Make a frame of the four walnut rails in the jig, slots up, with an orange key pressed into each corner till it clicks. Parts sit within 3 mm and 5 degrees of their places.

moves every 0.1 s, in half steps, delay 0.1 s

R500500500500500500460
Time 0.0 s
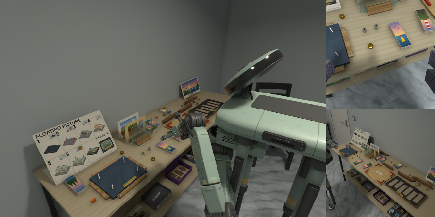C524 R516627460467569564587496550120e555651362

R492504502498498498460
R478508503496496496460
R466512504490492493460
R462512504483486489460
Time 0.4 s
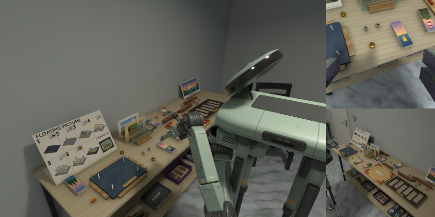C524 R513628461467571562586495551104e554650362

R464514504475482487460
R464514504471478484460
R460516504473474484468
R454516503479470485500
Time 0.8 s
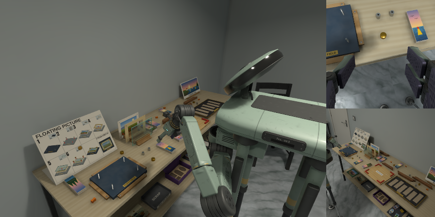C524 R505631462468584544577497563068e550634364

R448518505483468487500
R444518507483466487500
R440520507485464489500
R440520507486464491500
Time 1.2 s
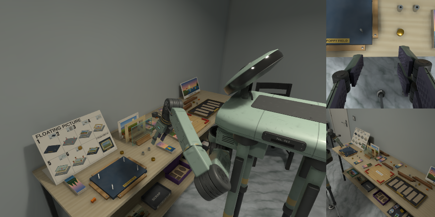C524 R492635463469592523558500581050e543612371

R442520507488464493500e462448540
R444518507488466495500e448468541
R452516505488476497500e450486535
R460514506492486500500e456500528
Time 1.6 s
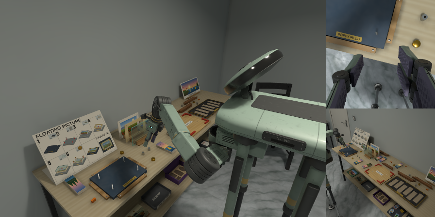C524 R482639464469595509540504592050e536605378

R474508504496494500500e469510514
hold
R498500500
hold
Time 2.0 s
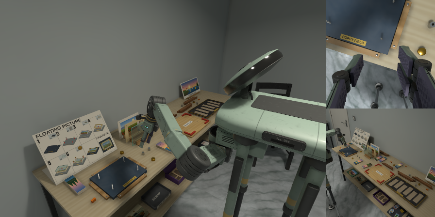C524 R477640465470595505536507593050e530605382

R500500500
Re492512500
Re482524501
Re482524501
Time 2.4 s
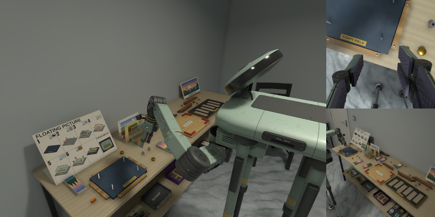C524 R478640465470595505536507593050e529606382

hold
hold
hold
B500499500
B502496500
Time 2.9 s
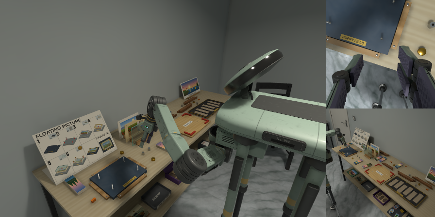C524 R478640465469595505536507593050e527609382

B503492500
B505488499
B506484499
B507480499
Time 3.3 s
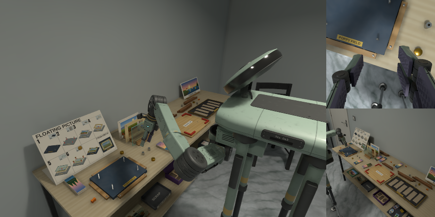C524 R479640469470595505536507593050e528609385

B508477499
B510474498
B512471498
B512468498
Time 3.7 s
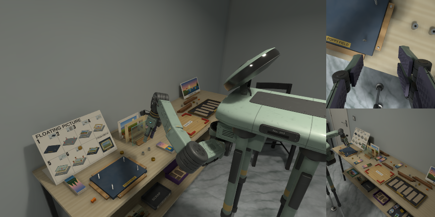C524 R482640480470595505537507593050e530609394

B513465498
B514463498
B515461498
B516458498
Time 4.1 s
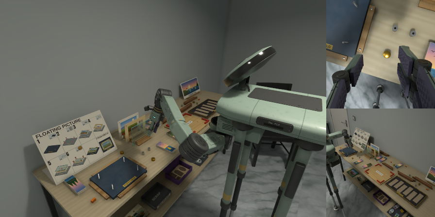C524 R487640498470595505537507593050e535609413

B517456497
B517455497
B517454497
B517453498
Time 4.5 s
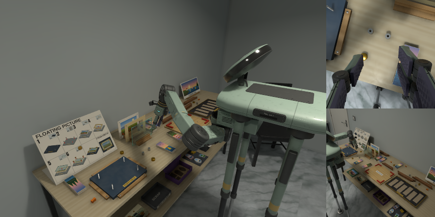C524 R492640515470595505538507592050e539609428

B518453497
B518453497
B518452497
B518452498
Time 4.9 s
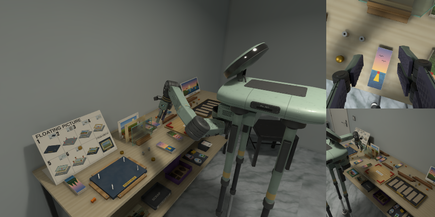C524 R498640536470595506539507592050e545609449

B518453497
B518454497
B517455497
B516457498
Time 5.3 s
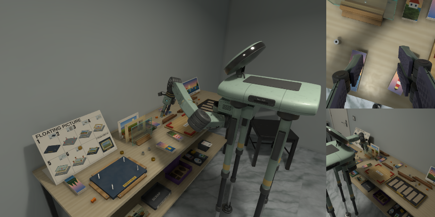C524 R505640557470595506539507592050e550609469

B515460498
B515461498
B514464498
B513466498
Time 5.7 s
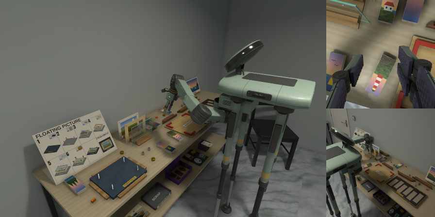C524 R510640575470595506540507591050e556609487

B512469498
B511472498
B510475499
B508478499
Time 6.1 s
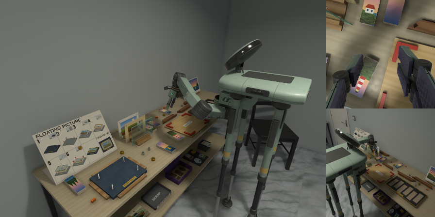C524 R515640588470595506540507591050e560609501

B507481499
B505485499
B504489499
B503493500
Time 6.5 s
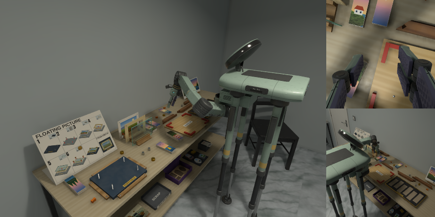C524 R518640596470595506541507591050e563609510

hold
hold
hold
hold
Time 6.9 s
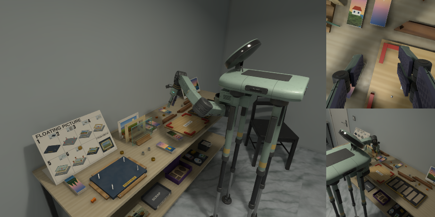C524 R518640597470595506541507591050e563609511

hold
hold
R484506503500498500500
R467512508500496500500
R445518515502486498500
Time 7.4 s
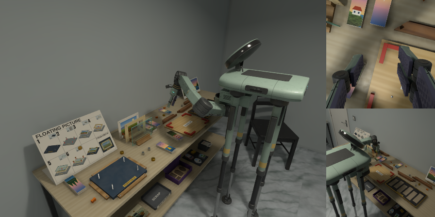C524 R516641597470595506540507592050e562609512

R431522518504474498500
R427524518506466500500
R431524516510464503500
R433522516514462503500
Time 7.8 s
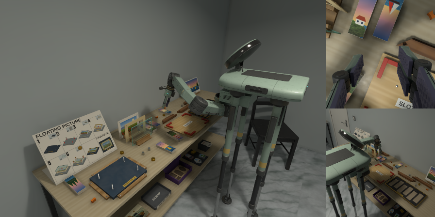C524 R502646601470595503523504597050e555608519

R433522516516462501500
R433522516514462501500
R433522516514462501500
R433522516514462501500
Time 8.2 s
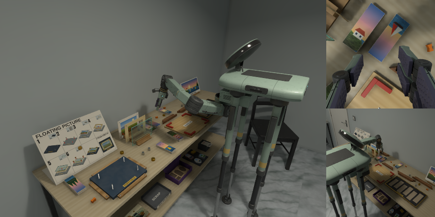C524 R490650604469595505499495600050e551610523

R433522516512462501500
R433522518512462501500
R433522518512462503500
R433522516508462502500
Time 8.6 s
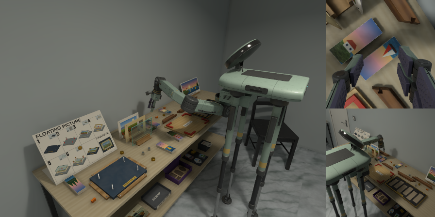C524 R477654608469595504473487595050e545612530

R433522516504460500500
R437522514496460498500
R441520513490462499500
R441518513486464499500
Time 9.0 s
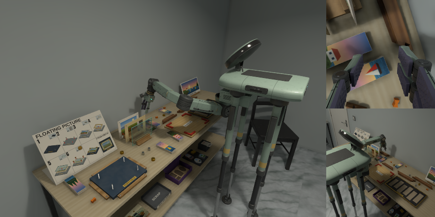C524 R462659611469595496445486582050e536613546

R443518513484464501500
R439520515486466503500
R435522516490472503500
R441520515494482504500
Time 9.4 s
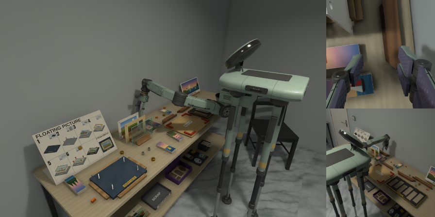C524 R451663614472594481429492570050e532614561

R457516512498490504500
R478506505
hold
hold
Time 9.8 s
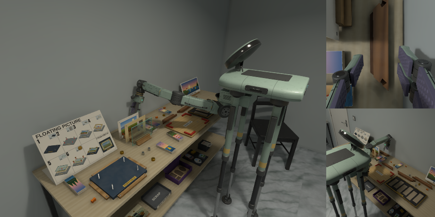C524 R442666616473593476423493563050e529618574

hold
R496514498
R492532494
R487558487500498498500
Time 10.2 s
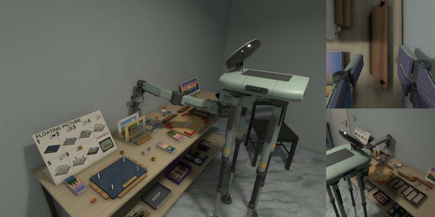C524 R442668616472593477423493563050e529619573

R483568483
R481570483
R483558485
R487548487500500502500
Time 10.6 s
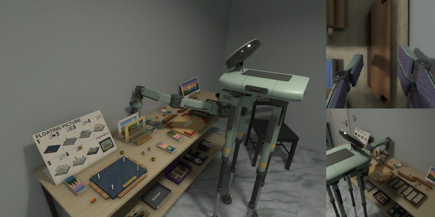C524 R439679613473593476422493562050e528625573

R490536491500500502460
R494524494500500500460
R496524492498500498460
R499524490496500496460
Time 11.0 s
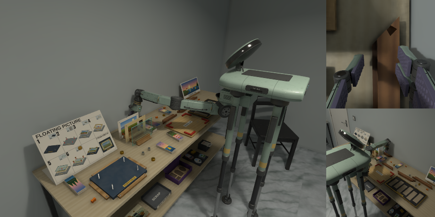C524 R437684612471593478423491563045e527628573

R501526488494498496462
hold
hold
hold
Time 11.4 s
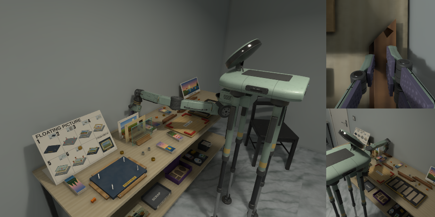C524 R436684611471593478422490562004e527628572

hold
R508518506
R515510517496502496540
R528496532496504496540
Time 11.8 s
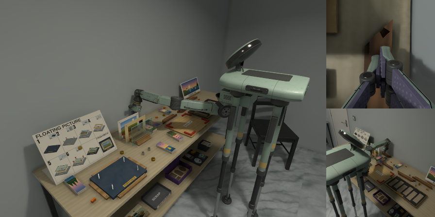C524 R436684611471593477422491562000e527628572

R537482546496506496540
R539466548496506498540
R538460544498504498537
R528470534
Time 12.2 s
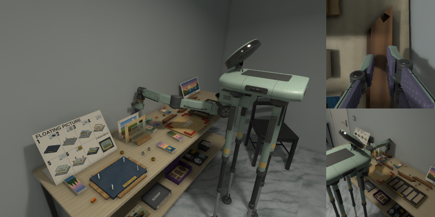C524 R443681619473593476424494565022e528625574

R519482523
R509490513
R504496504500502500500
R500500500
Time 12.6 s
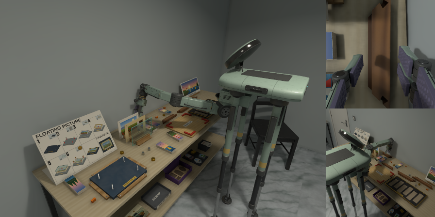C524 R448676624473593476424495565050e528622575

hold
hold
hold
R498512500502498502500
R496526498
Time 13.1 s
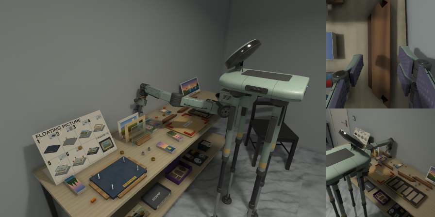C524 R448676624473593476425495566050e528622575

R494538494502498502500
R490542491
R490540491
R490532491500500500460
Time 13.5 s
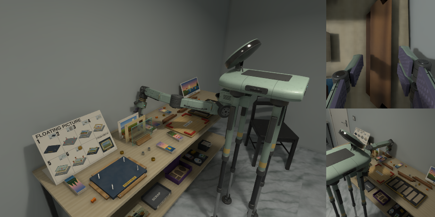C524 R446683623472593477424493565050e527625573

R494518494500500500460
R496508498500500500460
R500502500500500500460
R500502500500500500460
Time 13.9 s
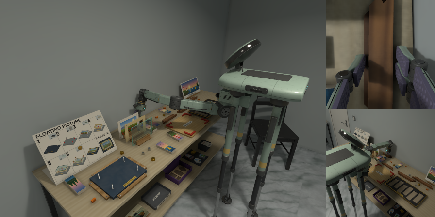C524 R445687622472593477424493565036e527627573

R500500500
hold
hold
hold
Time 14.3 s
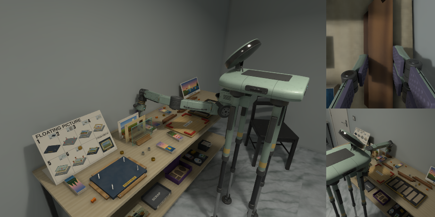C524 R445687622472593477424494565034e527627573

R500484500
R500464500
R500436500
R504418498500504500500
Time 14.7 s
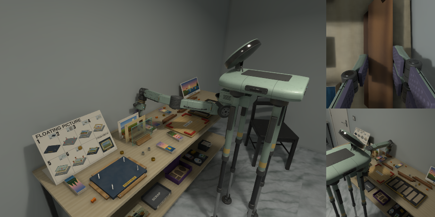C524 R445683622472593477424493565033e528624574

R510412495500516502500
R519424491502528502500
R527442486504536502500
R531462484504538502500e519486419
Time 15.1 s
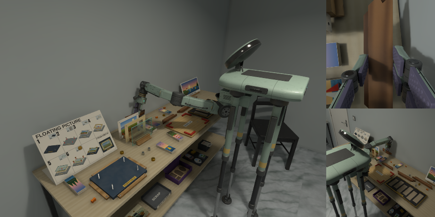C524 R448666621468593482434492574033e530615565

R537480480502540502500e521492415
R543492478500540498500
R545498477498540496500
R546502473494540496500
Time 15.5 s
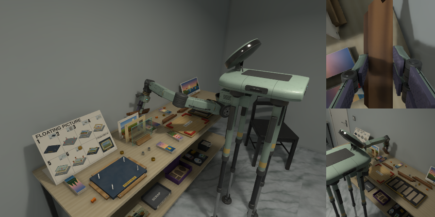C524 R454663617463593491454490588033e533614552

R546506473492538498500
R546506473492538498500
R544506470494538498500
R542508470494538498500
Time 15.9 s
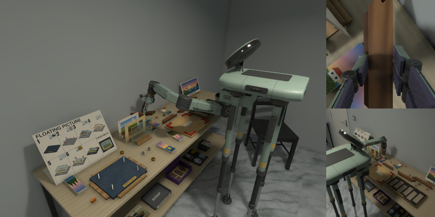C524 R465663611463593498484496599033e540614537

R542508468496540498500
R542510468496540498500
R540510468498538498500
R540510470500538498500
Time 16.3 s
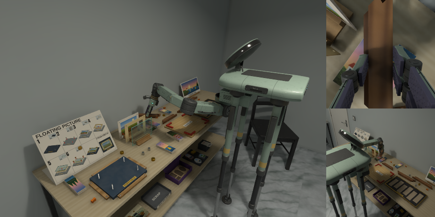C524 R472665605464593505508498600033e545615527

R538510468502540498500
R538508468504538498500
R536510468504538498500
R538510468504538498500
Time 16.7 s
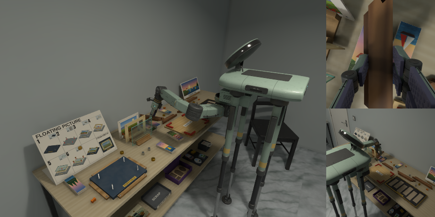C524 R480667598467593515536497593033e553621516

R540512464504536498500
R542510460504532498500
R536510464502522498500
R528508474500512498500
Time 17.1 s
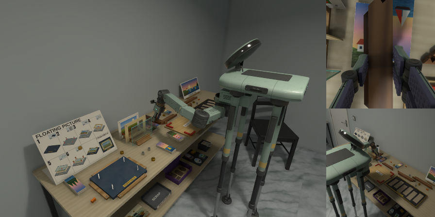C524 R490669590474593526560494580033e563629504

R515506487
R506502494
hold
hold
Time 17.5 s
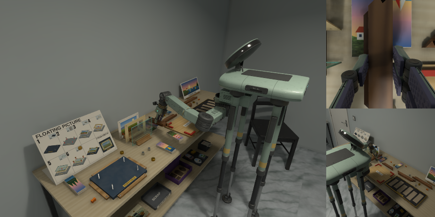C524 R492670587475593527562494578033e565630503

hold
B499498500
B497494500
B495489500
B493484500
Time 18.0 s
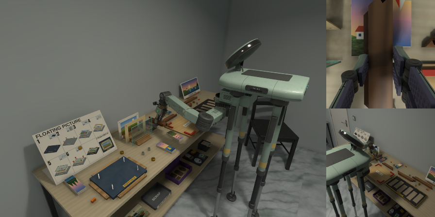C524 R493671588475593527562494578033e567630504

B492479500
B490474499
B488471499
B486467499
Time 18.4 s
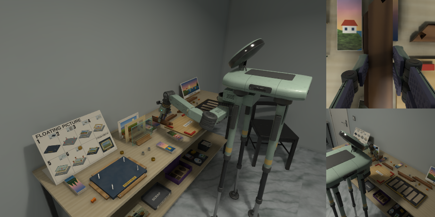C524 R501670592475593527562494578033e574630508

B485464500
B484461500
B483459500
B483457499
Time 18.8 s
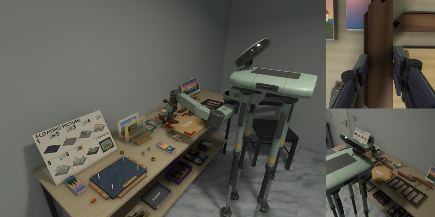C524 R517670601475593527562494578033e592630518

B482455499
B481455499
B480454500
B481454500
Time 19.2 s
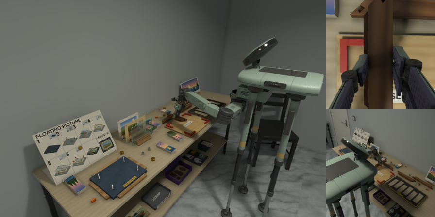C524 R532671610475593527562494578033e605630525

B481454500
B482455499
B483457499
B483459499
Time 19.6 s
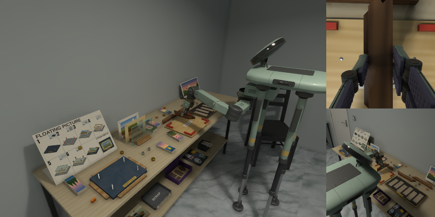C524 R550670619475593527562494578033e622630535

B484462500
B485465500
B487469500
B489472499
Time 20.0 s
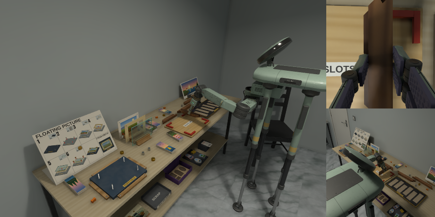C524 R567670628475593527562494578033e641630545

B490476499
B492481500
B494485500
B496490500
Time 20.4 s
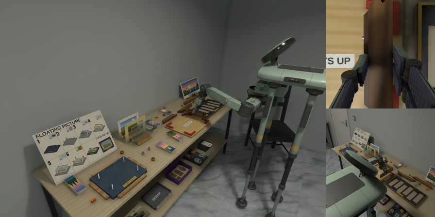C524 R575670633475593527563494578033e647630548

B498494500
hold
hold
hold
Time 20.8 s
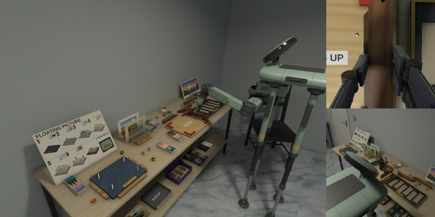C524 R578670635475593527563494578033e650630550

hold
R500502500
R500514498498500500500
R500530496
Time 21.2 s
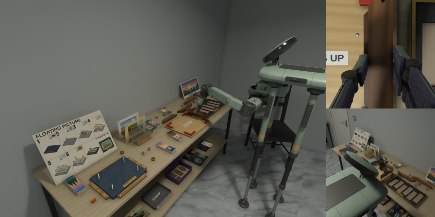C524 R578671634475593527563494578033e650630550

R500544496498500500500
R498550496
R498538498498500498500
R498520500496500496500
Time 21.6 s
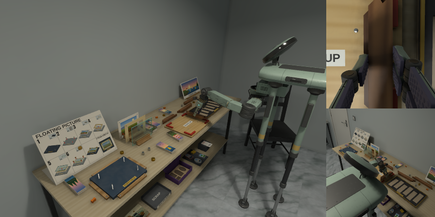C524 R577680634476594526563495578033e650633549

R498508502496500496500
R496506504
R498506502
R500508500502500504500
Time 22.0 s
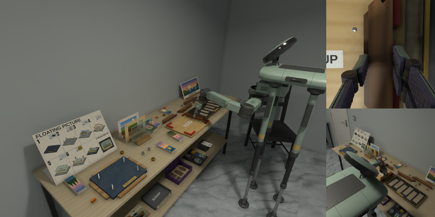C524 R577682634478595524562495578033e648633551

R504510500504500506500
R506510500506500506512
hold
R502502500
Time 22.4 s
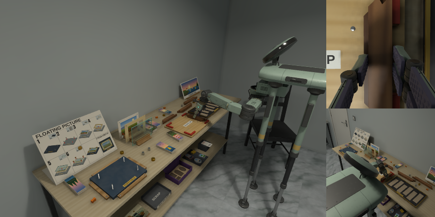C524 R578684634474593527563495578041e651636549

hold
R500502500
hold
hold
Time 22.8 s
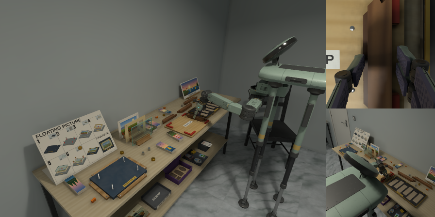C524 R578684634475593527563495578046e651636549

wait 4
R498502498
hold
hold
hold
R500482500500500500504
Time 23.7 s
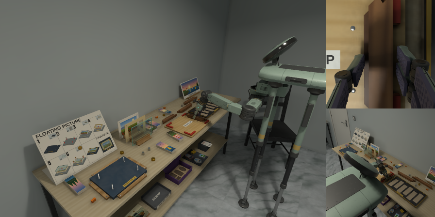C524 R577684634475593527563495578046e651636549

R500462504
R501438520500496500500
R504428540498490498500
R506434566496480496500
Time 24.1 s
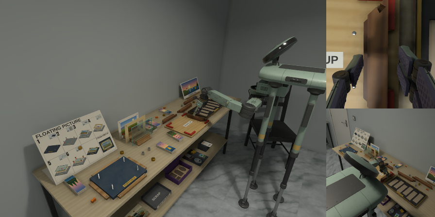C524 R578676636474593526561495579050e650633550

R507454587494470496500
R507476595492464498500
R506488597494460498500
R506496597500458498500
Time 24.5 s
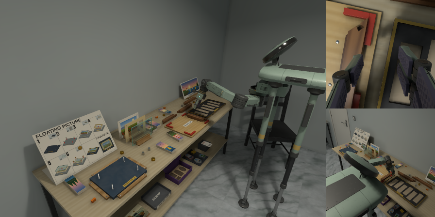C524 R579667656472595515539498592050e636617566

R507502593506460498500
R507504593512462499500
R507504593516464497500
R507506593518464495500
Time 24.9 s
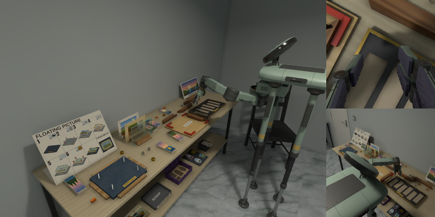C524 R581667673470594512516492598050e629613578

R509506593518464493500
R509506593519464491500
R509506593519464491500
R507506591517466491500
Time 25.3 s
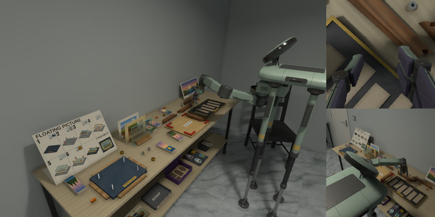C524 R583669695472594517486479597050e620613596

R507506591516466493500
R507506593512464493500
R509506593508462492500
R509506591498462494500
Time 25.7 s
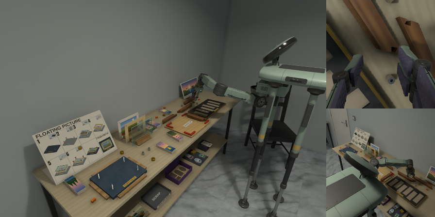C524 R584670711473595518464473589050e617613608

R507506587492462496500
R505506580484464497500
R504504574482464501500
R506504576480466505500
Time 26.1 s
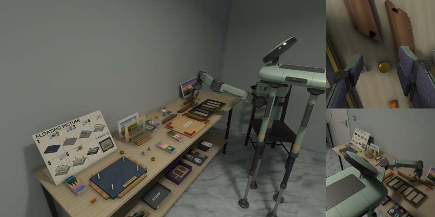C524 R586671728473596504441480578050e617612633

R507504579482466505500
R509506587486472505500
R507506589492478506500
R506504570496488504500
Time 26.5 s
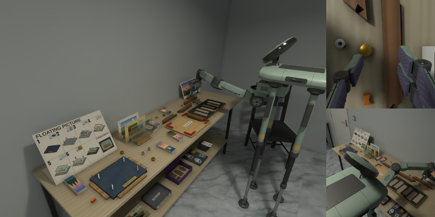C524 R588672748472595485424487564050e628617669

R503502548500494504500
R499502524
hold
hold
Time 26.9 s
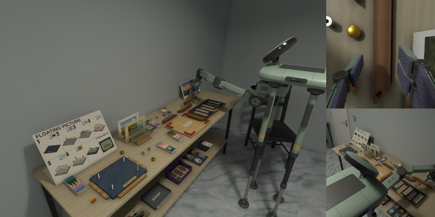C524 R588673754471594484422486561050e633619677

hold
hold
hold
R494516498
R488534495
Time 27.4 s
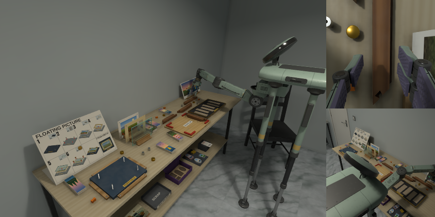C524 R588673754470594485423486562050e632620677

R484550493500500498500
R484554491
R484552491
R488540493500500500460
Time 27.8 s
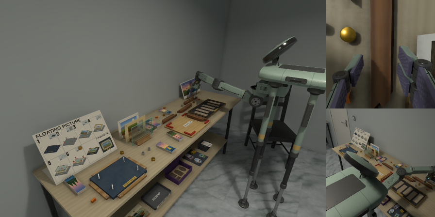C524 R585683753471594485422486562050e630624676

R492526496500500500460
R496510498500500500460
R500502500500500500460
R500500500500500500463
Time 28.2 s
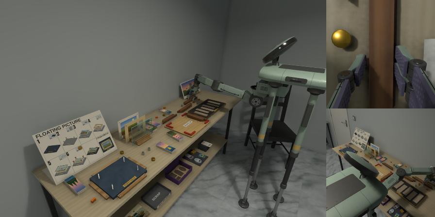C524 R584687752471594485422486562035e630626676

hold
R500502500
hold
hold
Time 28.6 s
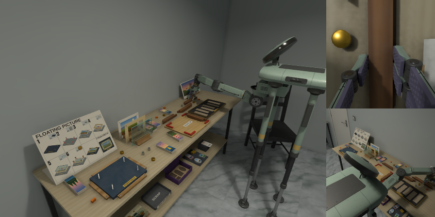C524 R584687752471594485422486562034e630626676

R500484500
R500464500
R500436498
R501418490
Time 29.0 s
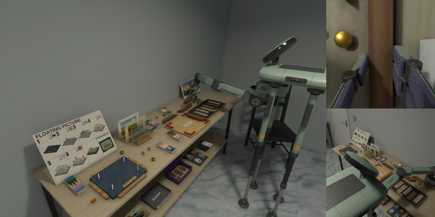C524 R584683752471595485422487562034e630625676

R498414462
R498424432
R497446406502500502500
R498466396502500504500
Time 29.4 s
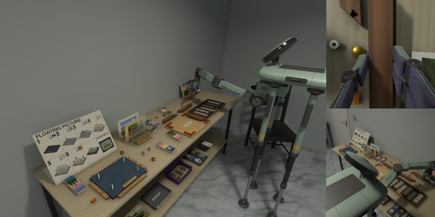C524 R583667742471594485423486562034e627615668

R498486388504502506500e464468368
R499496386504502506500e468488366
R499502386506502506500e474504366
R499504386504500506500e485504373
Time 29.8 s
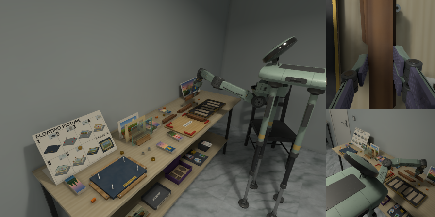C524 R583664717465593490425478562034e618608634

R499506386502500504500e499494378
R499508386e501510386
R499508386e502528388
R498508388e510526392
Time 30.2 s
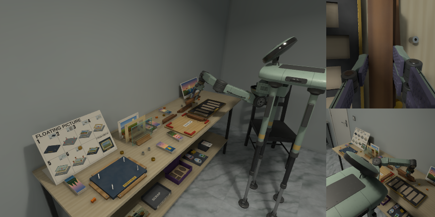C524 R582665697463592491425476562034e618608615

R499506386498498496500
R499506386
R499506384496500496500
R499506386496500496500
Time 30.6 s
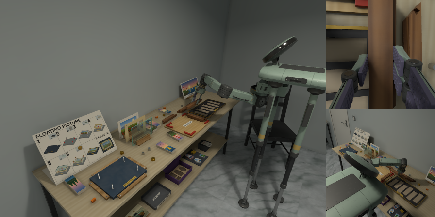C524 R581666673464593490425477562034e621612593

R500506388496498496500
R499506386494498494500
R499506386494498494500
R498506388494498494500
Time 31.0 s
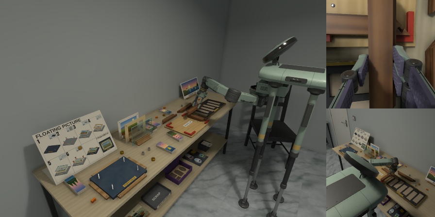C524 R581668647468594487424483562034e633614571

R501506386494498494500
R499506386494498494500
R499506386
R498506390498500498500
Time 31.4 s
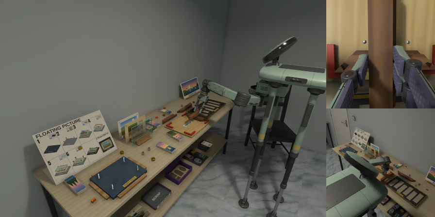C524 R580669626472595484422487562034e642615560

R500504394
R499504406
R500504428
R499502454
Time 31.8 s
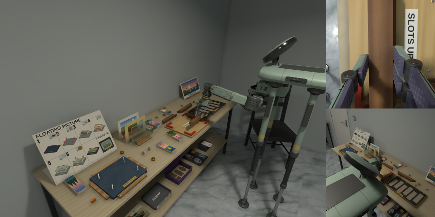C524 R580670606472595484422488562034e655618549

R499500478
hold
hold
hold
R502510498498500498500e496510500
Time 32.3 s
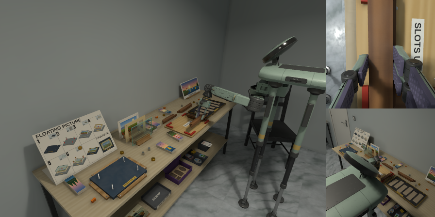C524 R580670602472595484422488562034e659619546

R504524498496502498500
R504536498496502498500
R502538500
R502532500
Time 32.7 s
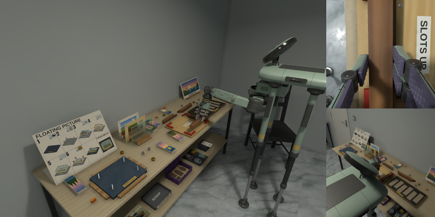C524 R580676601473595482423490563034e658621546

R500522500
R496514502
R494510504498500502500
R494508504496500502500
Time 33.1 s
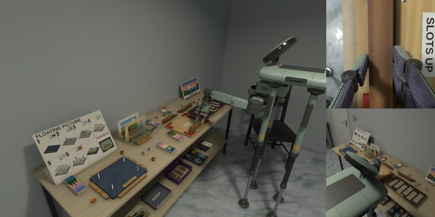C524 R580680601473595482423490563034e657624546

R498508502496500504500
R502508502
R504506504
R504506502
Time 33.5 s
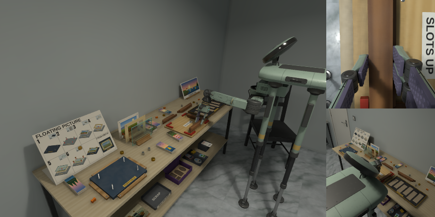C524 R580682602472594480423490563034e657624546

R502508500502500498500
R500510496504500496500
R500510496504500496512
hold
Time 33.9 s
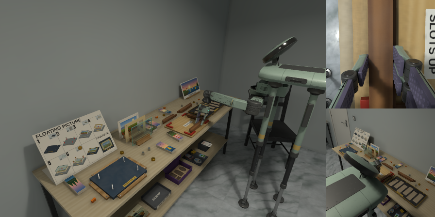C524 R580684602473595482423490563034e657625546

R502502498
hold
hold
hold
R500484500500500500504
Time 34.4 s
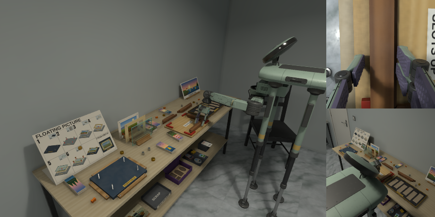C524 R580684601474595482423490563046e657626546

R500464504
R497440516
R494430536
R488438565504500502500
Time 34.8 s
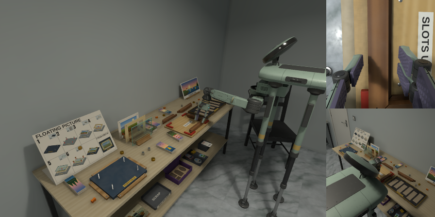C524 R580676604474595482423490563050e657622547

R485456589510500503500
R482474605520502505500
R481486613526502507500
R481498613528502508500
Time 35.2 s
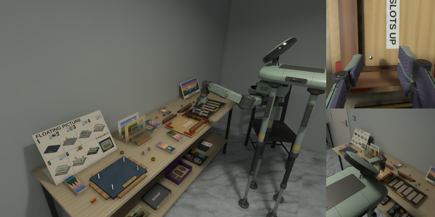C524 R577667622471595491424483562050e648618554

R482506611524502507500
R482510611516502503500
R481510615512502501500
R482508611510500501500
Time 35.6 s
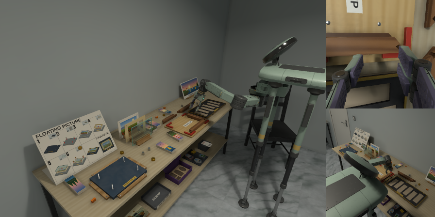C524 R573669648468595506425471559050e635622565

R484508611508500500500
R484508609496498496500
R484508603484496493500
R484508595474496493500
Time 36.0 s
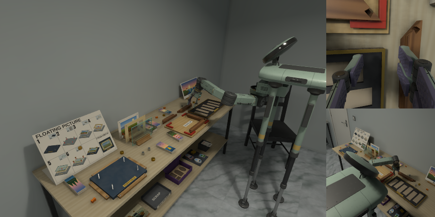C524 R570670668470595505424473559050e626621578

R487508581467496490500
R488506575465494490500
R488504577466494492500
R487504583474496495500
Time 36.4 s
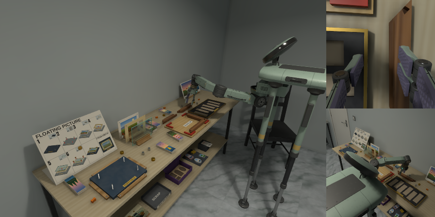C524 R568672685478596482420492559050e616616608

R489506582484498497500
R490506566
R491504544
R495502522500500502500
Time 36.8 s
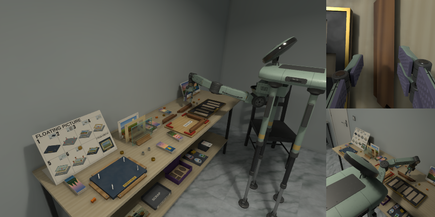C524 R566672701480594472419500559050e615618636

hold
hold
hold
R494516494
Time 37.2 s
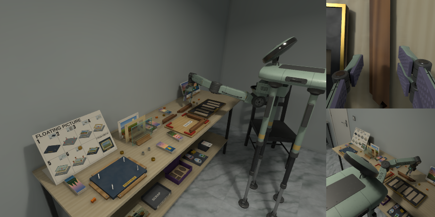C524 R566673701480594472419500559050e615618636

R491534489
R487554483
R489558483
R489552483
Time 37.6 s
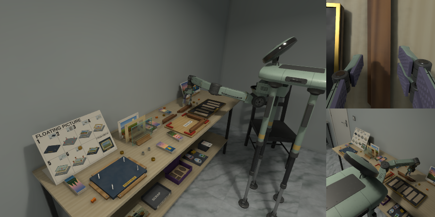C524 R564680699480594472419500559050e614621635

R491540487500500500460
R494526494500500500460
R498512498500500500460
R500502498500500500460
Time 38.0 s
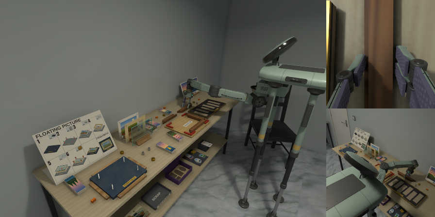C524 R562688697480594472419500559039e613625633

R500500500500500500465
R500500500
hold
R500496500
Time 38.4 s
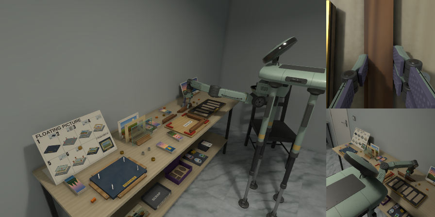C524 R562688697480594472419500559034e613625633

R500482500
R500462500
R498434496
R497416486
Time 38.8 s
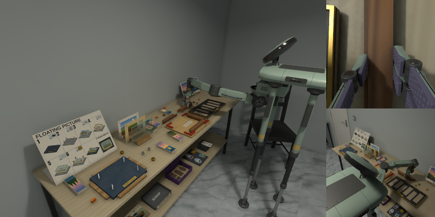C524 R562683697480594472419500559033e614623633

R486416457504502506500e507462452
R476428427509504513500
R468456402515506519500
R466478392515506521500
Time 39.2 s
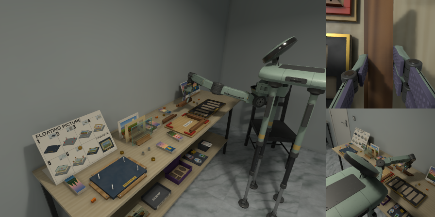C524 R557666684471593478421490561033e616614617

R467496386509504515500
R467506386504504504500
R466512390498502496500
R467514386494500494500
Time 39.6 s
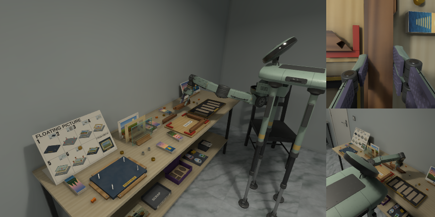C524 R551667664465592483424483562033e619614599

R467512384489498487500
R469512384485498481500
R470512394487498483500
R471510404489498487500
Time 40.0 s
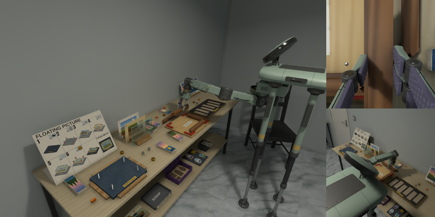C524 R543670638476594475422497562033e622616589

R480506429
R487504453
R493502478
hold
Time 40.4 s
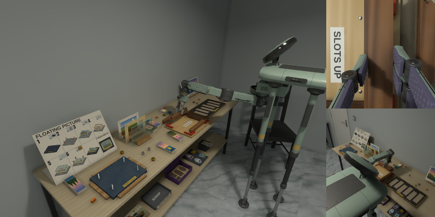C524 R540671627479594473422500562033e623616586

hold
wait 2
R500512502
R498524504
R496536504
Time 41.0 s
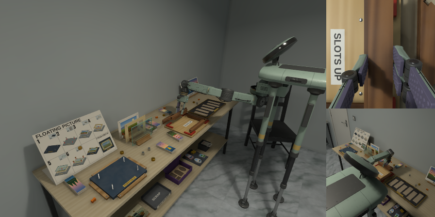C524 R540671627479594472422500562033e623617586

R498538502
R500532500
R502522500
R504514498
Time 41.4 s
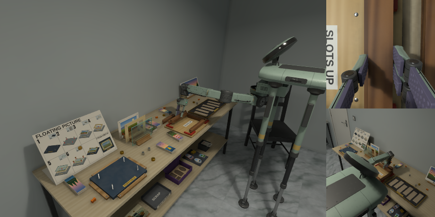C524 R539679627479594472422500562033e622620586

R506508496
R506506498502500498500
R502506498504500496500
R500508498
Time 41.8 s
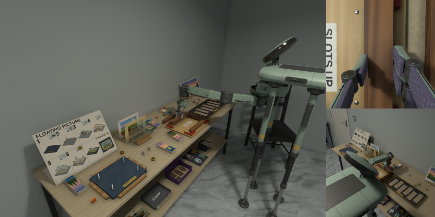C524 R540681627479594473421500562033e622621585

R498506498
R498508498
R500510500498500502500
R500512504496500504500
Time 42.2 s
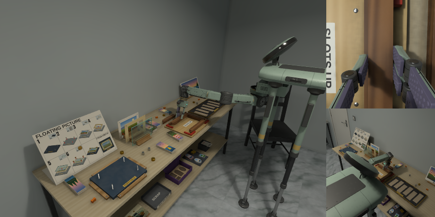C524 R540683626480594474422500562033e622622585

R498510506496500504512
hold
hold
hold
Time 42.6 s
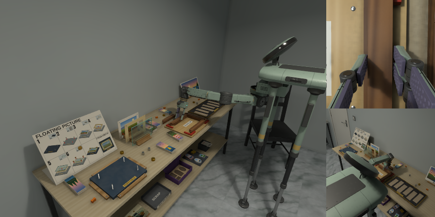C524 R540685627478593472422500562040e622623585

hold
hold
R500486500
R500470500500500500504
R492448506
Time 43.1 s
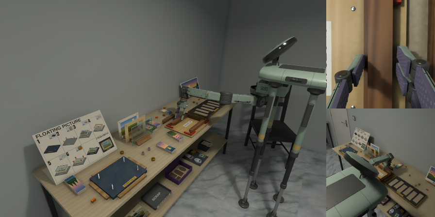C524 R540683627478593472421500562046e622621586

R479438515502500500500
R452446531504500498500
R431466546504500496500
R425490550504502496500
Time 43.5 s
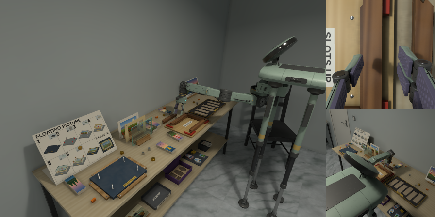C524 R535673630478594473421499562050e620618591

R433502544502502498500
R450508531
R467506522500500500500
R481504511
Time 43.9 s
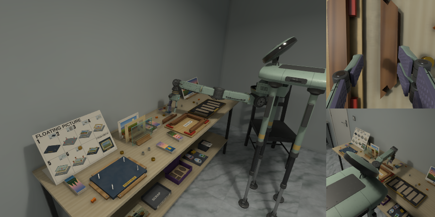C524 R522672639481595476422501562050e614622613

R494502504500500502500
hold
hold
R496516498
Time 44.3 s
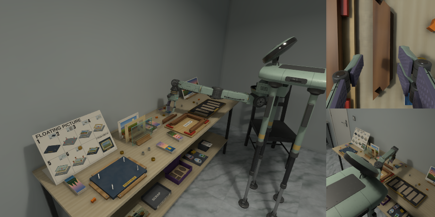C524 R520672640481595476422500562050e613623617

R492534492
R489550487
R489552485
R491548487
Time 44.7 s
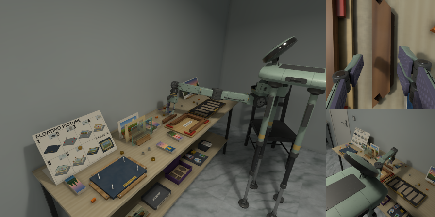C524 R519678639481595476422500562050e613626617

R491538489500500500460
R494524494500500500460
R498512498500500500460
R500502498500500500460
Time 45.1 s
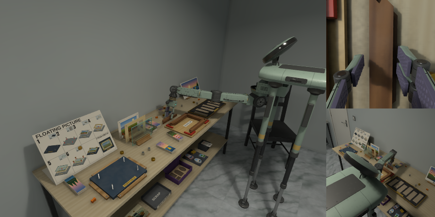C524 R517687637481595476422500562041e612631617

R500500500500500500463
hold
hold
hold
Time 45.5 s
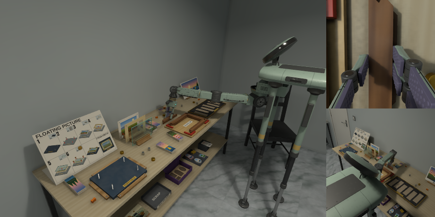C524 R517687637481595476422500562034e612631617

hold
R500482500
R500462500
R502436496
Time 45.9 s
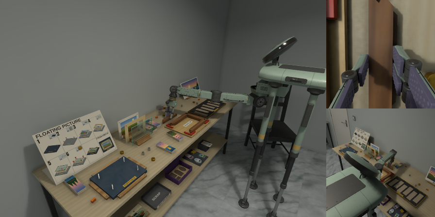C524 R517685637481595476422500562033e612630617

R505420490500504500500
R509424477502518502500
R516444465504530502500
R516466459504538504500
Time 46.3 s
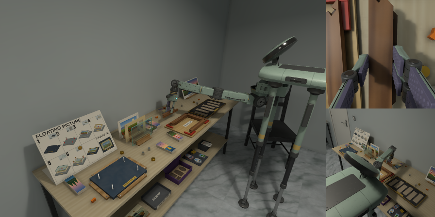C524 R519669633477595479429499571033e615621609

R516478463504540504500
R518488463504540502500
R518492461502540500500
R518494459500540498500
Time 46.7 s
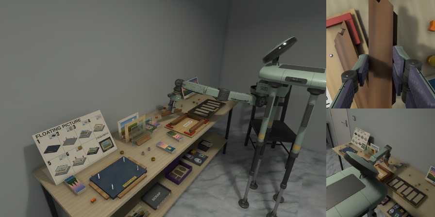C524 R522666625471595488452496588033e620619591

R518496459496540498500
R519500457494540498500
R518502459496538498500
R518502459496540498500
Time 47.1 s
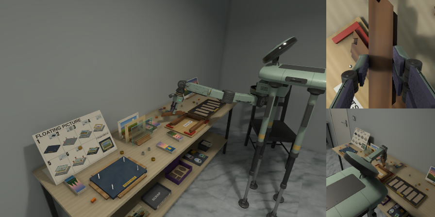C524 R525666617469595493475499597033e624619583

R518502459498540498500
R518504459498540498500
R518506459498538500500
R518506459496540500500e526522459
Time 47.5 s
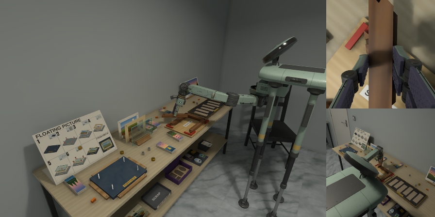C524 R529666609469595500503501600033e629621574

R518506459496540500500e522520465
R518506459498540500500
R518504461500538500500
R520504459500538500500
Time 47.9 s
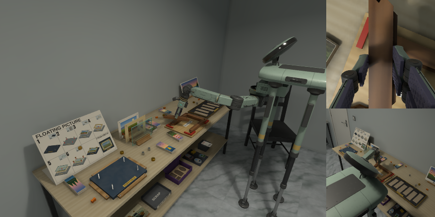C524 R533668600470595507531503595033e634624566

R518506459502540498500
R520506459504538498500
R521506457504532498500
R518506459502522498500
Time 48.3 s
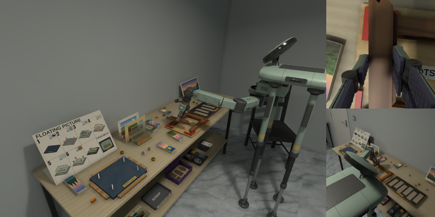C524 R537669591474595517557501582033e639628559

R516506465500512498500
R509504480
R504500492500502500500
hold
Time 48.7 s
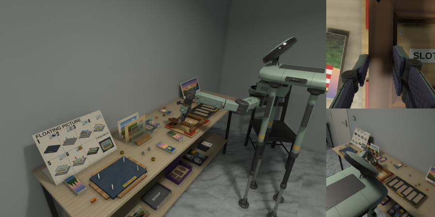C524 R539670586476595519562500579033e641629557

hold
R498512500
R496524498
R496536498
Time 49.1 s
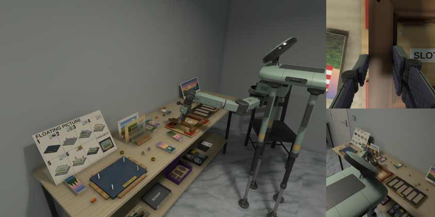C524 R539671586476595519562500578033e641630557

R498538498502500502500
R500532500
R502524500
R502514504500500502500
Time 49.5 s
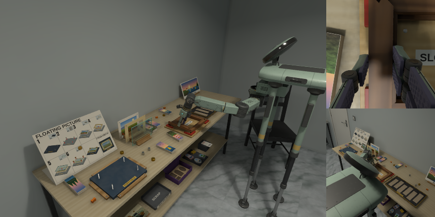C524 R539678586475595520562499578033e641634556

R502510506502500502500
R504508504504500504500
R504508500504500504500
R504506498
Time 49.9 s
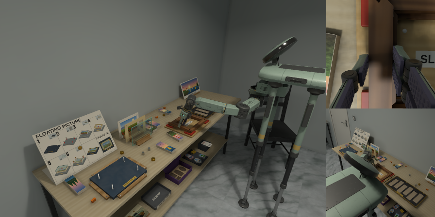C524 R539681586473594522562500578033e643636555

R502506498
R502508498
R500510498498500496500
R498510498496500496500
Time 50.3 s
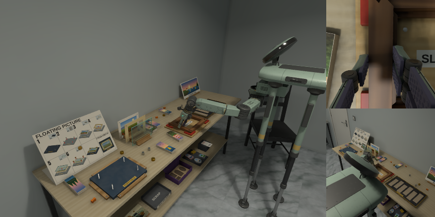C524 R539682586473594522563500578033e643637554

R496510500496500496512
R496506500498500498500
R498502500
hold
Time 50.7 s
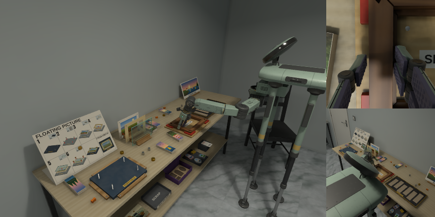C524 R539684586475595520563500578044e642637555

hold
hold
R500484500500500500482
R502464504
R507438518500502500500
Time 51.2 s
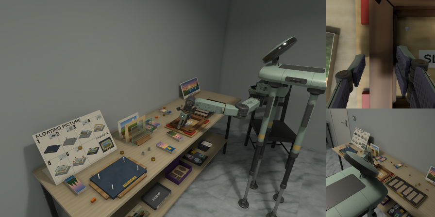C524 R539682586475595520563500578042e642637556

R514426539498504500500
R524434568494508502500
R533454590490514501500
R538474602486520503500
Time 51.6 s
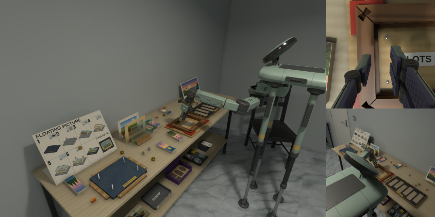C524 R544668598475595518567503574027e642628557

R540488608482526505500
R542498609478528507500
R540502608477528509500
R540504606479530511500
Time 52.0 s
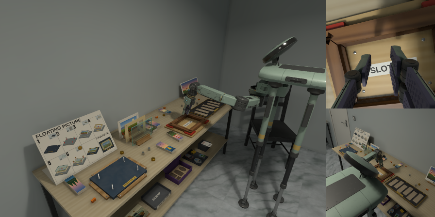C524 R552666620473596508579517559027e639622560

R540506608483532511500
R540506608487532509500
R540506608492530508500
R540506608494530504500
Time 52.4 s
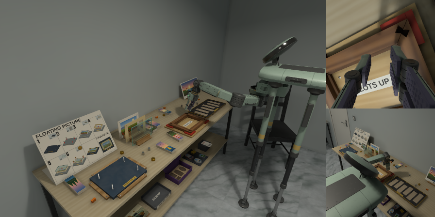C524 R560667640468594505587528541027e636619565

R542506611496532502500
R542506611498534500500
R540506608498532500500
R540506608498532500500e460508560
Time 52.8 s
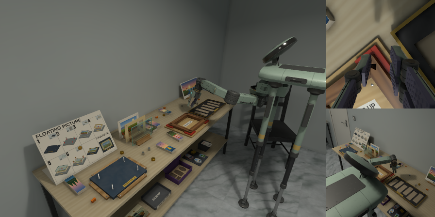C524 R568669662468594509593530519027e629617574

R542506609498532500500
R542506609498534500500
R542506609498534502500
R542506611498534500500
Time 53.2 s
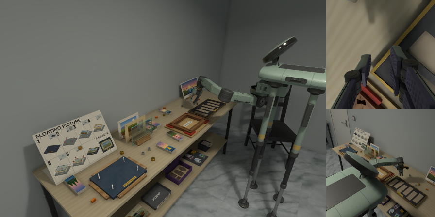C524 R577670685470594514595531496027e622618587

R540506608496532496500
R540506606492532492500
R542506609489532487500
R542506605485530485500
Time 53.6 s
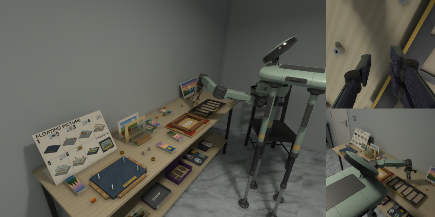C524 R586671707477596516593526473028e616618605

R542506605483530481500
R540506600481532481500
R540506600483530483500
R540506602487528487500
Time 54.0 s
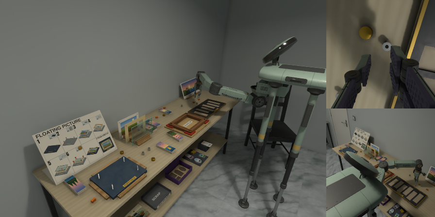C524 R595672728493600507586509451027e614619632

R542504607490524491500
R538506600494518496500
R533506588496510498500
R524504568
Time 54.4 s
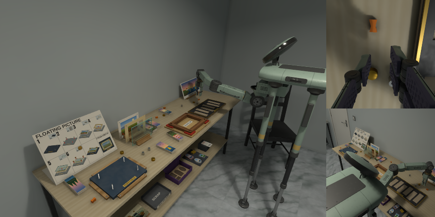C524 R603674749500600500578500438027e621622658

R515502545
R507500522502500502500
R502500508
hold
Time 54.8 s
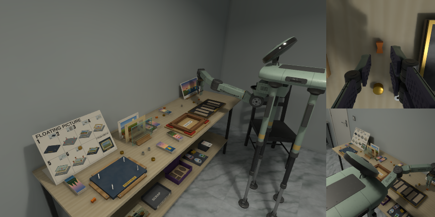C524 R606674757500600500577500437027e626623670

hold
R500516500
R498534502
R498550502
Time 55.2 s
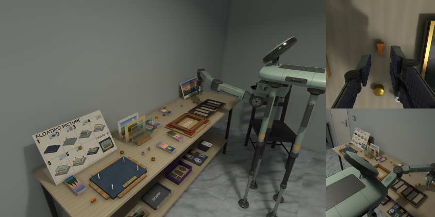C524 R606676757500600500577500437027e626623669

R498556500
R500552500
R498542500500500500473
R500526500
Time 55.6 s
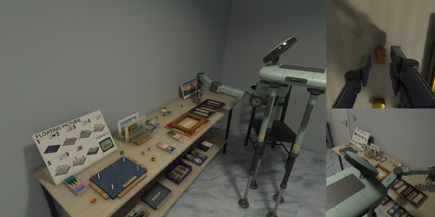C524 R606687757500600500577500437026e625629669

hold
R500502500
hold
hold
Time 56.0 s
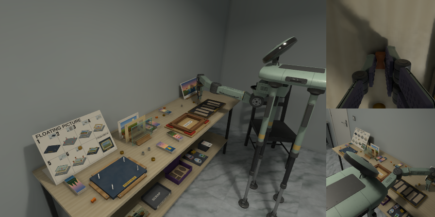C524 R606689757500600500577500437013e625630669

R500500500
R500498500
R500484500
R500464500
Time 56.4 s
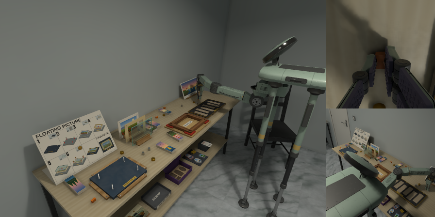C524 R606689757500600500577500437012e625630669

R500436496
R499418488
R496418460500496500500
R494426432502492502500
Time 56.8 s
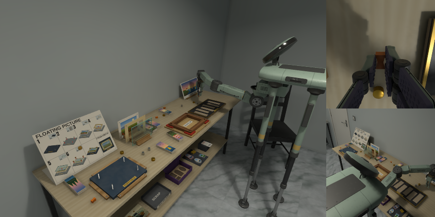C524 R606675756500600500578500437012e625625668

R491448405510488507500
R492470393515484511500
R490488389519480515500
R492496391523480519500e479494343
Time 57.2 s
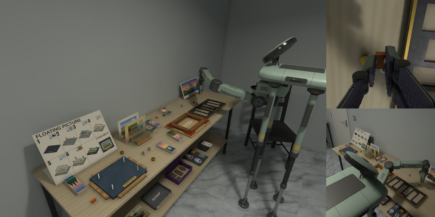C524 R604666736493599508583511445012e618617646

R492504391523480519500e493498345
R492506387519480517500e507498352
R491508385511478511500
R492508387506478506500
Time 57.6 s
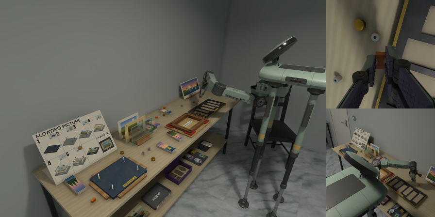C524 R602666711476595521588530462012e616615608

R491508383502478502500
R491506383500478498500
R491508381498478498500
R493508383496478498500
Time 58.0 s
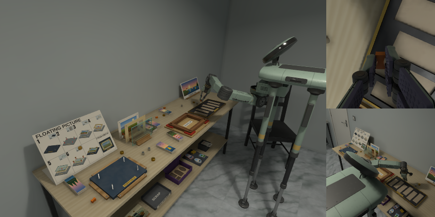C524 R600667690473594519592531475012e621615591

R493508383494478498500
R493508385494478494500
R491508383491478485500
R493508383489478477500
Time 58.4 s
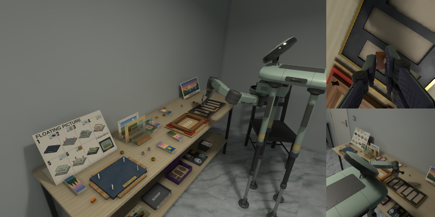C524 R598669663474596511596527490012e634616569

R494506387488478471500
R494508389490480469500
R494506387492480471500
R493508385495482476500
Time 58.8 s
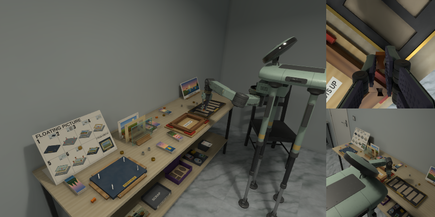C524 R597670643491600502600509502012e640617562

R494506391497486486500
R494506401498490494500
R494504428498494498500
R497504454
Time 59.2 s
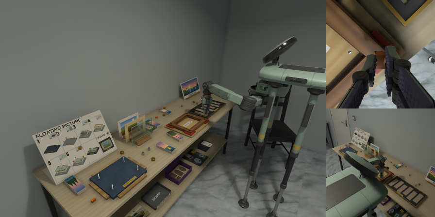C524 R595672621500600501599500511012e652620551

R497502478
hold
hold
R500500500
R500502502
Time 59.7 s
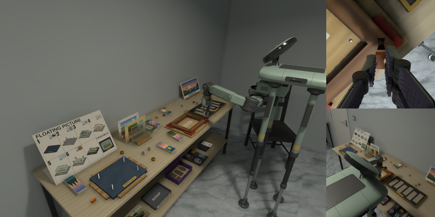C524 R595672618500600500599500511012e653621550

R500508508
R499516514
R499524516
R501530514
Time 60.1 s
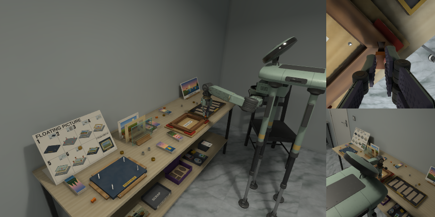C524 R595675620500600500599500511012e652622550

R502530508
R500524502
R500516500
R500510500
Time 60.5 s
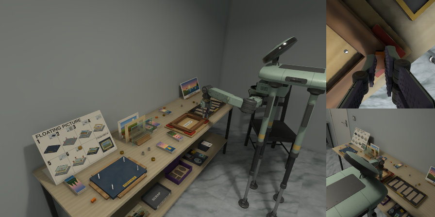C524 R595680621500600500599500511012e651624550

R500510500
R500512500
hold
R500504500
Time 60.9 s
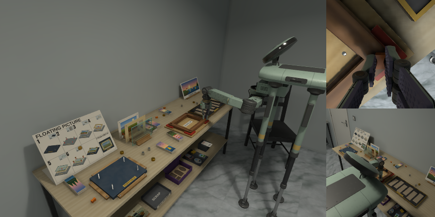C524 R595682621500600500599500511012e651625550

hold
hold
R500500500500500500510
R500500500500500500508
hold
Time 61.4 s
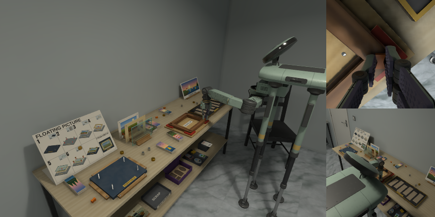C524 R595682621500600500599500511016e651625550

hold
R500498500
R500496500
R500494500500500500479
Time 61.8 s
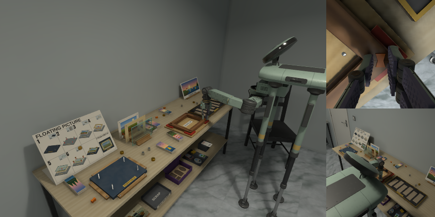C524 R595682621500600500599500511021e651625550

hold
R500498500
hold
hold
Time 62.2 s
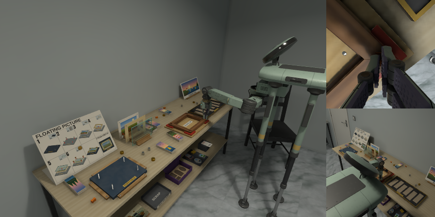C524 R595681621500600500599500511000e651625550

hold
hold
R500506500
R500512500
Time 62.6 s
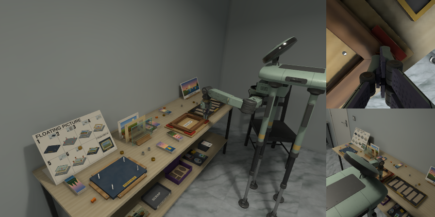C524 R595681621500600500599500511000e651625550

R500524500
R500530500
R500530500
R500530500
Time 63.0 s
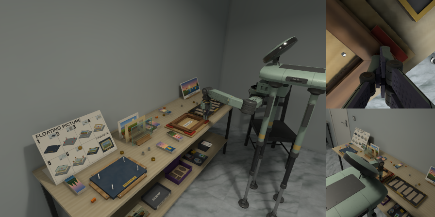C524 R595683621499600500599501511000e651625550

hold
hold
R498498500500500500521
R494468504500502500500
R477444511500510502500
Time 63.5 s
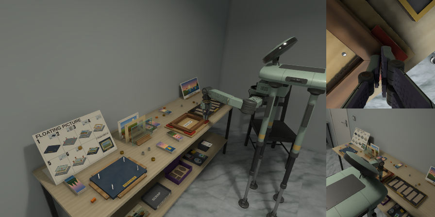C524 R594682621499600500599501511006e651625550

R463434518500518506500
R455454521499526512500
R453474521497532516500
R455488519497534520500
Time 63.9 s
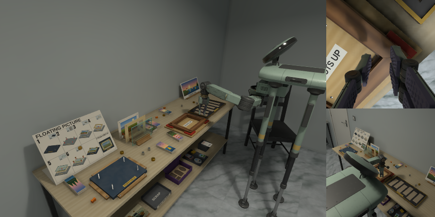C524 R587671625494600500600506497027e647621554

R457492520497534522500
R457496520497534522500
R453496519495536520500
R451500521493538514500
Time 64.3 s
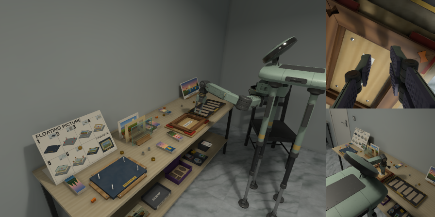C524 R577669629479598501593521469027e643621557

R451502523494538506500
R449504523492538504500
R451506523492538502500
R451506523492540502500
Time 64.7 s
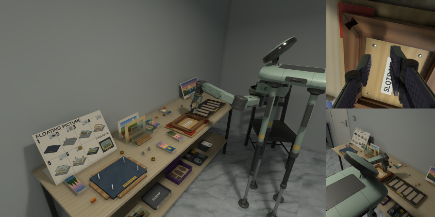C524 R566670634476597502580521444027e637622563

R451506523492540502500
R451506521492538500500
R453508521490536493500
R457508522491534485500
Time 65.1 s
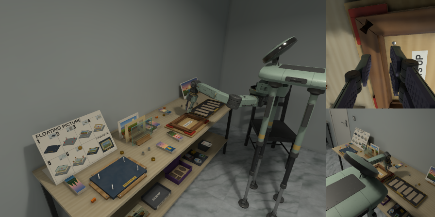C524 R558671638478597503565517426027e632623568

R459506522493534482500
R461506520495534480500
R461506518495532480500
R457506522495532484500
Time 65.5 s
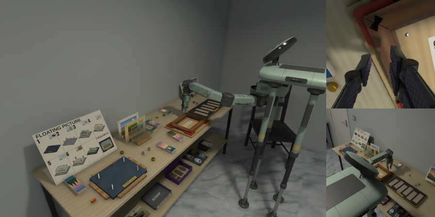C524 R548673643494600501544504410027e621625585

R453506523497530488500
R455506521498522494500
R463504516498510498500
R479502509
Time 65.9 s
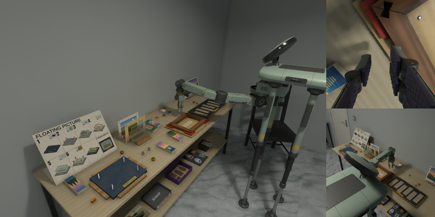C524 R539674647501600500529500404027e615626601

hold
R498500498
R498500498500500502500
R500500500
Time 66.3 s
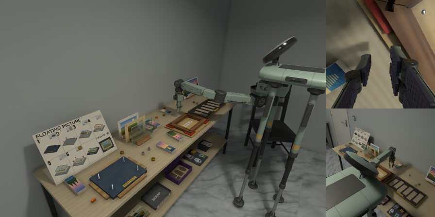C524 R538674648500600500529500404027e615626602

B505505500
B513512500
B523521500
B532529501
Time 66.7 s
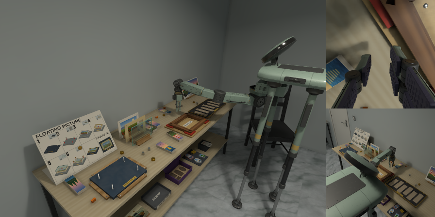C524 R535673647500600500529500404027e612626601

B538535501
B542539501
B544540501
B543539501
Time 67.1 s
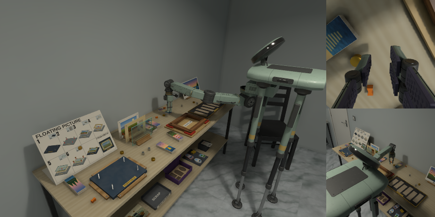C524 R510674645500600500529500404027e587626600

B540537501
B534532500
B526524500
B517515500
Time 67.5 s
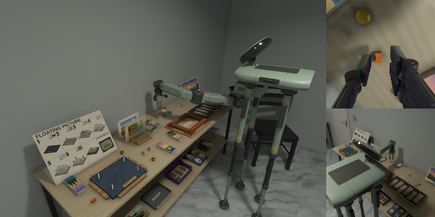C524 R490674644500600500530500404027e567626598

B508507500
hold
hold
R500498500
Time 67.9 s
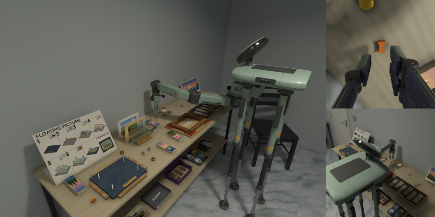C524 R488674644500600500530500404027e564626598

hold
hold
hold
R500516500
R500534498
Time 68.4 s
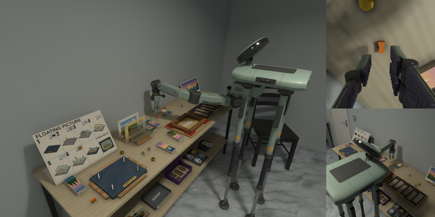C524 R487675644500600500530500404027e564626598

R502550498
R502554498
R500550500
R500544500500500500473
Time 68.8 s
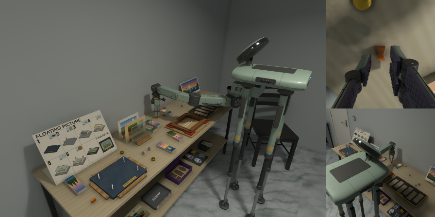C524 R488684644500600500530500405027e564630596

R500526502
R500510500
R500502500
hold
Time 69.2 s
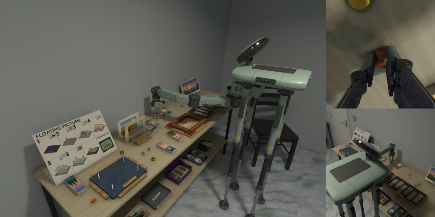C524 R488688644500600500530500405013e564633596

hold
hold
hold
hold
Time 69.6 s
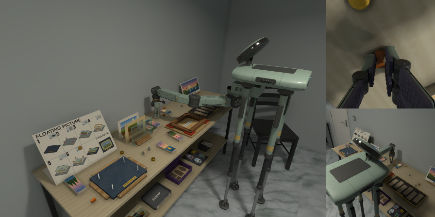C524 R488688644500600500530500405012e564633596

hold
R502502500
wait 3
R500484500
R502462500
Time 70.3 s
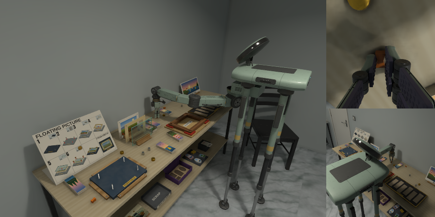C524 R488688644500600500530500405012e564632596

R504434502
R512416503500500502500
R538416504501504510500
R568430506503506518500
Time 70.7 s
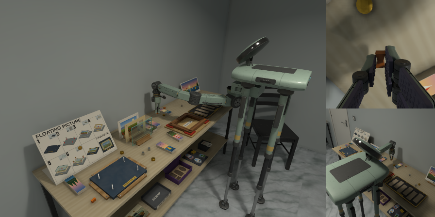C524 R489675644498600500530500404012e565627596

R586456507504508528500
R592478509506508530500
R604496510505510520500
R615504513502510508500
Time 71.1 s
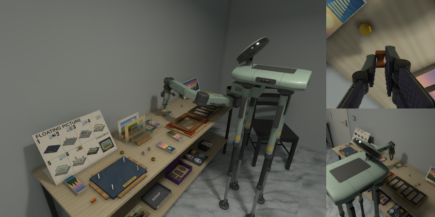C524 R510667646478597504522509403012e577620572

R617510513500510498500
R617514513498510492500
R614516511497510480500
R606514510494510470500
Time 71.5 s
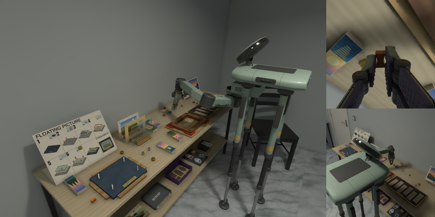C524 R534669648482598504516507401012e583619564

R600512510494508468500
R594512509494508474500
R574510506
R550508505498502492500
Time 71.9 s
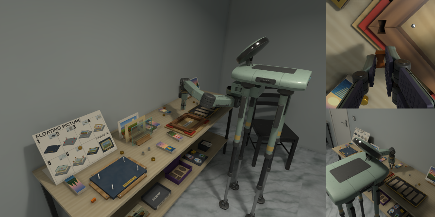C524 R550671649498600500512501401012e583619564

R526504503
hold
hold
hold
R506508500
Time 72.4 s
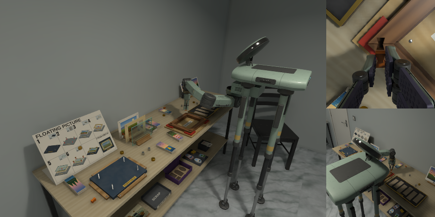C524 R555671649500600500511500401012e583619564

R514518503500502500500
R516528503
R514532503500502500500
R508530500
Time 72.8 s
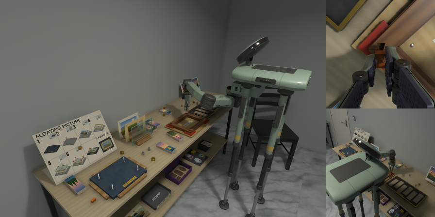C524 R558676650500600500510500401012e583622563

R502522500
R500516498
R500510498
R500506500
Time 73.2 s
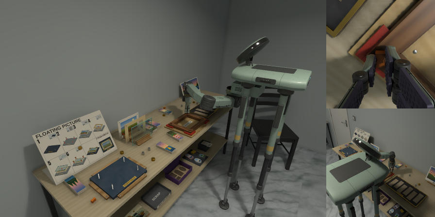C524 R558680650500600500510500401012e583623563

R500504504
R500508504
R502512502
R502510500
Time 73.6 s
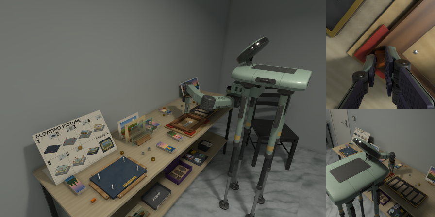C524 R558681650500600500510500401012e583624563

hold
hold
hold
R502500502500500500510
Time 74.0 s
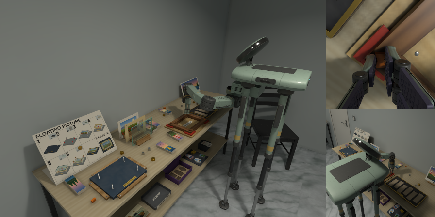C524 R558682650500600500510500401012e583624563

R502500502500500500508
R500500500
hold
hold
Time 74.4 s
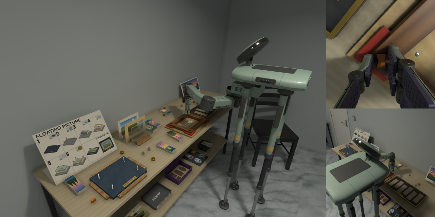C524 R558682650500600500510500401021e583624563

R500496500
R500494500500500500479
hold
hold
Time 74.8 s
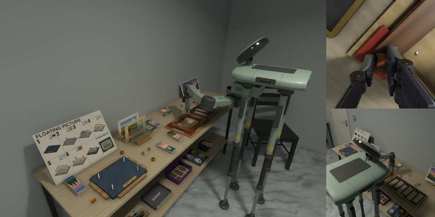C524 R558681650500600500510500401014e583624563

hold
hold
hold
R500504500
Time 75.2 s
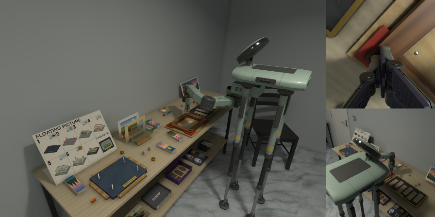C524 R558681650500600500510500401000e583624563

R500510500
R500518500
R500528500
R500532500
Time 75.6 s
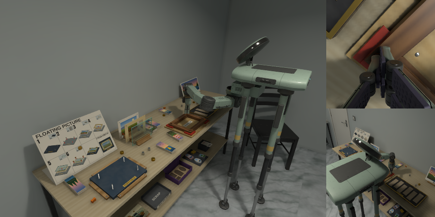C524 R558683650499600500510500401000e583625563

R500532502500500498500
hold
hold
R500500502500500500521
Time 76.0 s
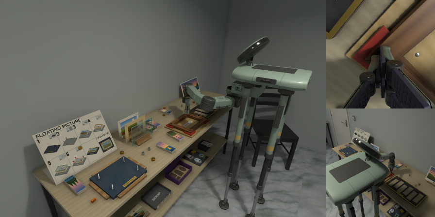C524 R558683650499600500510500401000e583625563

R496470504
R481442517502498502500
R464432532504494506500
R447450547507488514500
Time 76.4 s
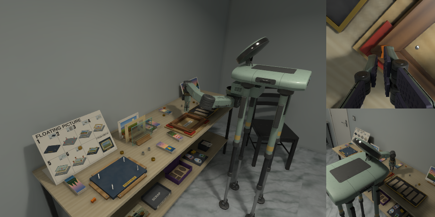C524 R555673653498600501512501401017e581620566

R437470556511484523500
R432486560514480527500
R428494564516478527500
R422502568513478517500
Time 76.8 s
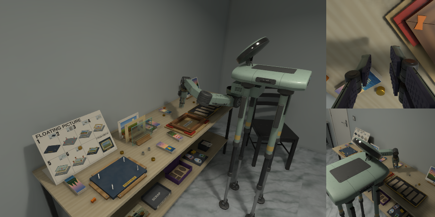C524 R543669664483598507522511403027e578618571

R418506573510476507500
R418510575508476496500
R418512575507476490500
R424512566501478482500
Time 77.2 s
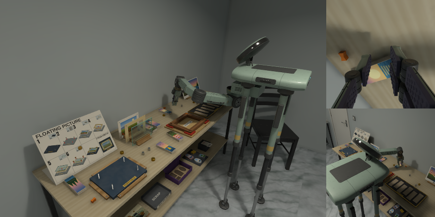C524 R525671681481598510539517410027e568619590

R432512560497480476500
R437512558495484478500
R441512557497486484500
R451508545498490492500
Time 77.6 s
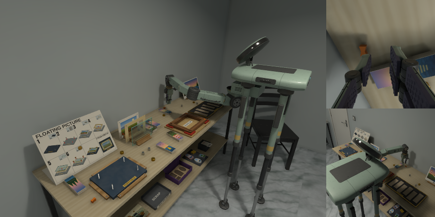C524 R512673693496600506552508415027e563622613

R466506530
R483502513
hold
hold
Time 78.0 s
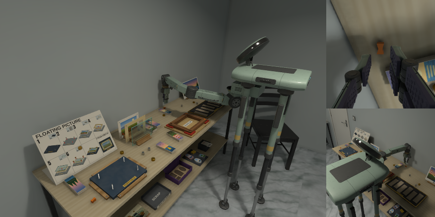C524 R508674697497600506554507416027e562623620

hold
R498516502
R496536504
R496554504
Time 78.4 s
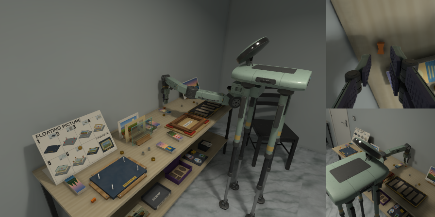C524 R507677697496600506554507416027e562625620

R496558504
R496552504
R498542502500500500473
R498524500
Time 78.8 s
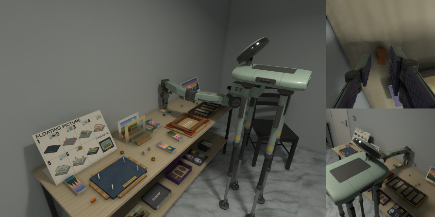C524 R506687698496600506554507416027e561629620

R500512500
hold
hold
R500484500
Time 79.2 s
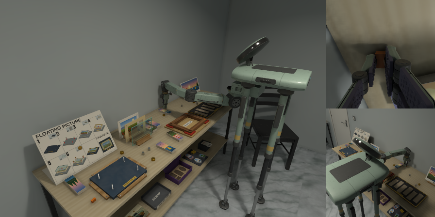C524 R506689698496600506554507416013e561631620

R500462500
R500434496
R503420488500498500500
R506416460502490502500
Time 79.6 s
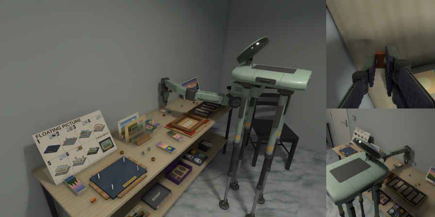C524 R507677697496600506554507416013e562625620

R508428432502482506500
R509452416505476514500
R511474416507472520500
R511490420509470525500e531492386
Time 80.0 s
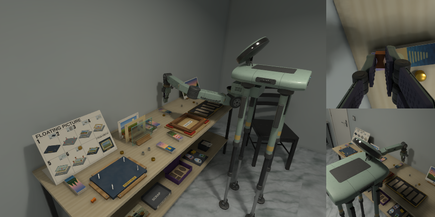C524 R508667684487599508564514424013e564619607

R510496422511472523500e536496392
R511502414511470521500
R513504407509466515500
R516506397508462506500
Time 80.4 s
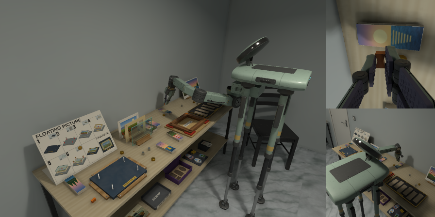C524 R510666664468594510576532444013e574617579

R516508391506462500500
R516510389506462496500
R516510389504460494500
R518510395503462490500
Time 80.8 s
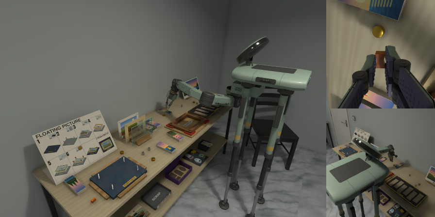C524 R513668644466594507587534465013e582617567

R518510401503464484500
R515508409503468478500
R515506419501470474500
R514508423502472472500
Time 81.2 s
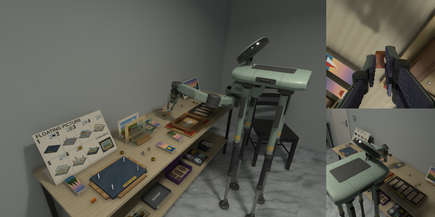C524 R517670623479598501597521491013e591617556

R515508419501472474500
R515508411501474480500
R513508411501480488500
R512506429500488496500
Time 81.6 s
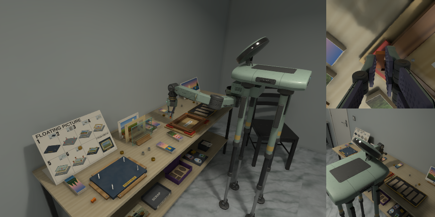C524 R519671605493600500599507509013e596618552

R507504452
R503502476498498500500
hold
hold
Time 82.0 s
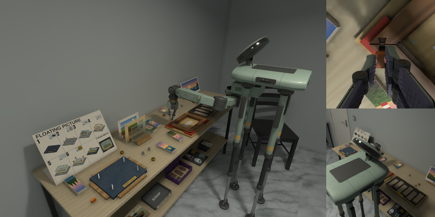C524 R520672599494600500599506511013e599619549

hold
R500508506
R499518512500502500500
R499528516
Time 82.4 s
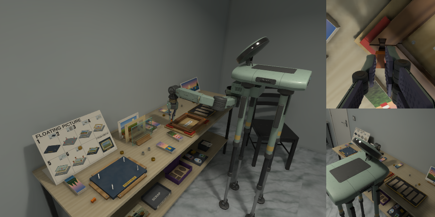C524 R520673599494600499599506511013e599619549

R499530514
R500528508
R500522502
R500516500
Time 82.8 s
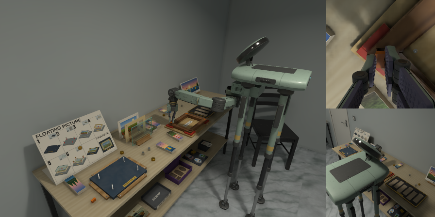C524 R520679602494600499599506511013e598621550

R500512500
R500512500
R500512500
hold
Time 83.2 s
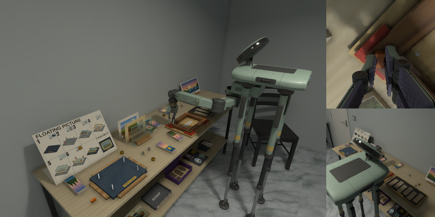C524 R520681602494600499599506511013e597623549

hold
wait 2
R500500500500500500510
R500500500500500500508
hold
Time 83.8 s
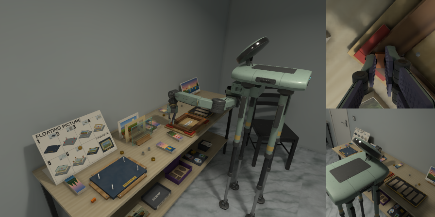C524 R520682602494600499599506511013e597623549

hold
hold
R498498500500500494500
R498494500501500488479
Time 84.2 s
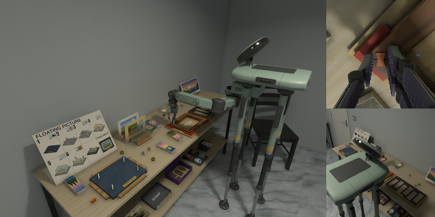C524 R520682602494600499599506511021e597623550

R498494500503500490500
hold
R500500500
hold
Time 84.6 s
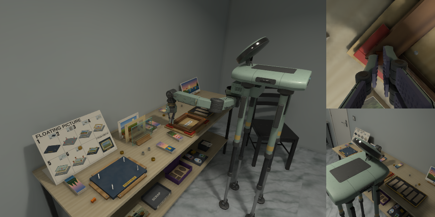C524 R520681601500600500599500511002e595623551

hold
hold
R500506500
R500514500
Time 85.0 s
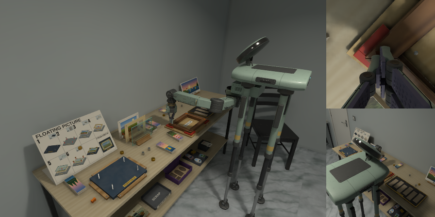C524 R520681601500600500599500511000e595623551

R500524500
R500530500
R500532500
hold
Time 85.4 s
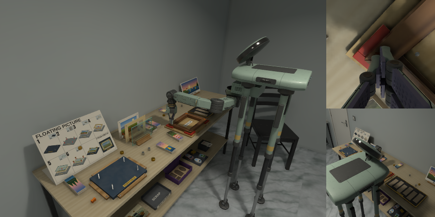C524 R520683601499600500599501511000e595624551

hold
R500498498500500498521
R498466492500502502500
R491440475497508510500
R486430457493514518500
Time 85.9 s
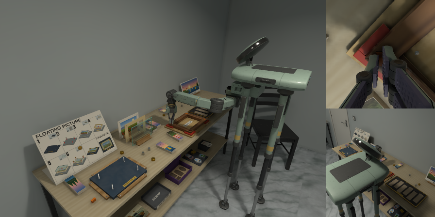C524 R520681601499600500599501510010e596623551

R481444441491520522500
R476458432489526523500
R474464422485530521500
R473468416483532519500
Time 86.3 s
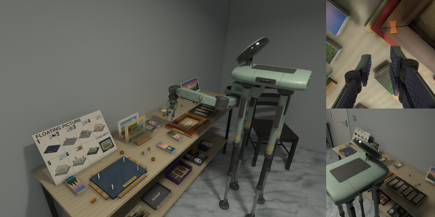C524 R516668590484599496599515496027e603618547

R471472414483530517500
R473478418483528515500
R479484439487518509500
R486490457494510506500
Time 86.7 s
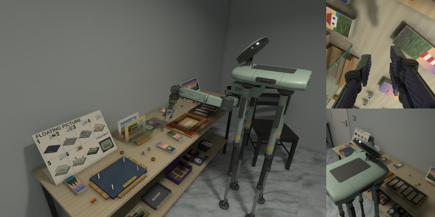C524 R510663573471595490593525473027e610617543

R493494476
hold
hold
R500502502
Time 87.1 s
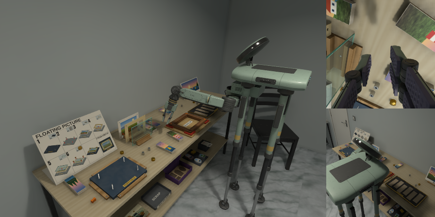C524 R508661567468594488591527468027e611617542

hold
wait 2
B499502500
B499505500
B499509500
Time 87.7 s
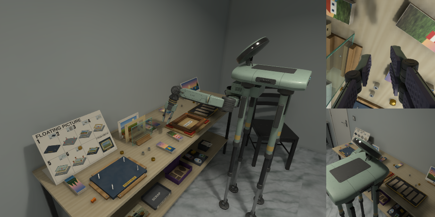C524 R508661567468594488591527468027e611617542

B499512500
B498515500
B498518500
B498520500
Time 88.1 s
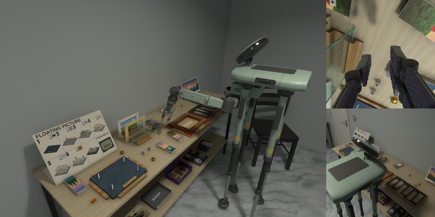C524 R505661563468594488591527468027e609617538

B498523500
B497526500
B497528500
B497530500
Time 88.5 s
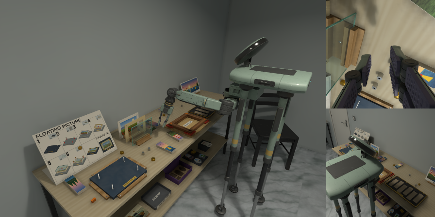C524 R500661554468594488591527468027e604617530

B496533500
B496536499
B496537499
B496538500
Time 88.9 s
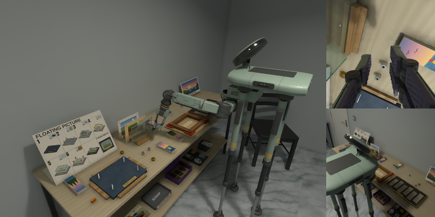C524 R492661543468594488591527468027e596617519

B495541500
B495543500
B495544500
B495545500
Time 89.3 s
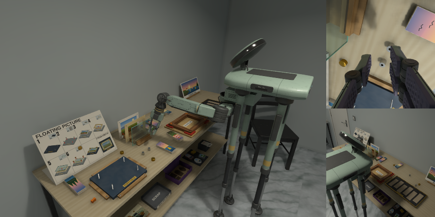C524 R483661528468594488591527468027e587617505

B495545500
B495546500
B495548500
B495549499
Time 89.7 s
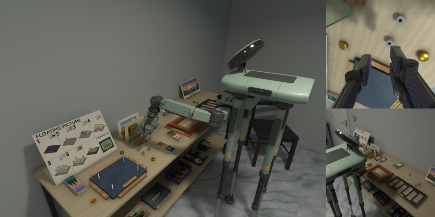C524 R473661513468594488591527468027e577617490

B495549499
B495549500
B495549500
B495548500
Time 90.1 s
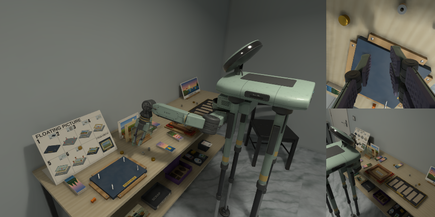C524 R461661496468594488591527468027e566617473

B495547500
B494546500
B495546500
B495546499
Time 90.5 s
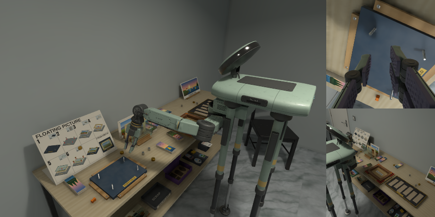C524 R450661478468594488591527468027e553617453

B495545500
B495542500
B496540500
B496539499
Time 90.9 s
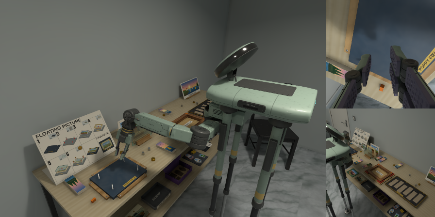C524 R440661463468594488591527468027e543617437

B496537500
B496535500
B496533500
B497531500
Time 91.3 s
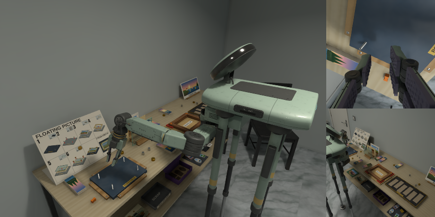C524 R432661451468594488591527468027e535617425

B497529500
B497526500
B497523500
B498521500
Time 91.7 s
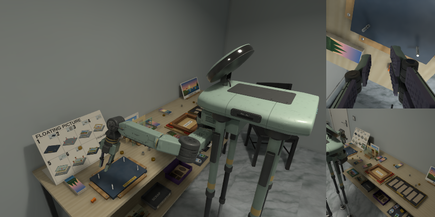C524 R426661442468594488591527468027e530617418

B498518500
B498515500
B499512500
B499509500
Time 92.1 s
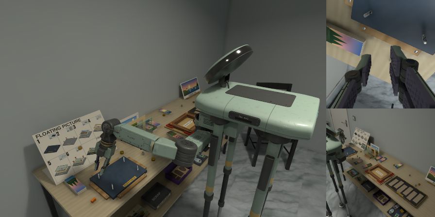C524 R422661436468594488591527468027e525617411

B499506500
hold
hold
hold
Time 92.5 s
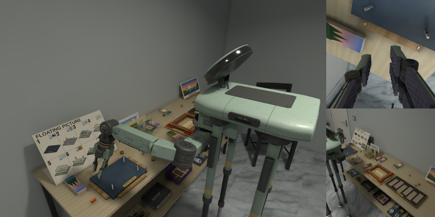C524 R421661435468594488591527468027e524617409

hold
hold
R497506490500502496500
R493512478500504492500
R492522467503508484500
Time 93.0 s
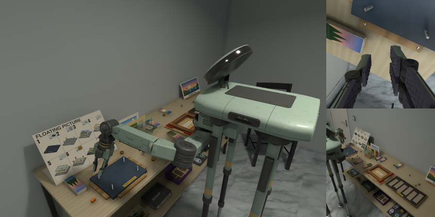C524 R421662433469595489591525467027e523618410

R490526463505514478500
R488530457507518474500
R489534453508518472500
R489532455508516472500
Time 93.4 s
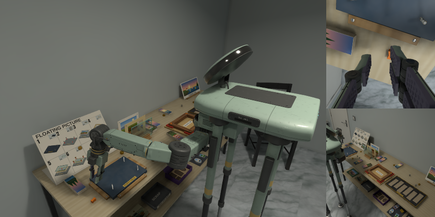C524 R419667425484599495590512458027e515622413

R488528461505514476500
R490522467505510484500
R493518476503506490500
R497510486
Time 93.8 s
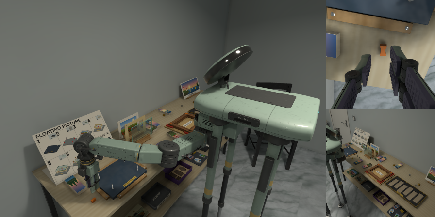C524 R416673418499600501587501451027e506625419

hold
hold
hold
R500500498
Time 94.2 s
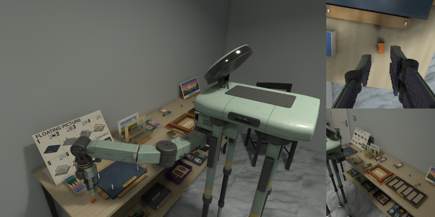C524 R416674417500600500587500450027e506625420

R500502498
R500516500
R500534500500502500500
R500550500
R500556498
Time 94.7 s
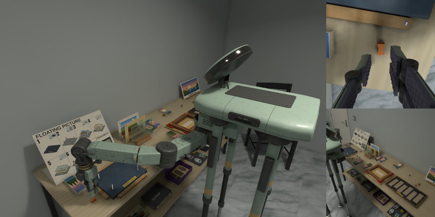C524 R416678416500600500586500450027e506628419

R500552500
R500542500500500500473
R500526500
R500512498
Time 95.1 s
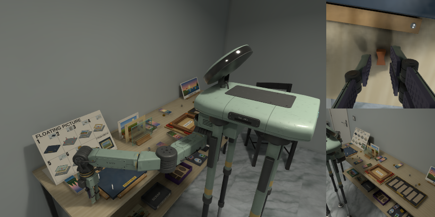C524 R416687416500600500586500450026e506631418

hold
R500500500
hold
hold
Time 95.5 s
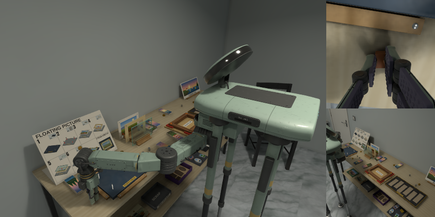C524 R416689416500600500586500450013e506632418

hold
hold
R500484500
R500464500
R502436502
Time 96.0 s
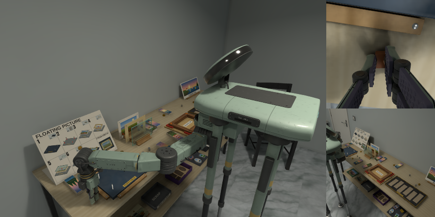C524 R416687416500600500586500450012e506630418

R507420510
R520414533
R537424556
R550442577500500502500
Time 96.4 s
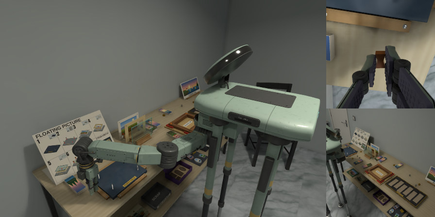C524 R418673419500600500586500450012e508624418

R555464585500502504500
R559482594498504508500
R561490596495508512500
R562498598495512516500
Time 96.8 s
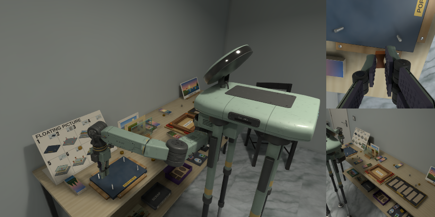C524 R430664438495600497585503448012e520617412

R562500600495514520500
R560502598497516522500
R558500598497518522500
R558500598497520518500
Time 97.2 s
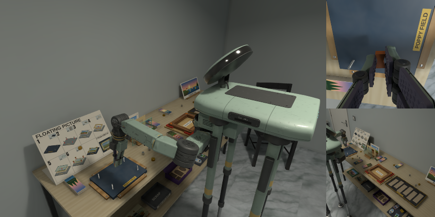C524 R442664455482598495580511440012e527616408

R560500600499520516500
R560500598501518510500
R562500600502520506500
R560500600504520500500
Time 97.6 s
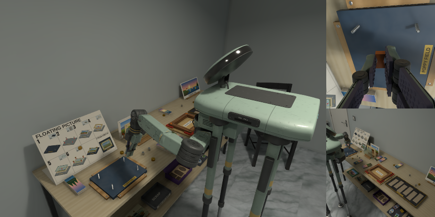C524 R456664477469595497568520429012e529613408

R560500600504520498500
R560500600504520498500
R560500600504520498500
R562500598506520496500
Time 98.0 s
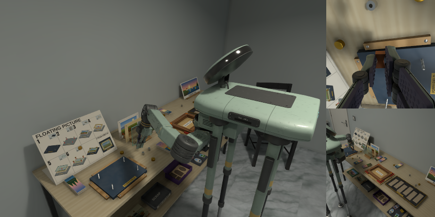C524 R467663495469595502559521422012e524611412

R564500598506520496500
R569500594506520496500
R571502592506520496500e427516552
R575504588504520494500e423518558
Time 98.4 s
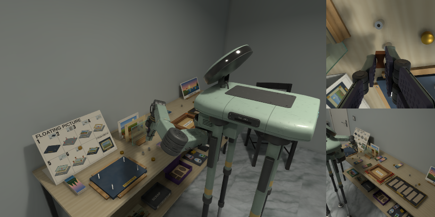C524 R483663516471595510546523414012e510608422

R577506587504520492500e430502568
R581508583501518488500e435486578
R586508579497520484500e420510594
R588510579493520482500e420510610
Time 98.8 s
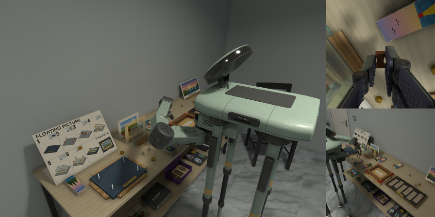C524 R497664532477596514537522410012e499608433

R588510575491520479500e433500620
R590510571487518481500e436508633
R590510569487518483500e446510637
R594512570487518485500
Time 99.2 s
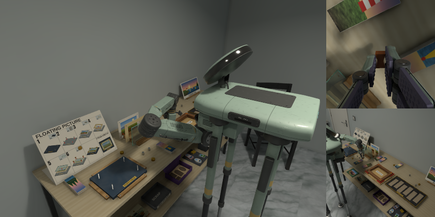C524 R518667548493599508525510404012e482610466

R592512565488518491500e478498643
R593512563492516494500e484516641
R591512563496512496500e498512636
R587512559498508498500e515492621
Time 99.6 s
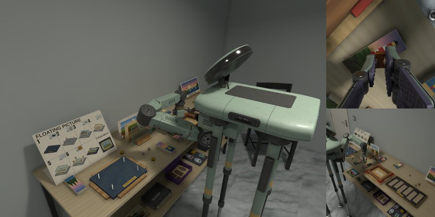C524 R534669560499600501515501401012e479610488

R581512553e518500609
R562508538e511524587
R541506524e507526558
R517502513
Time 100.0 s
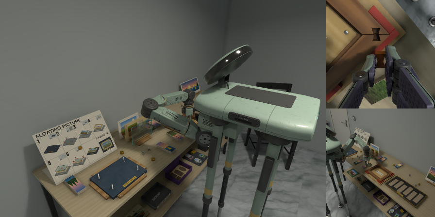C524 R551671570500600499511499401012e483611512

R506500504
hold
hold
R506508500
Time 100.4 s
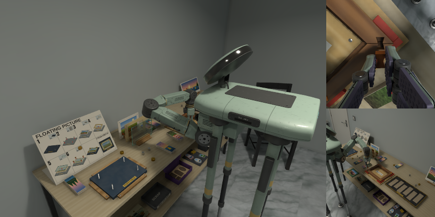C524 R553672572500600500512500401012e483613515

R514518503500502500500
R516528503
R514532503
R508528500
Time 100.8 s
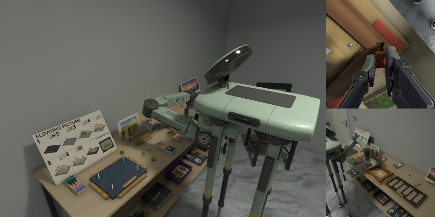C524 R555675572500600500511500401012e484613517

R502522500
R500516500
R500510502
R500506500
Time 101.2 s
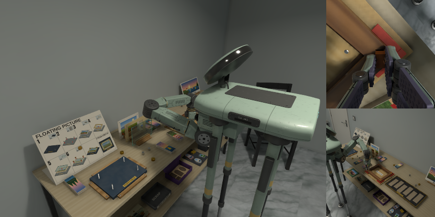C524 R556680573500600500511500401012e484616519

R500504496
R500508496
R500510500
hold
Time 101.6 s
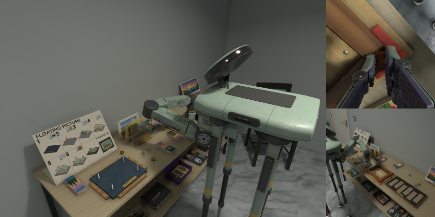C524 R556681572500600501511501401012e483616518

hold
R500500500
hold
R500500500500500500510
R500500500500500500508
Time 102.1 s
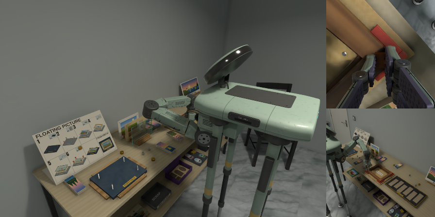C524 R556682572500600500511500401013e483616519

hold
hold
hold
R500498500
R500494500500500500479
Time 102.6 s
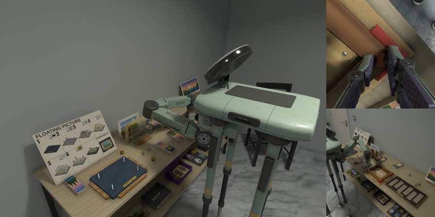C524 R556682572500600500511500401021e483616519

hold
hold
hold
hold
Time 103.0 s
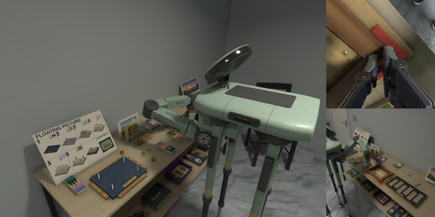C524 R556681572500600500511500401000e483616519

hold
hold
R500506500
R500512500
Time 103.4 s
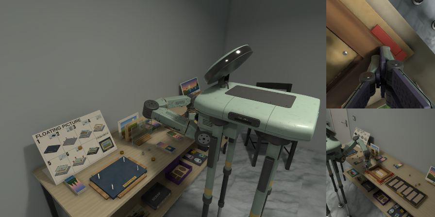C524 R556681572500600500511500401000e483616519

R500524500
R500528500
R500530500
hold
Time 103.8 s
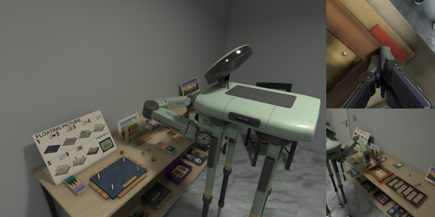C524 R556683572500600501511501401000e483617519

hold
R500502500500500500540
R500472498502500500540
R500440494508500500540
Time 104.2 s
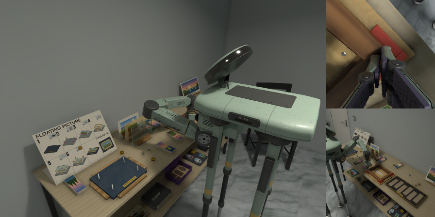C524 R556682572500600501511501401006e483616519

R501418486514500501540
R501408478522500503540
R502406472530500504540
R504412468530500504500
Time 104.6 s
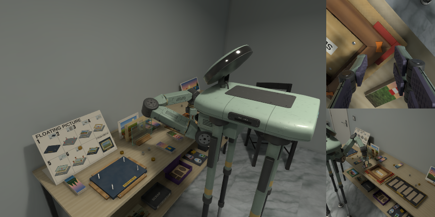C524 R556665569499599513511513401043e483610512

R504424470526500501500
R503442476518500501500
R501462484
R500482492
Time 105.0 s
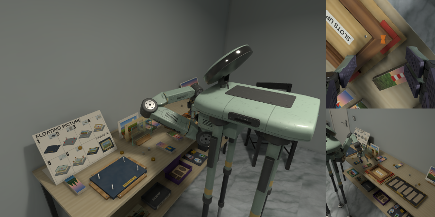C524 R557651563497596529510529405069e482605499

R500494498500500500500
hold
hold
hold
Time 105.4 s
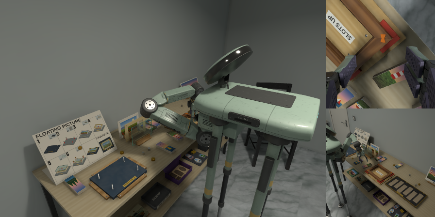C524 R557650563497596529510529405069e482605499

hold
hold
hold
hold
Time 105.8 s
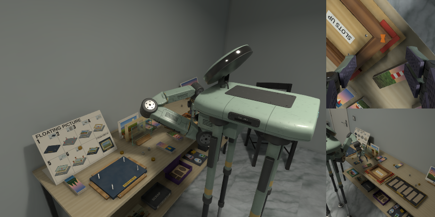C524 R557650563497596529510529405069e482605499

hold
hold
hold
hold
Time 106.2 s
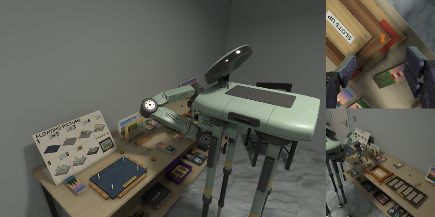C524 R557650563497596529510529405069e482605499

done
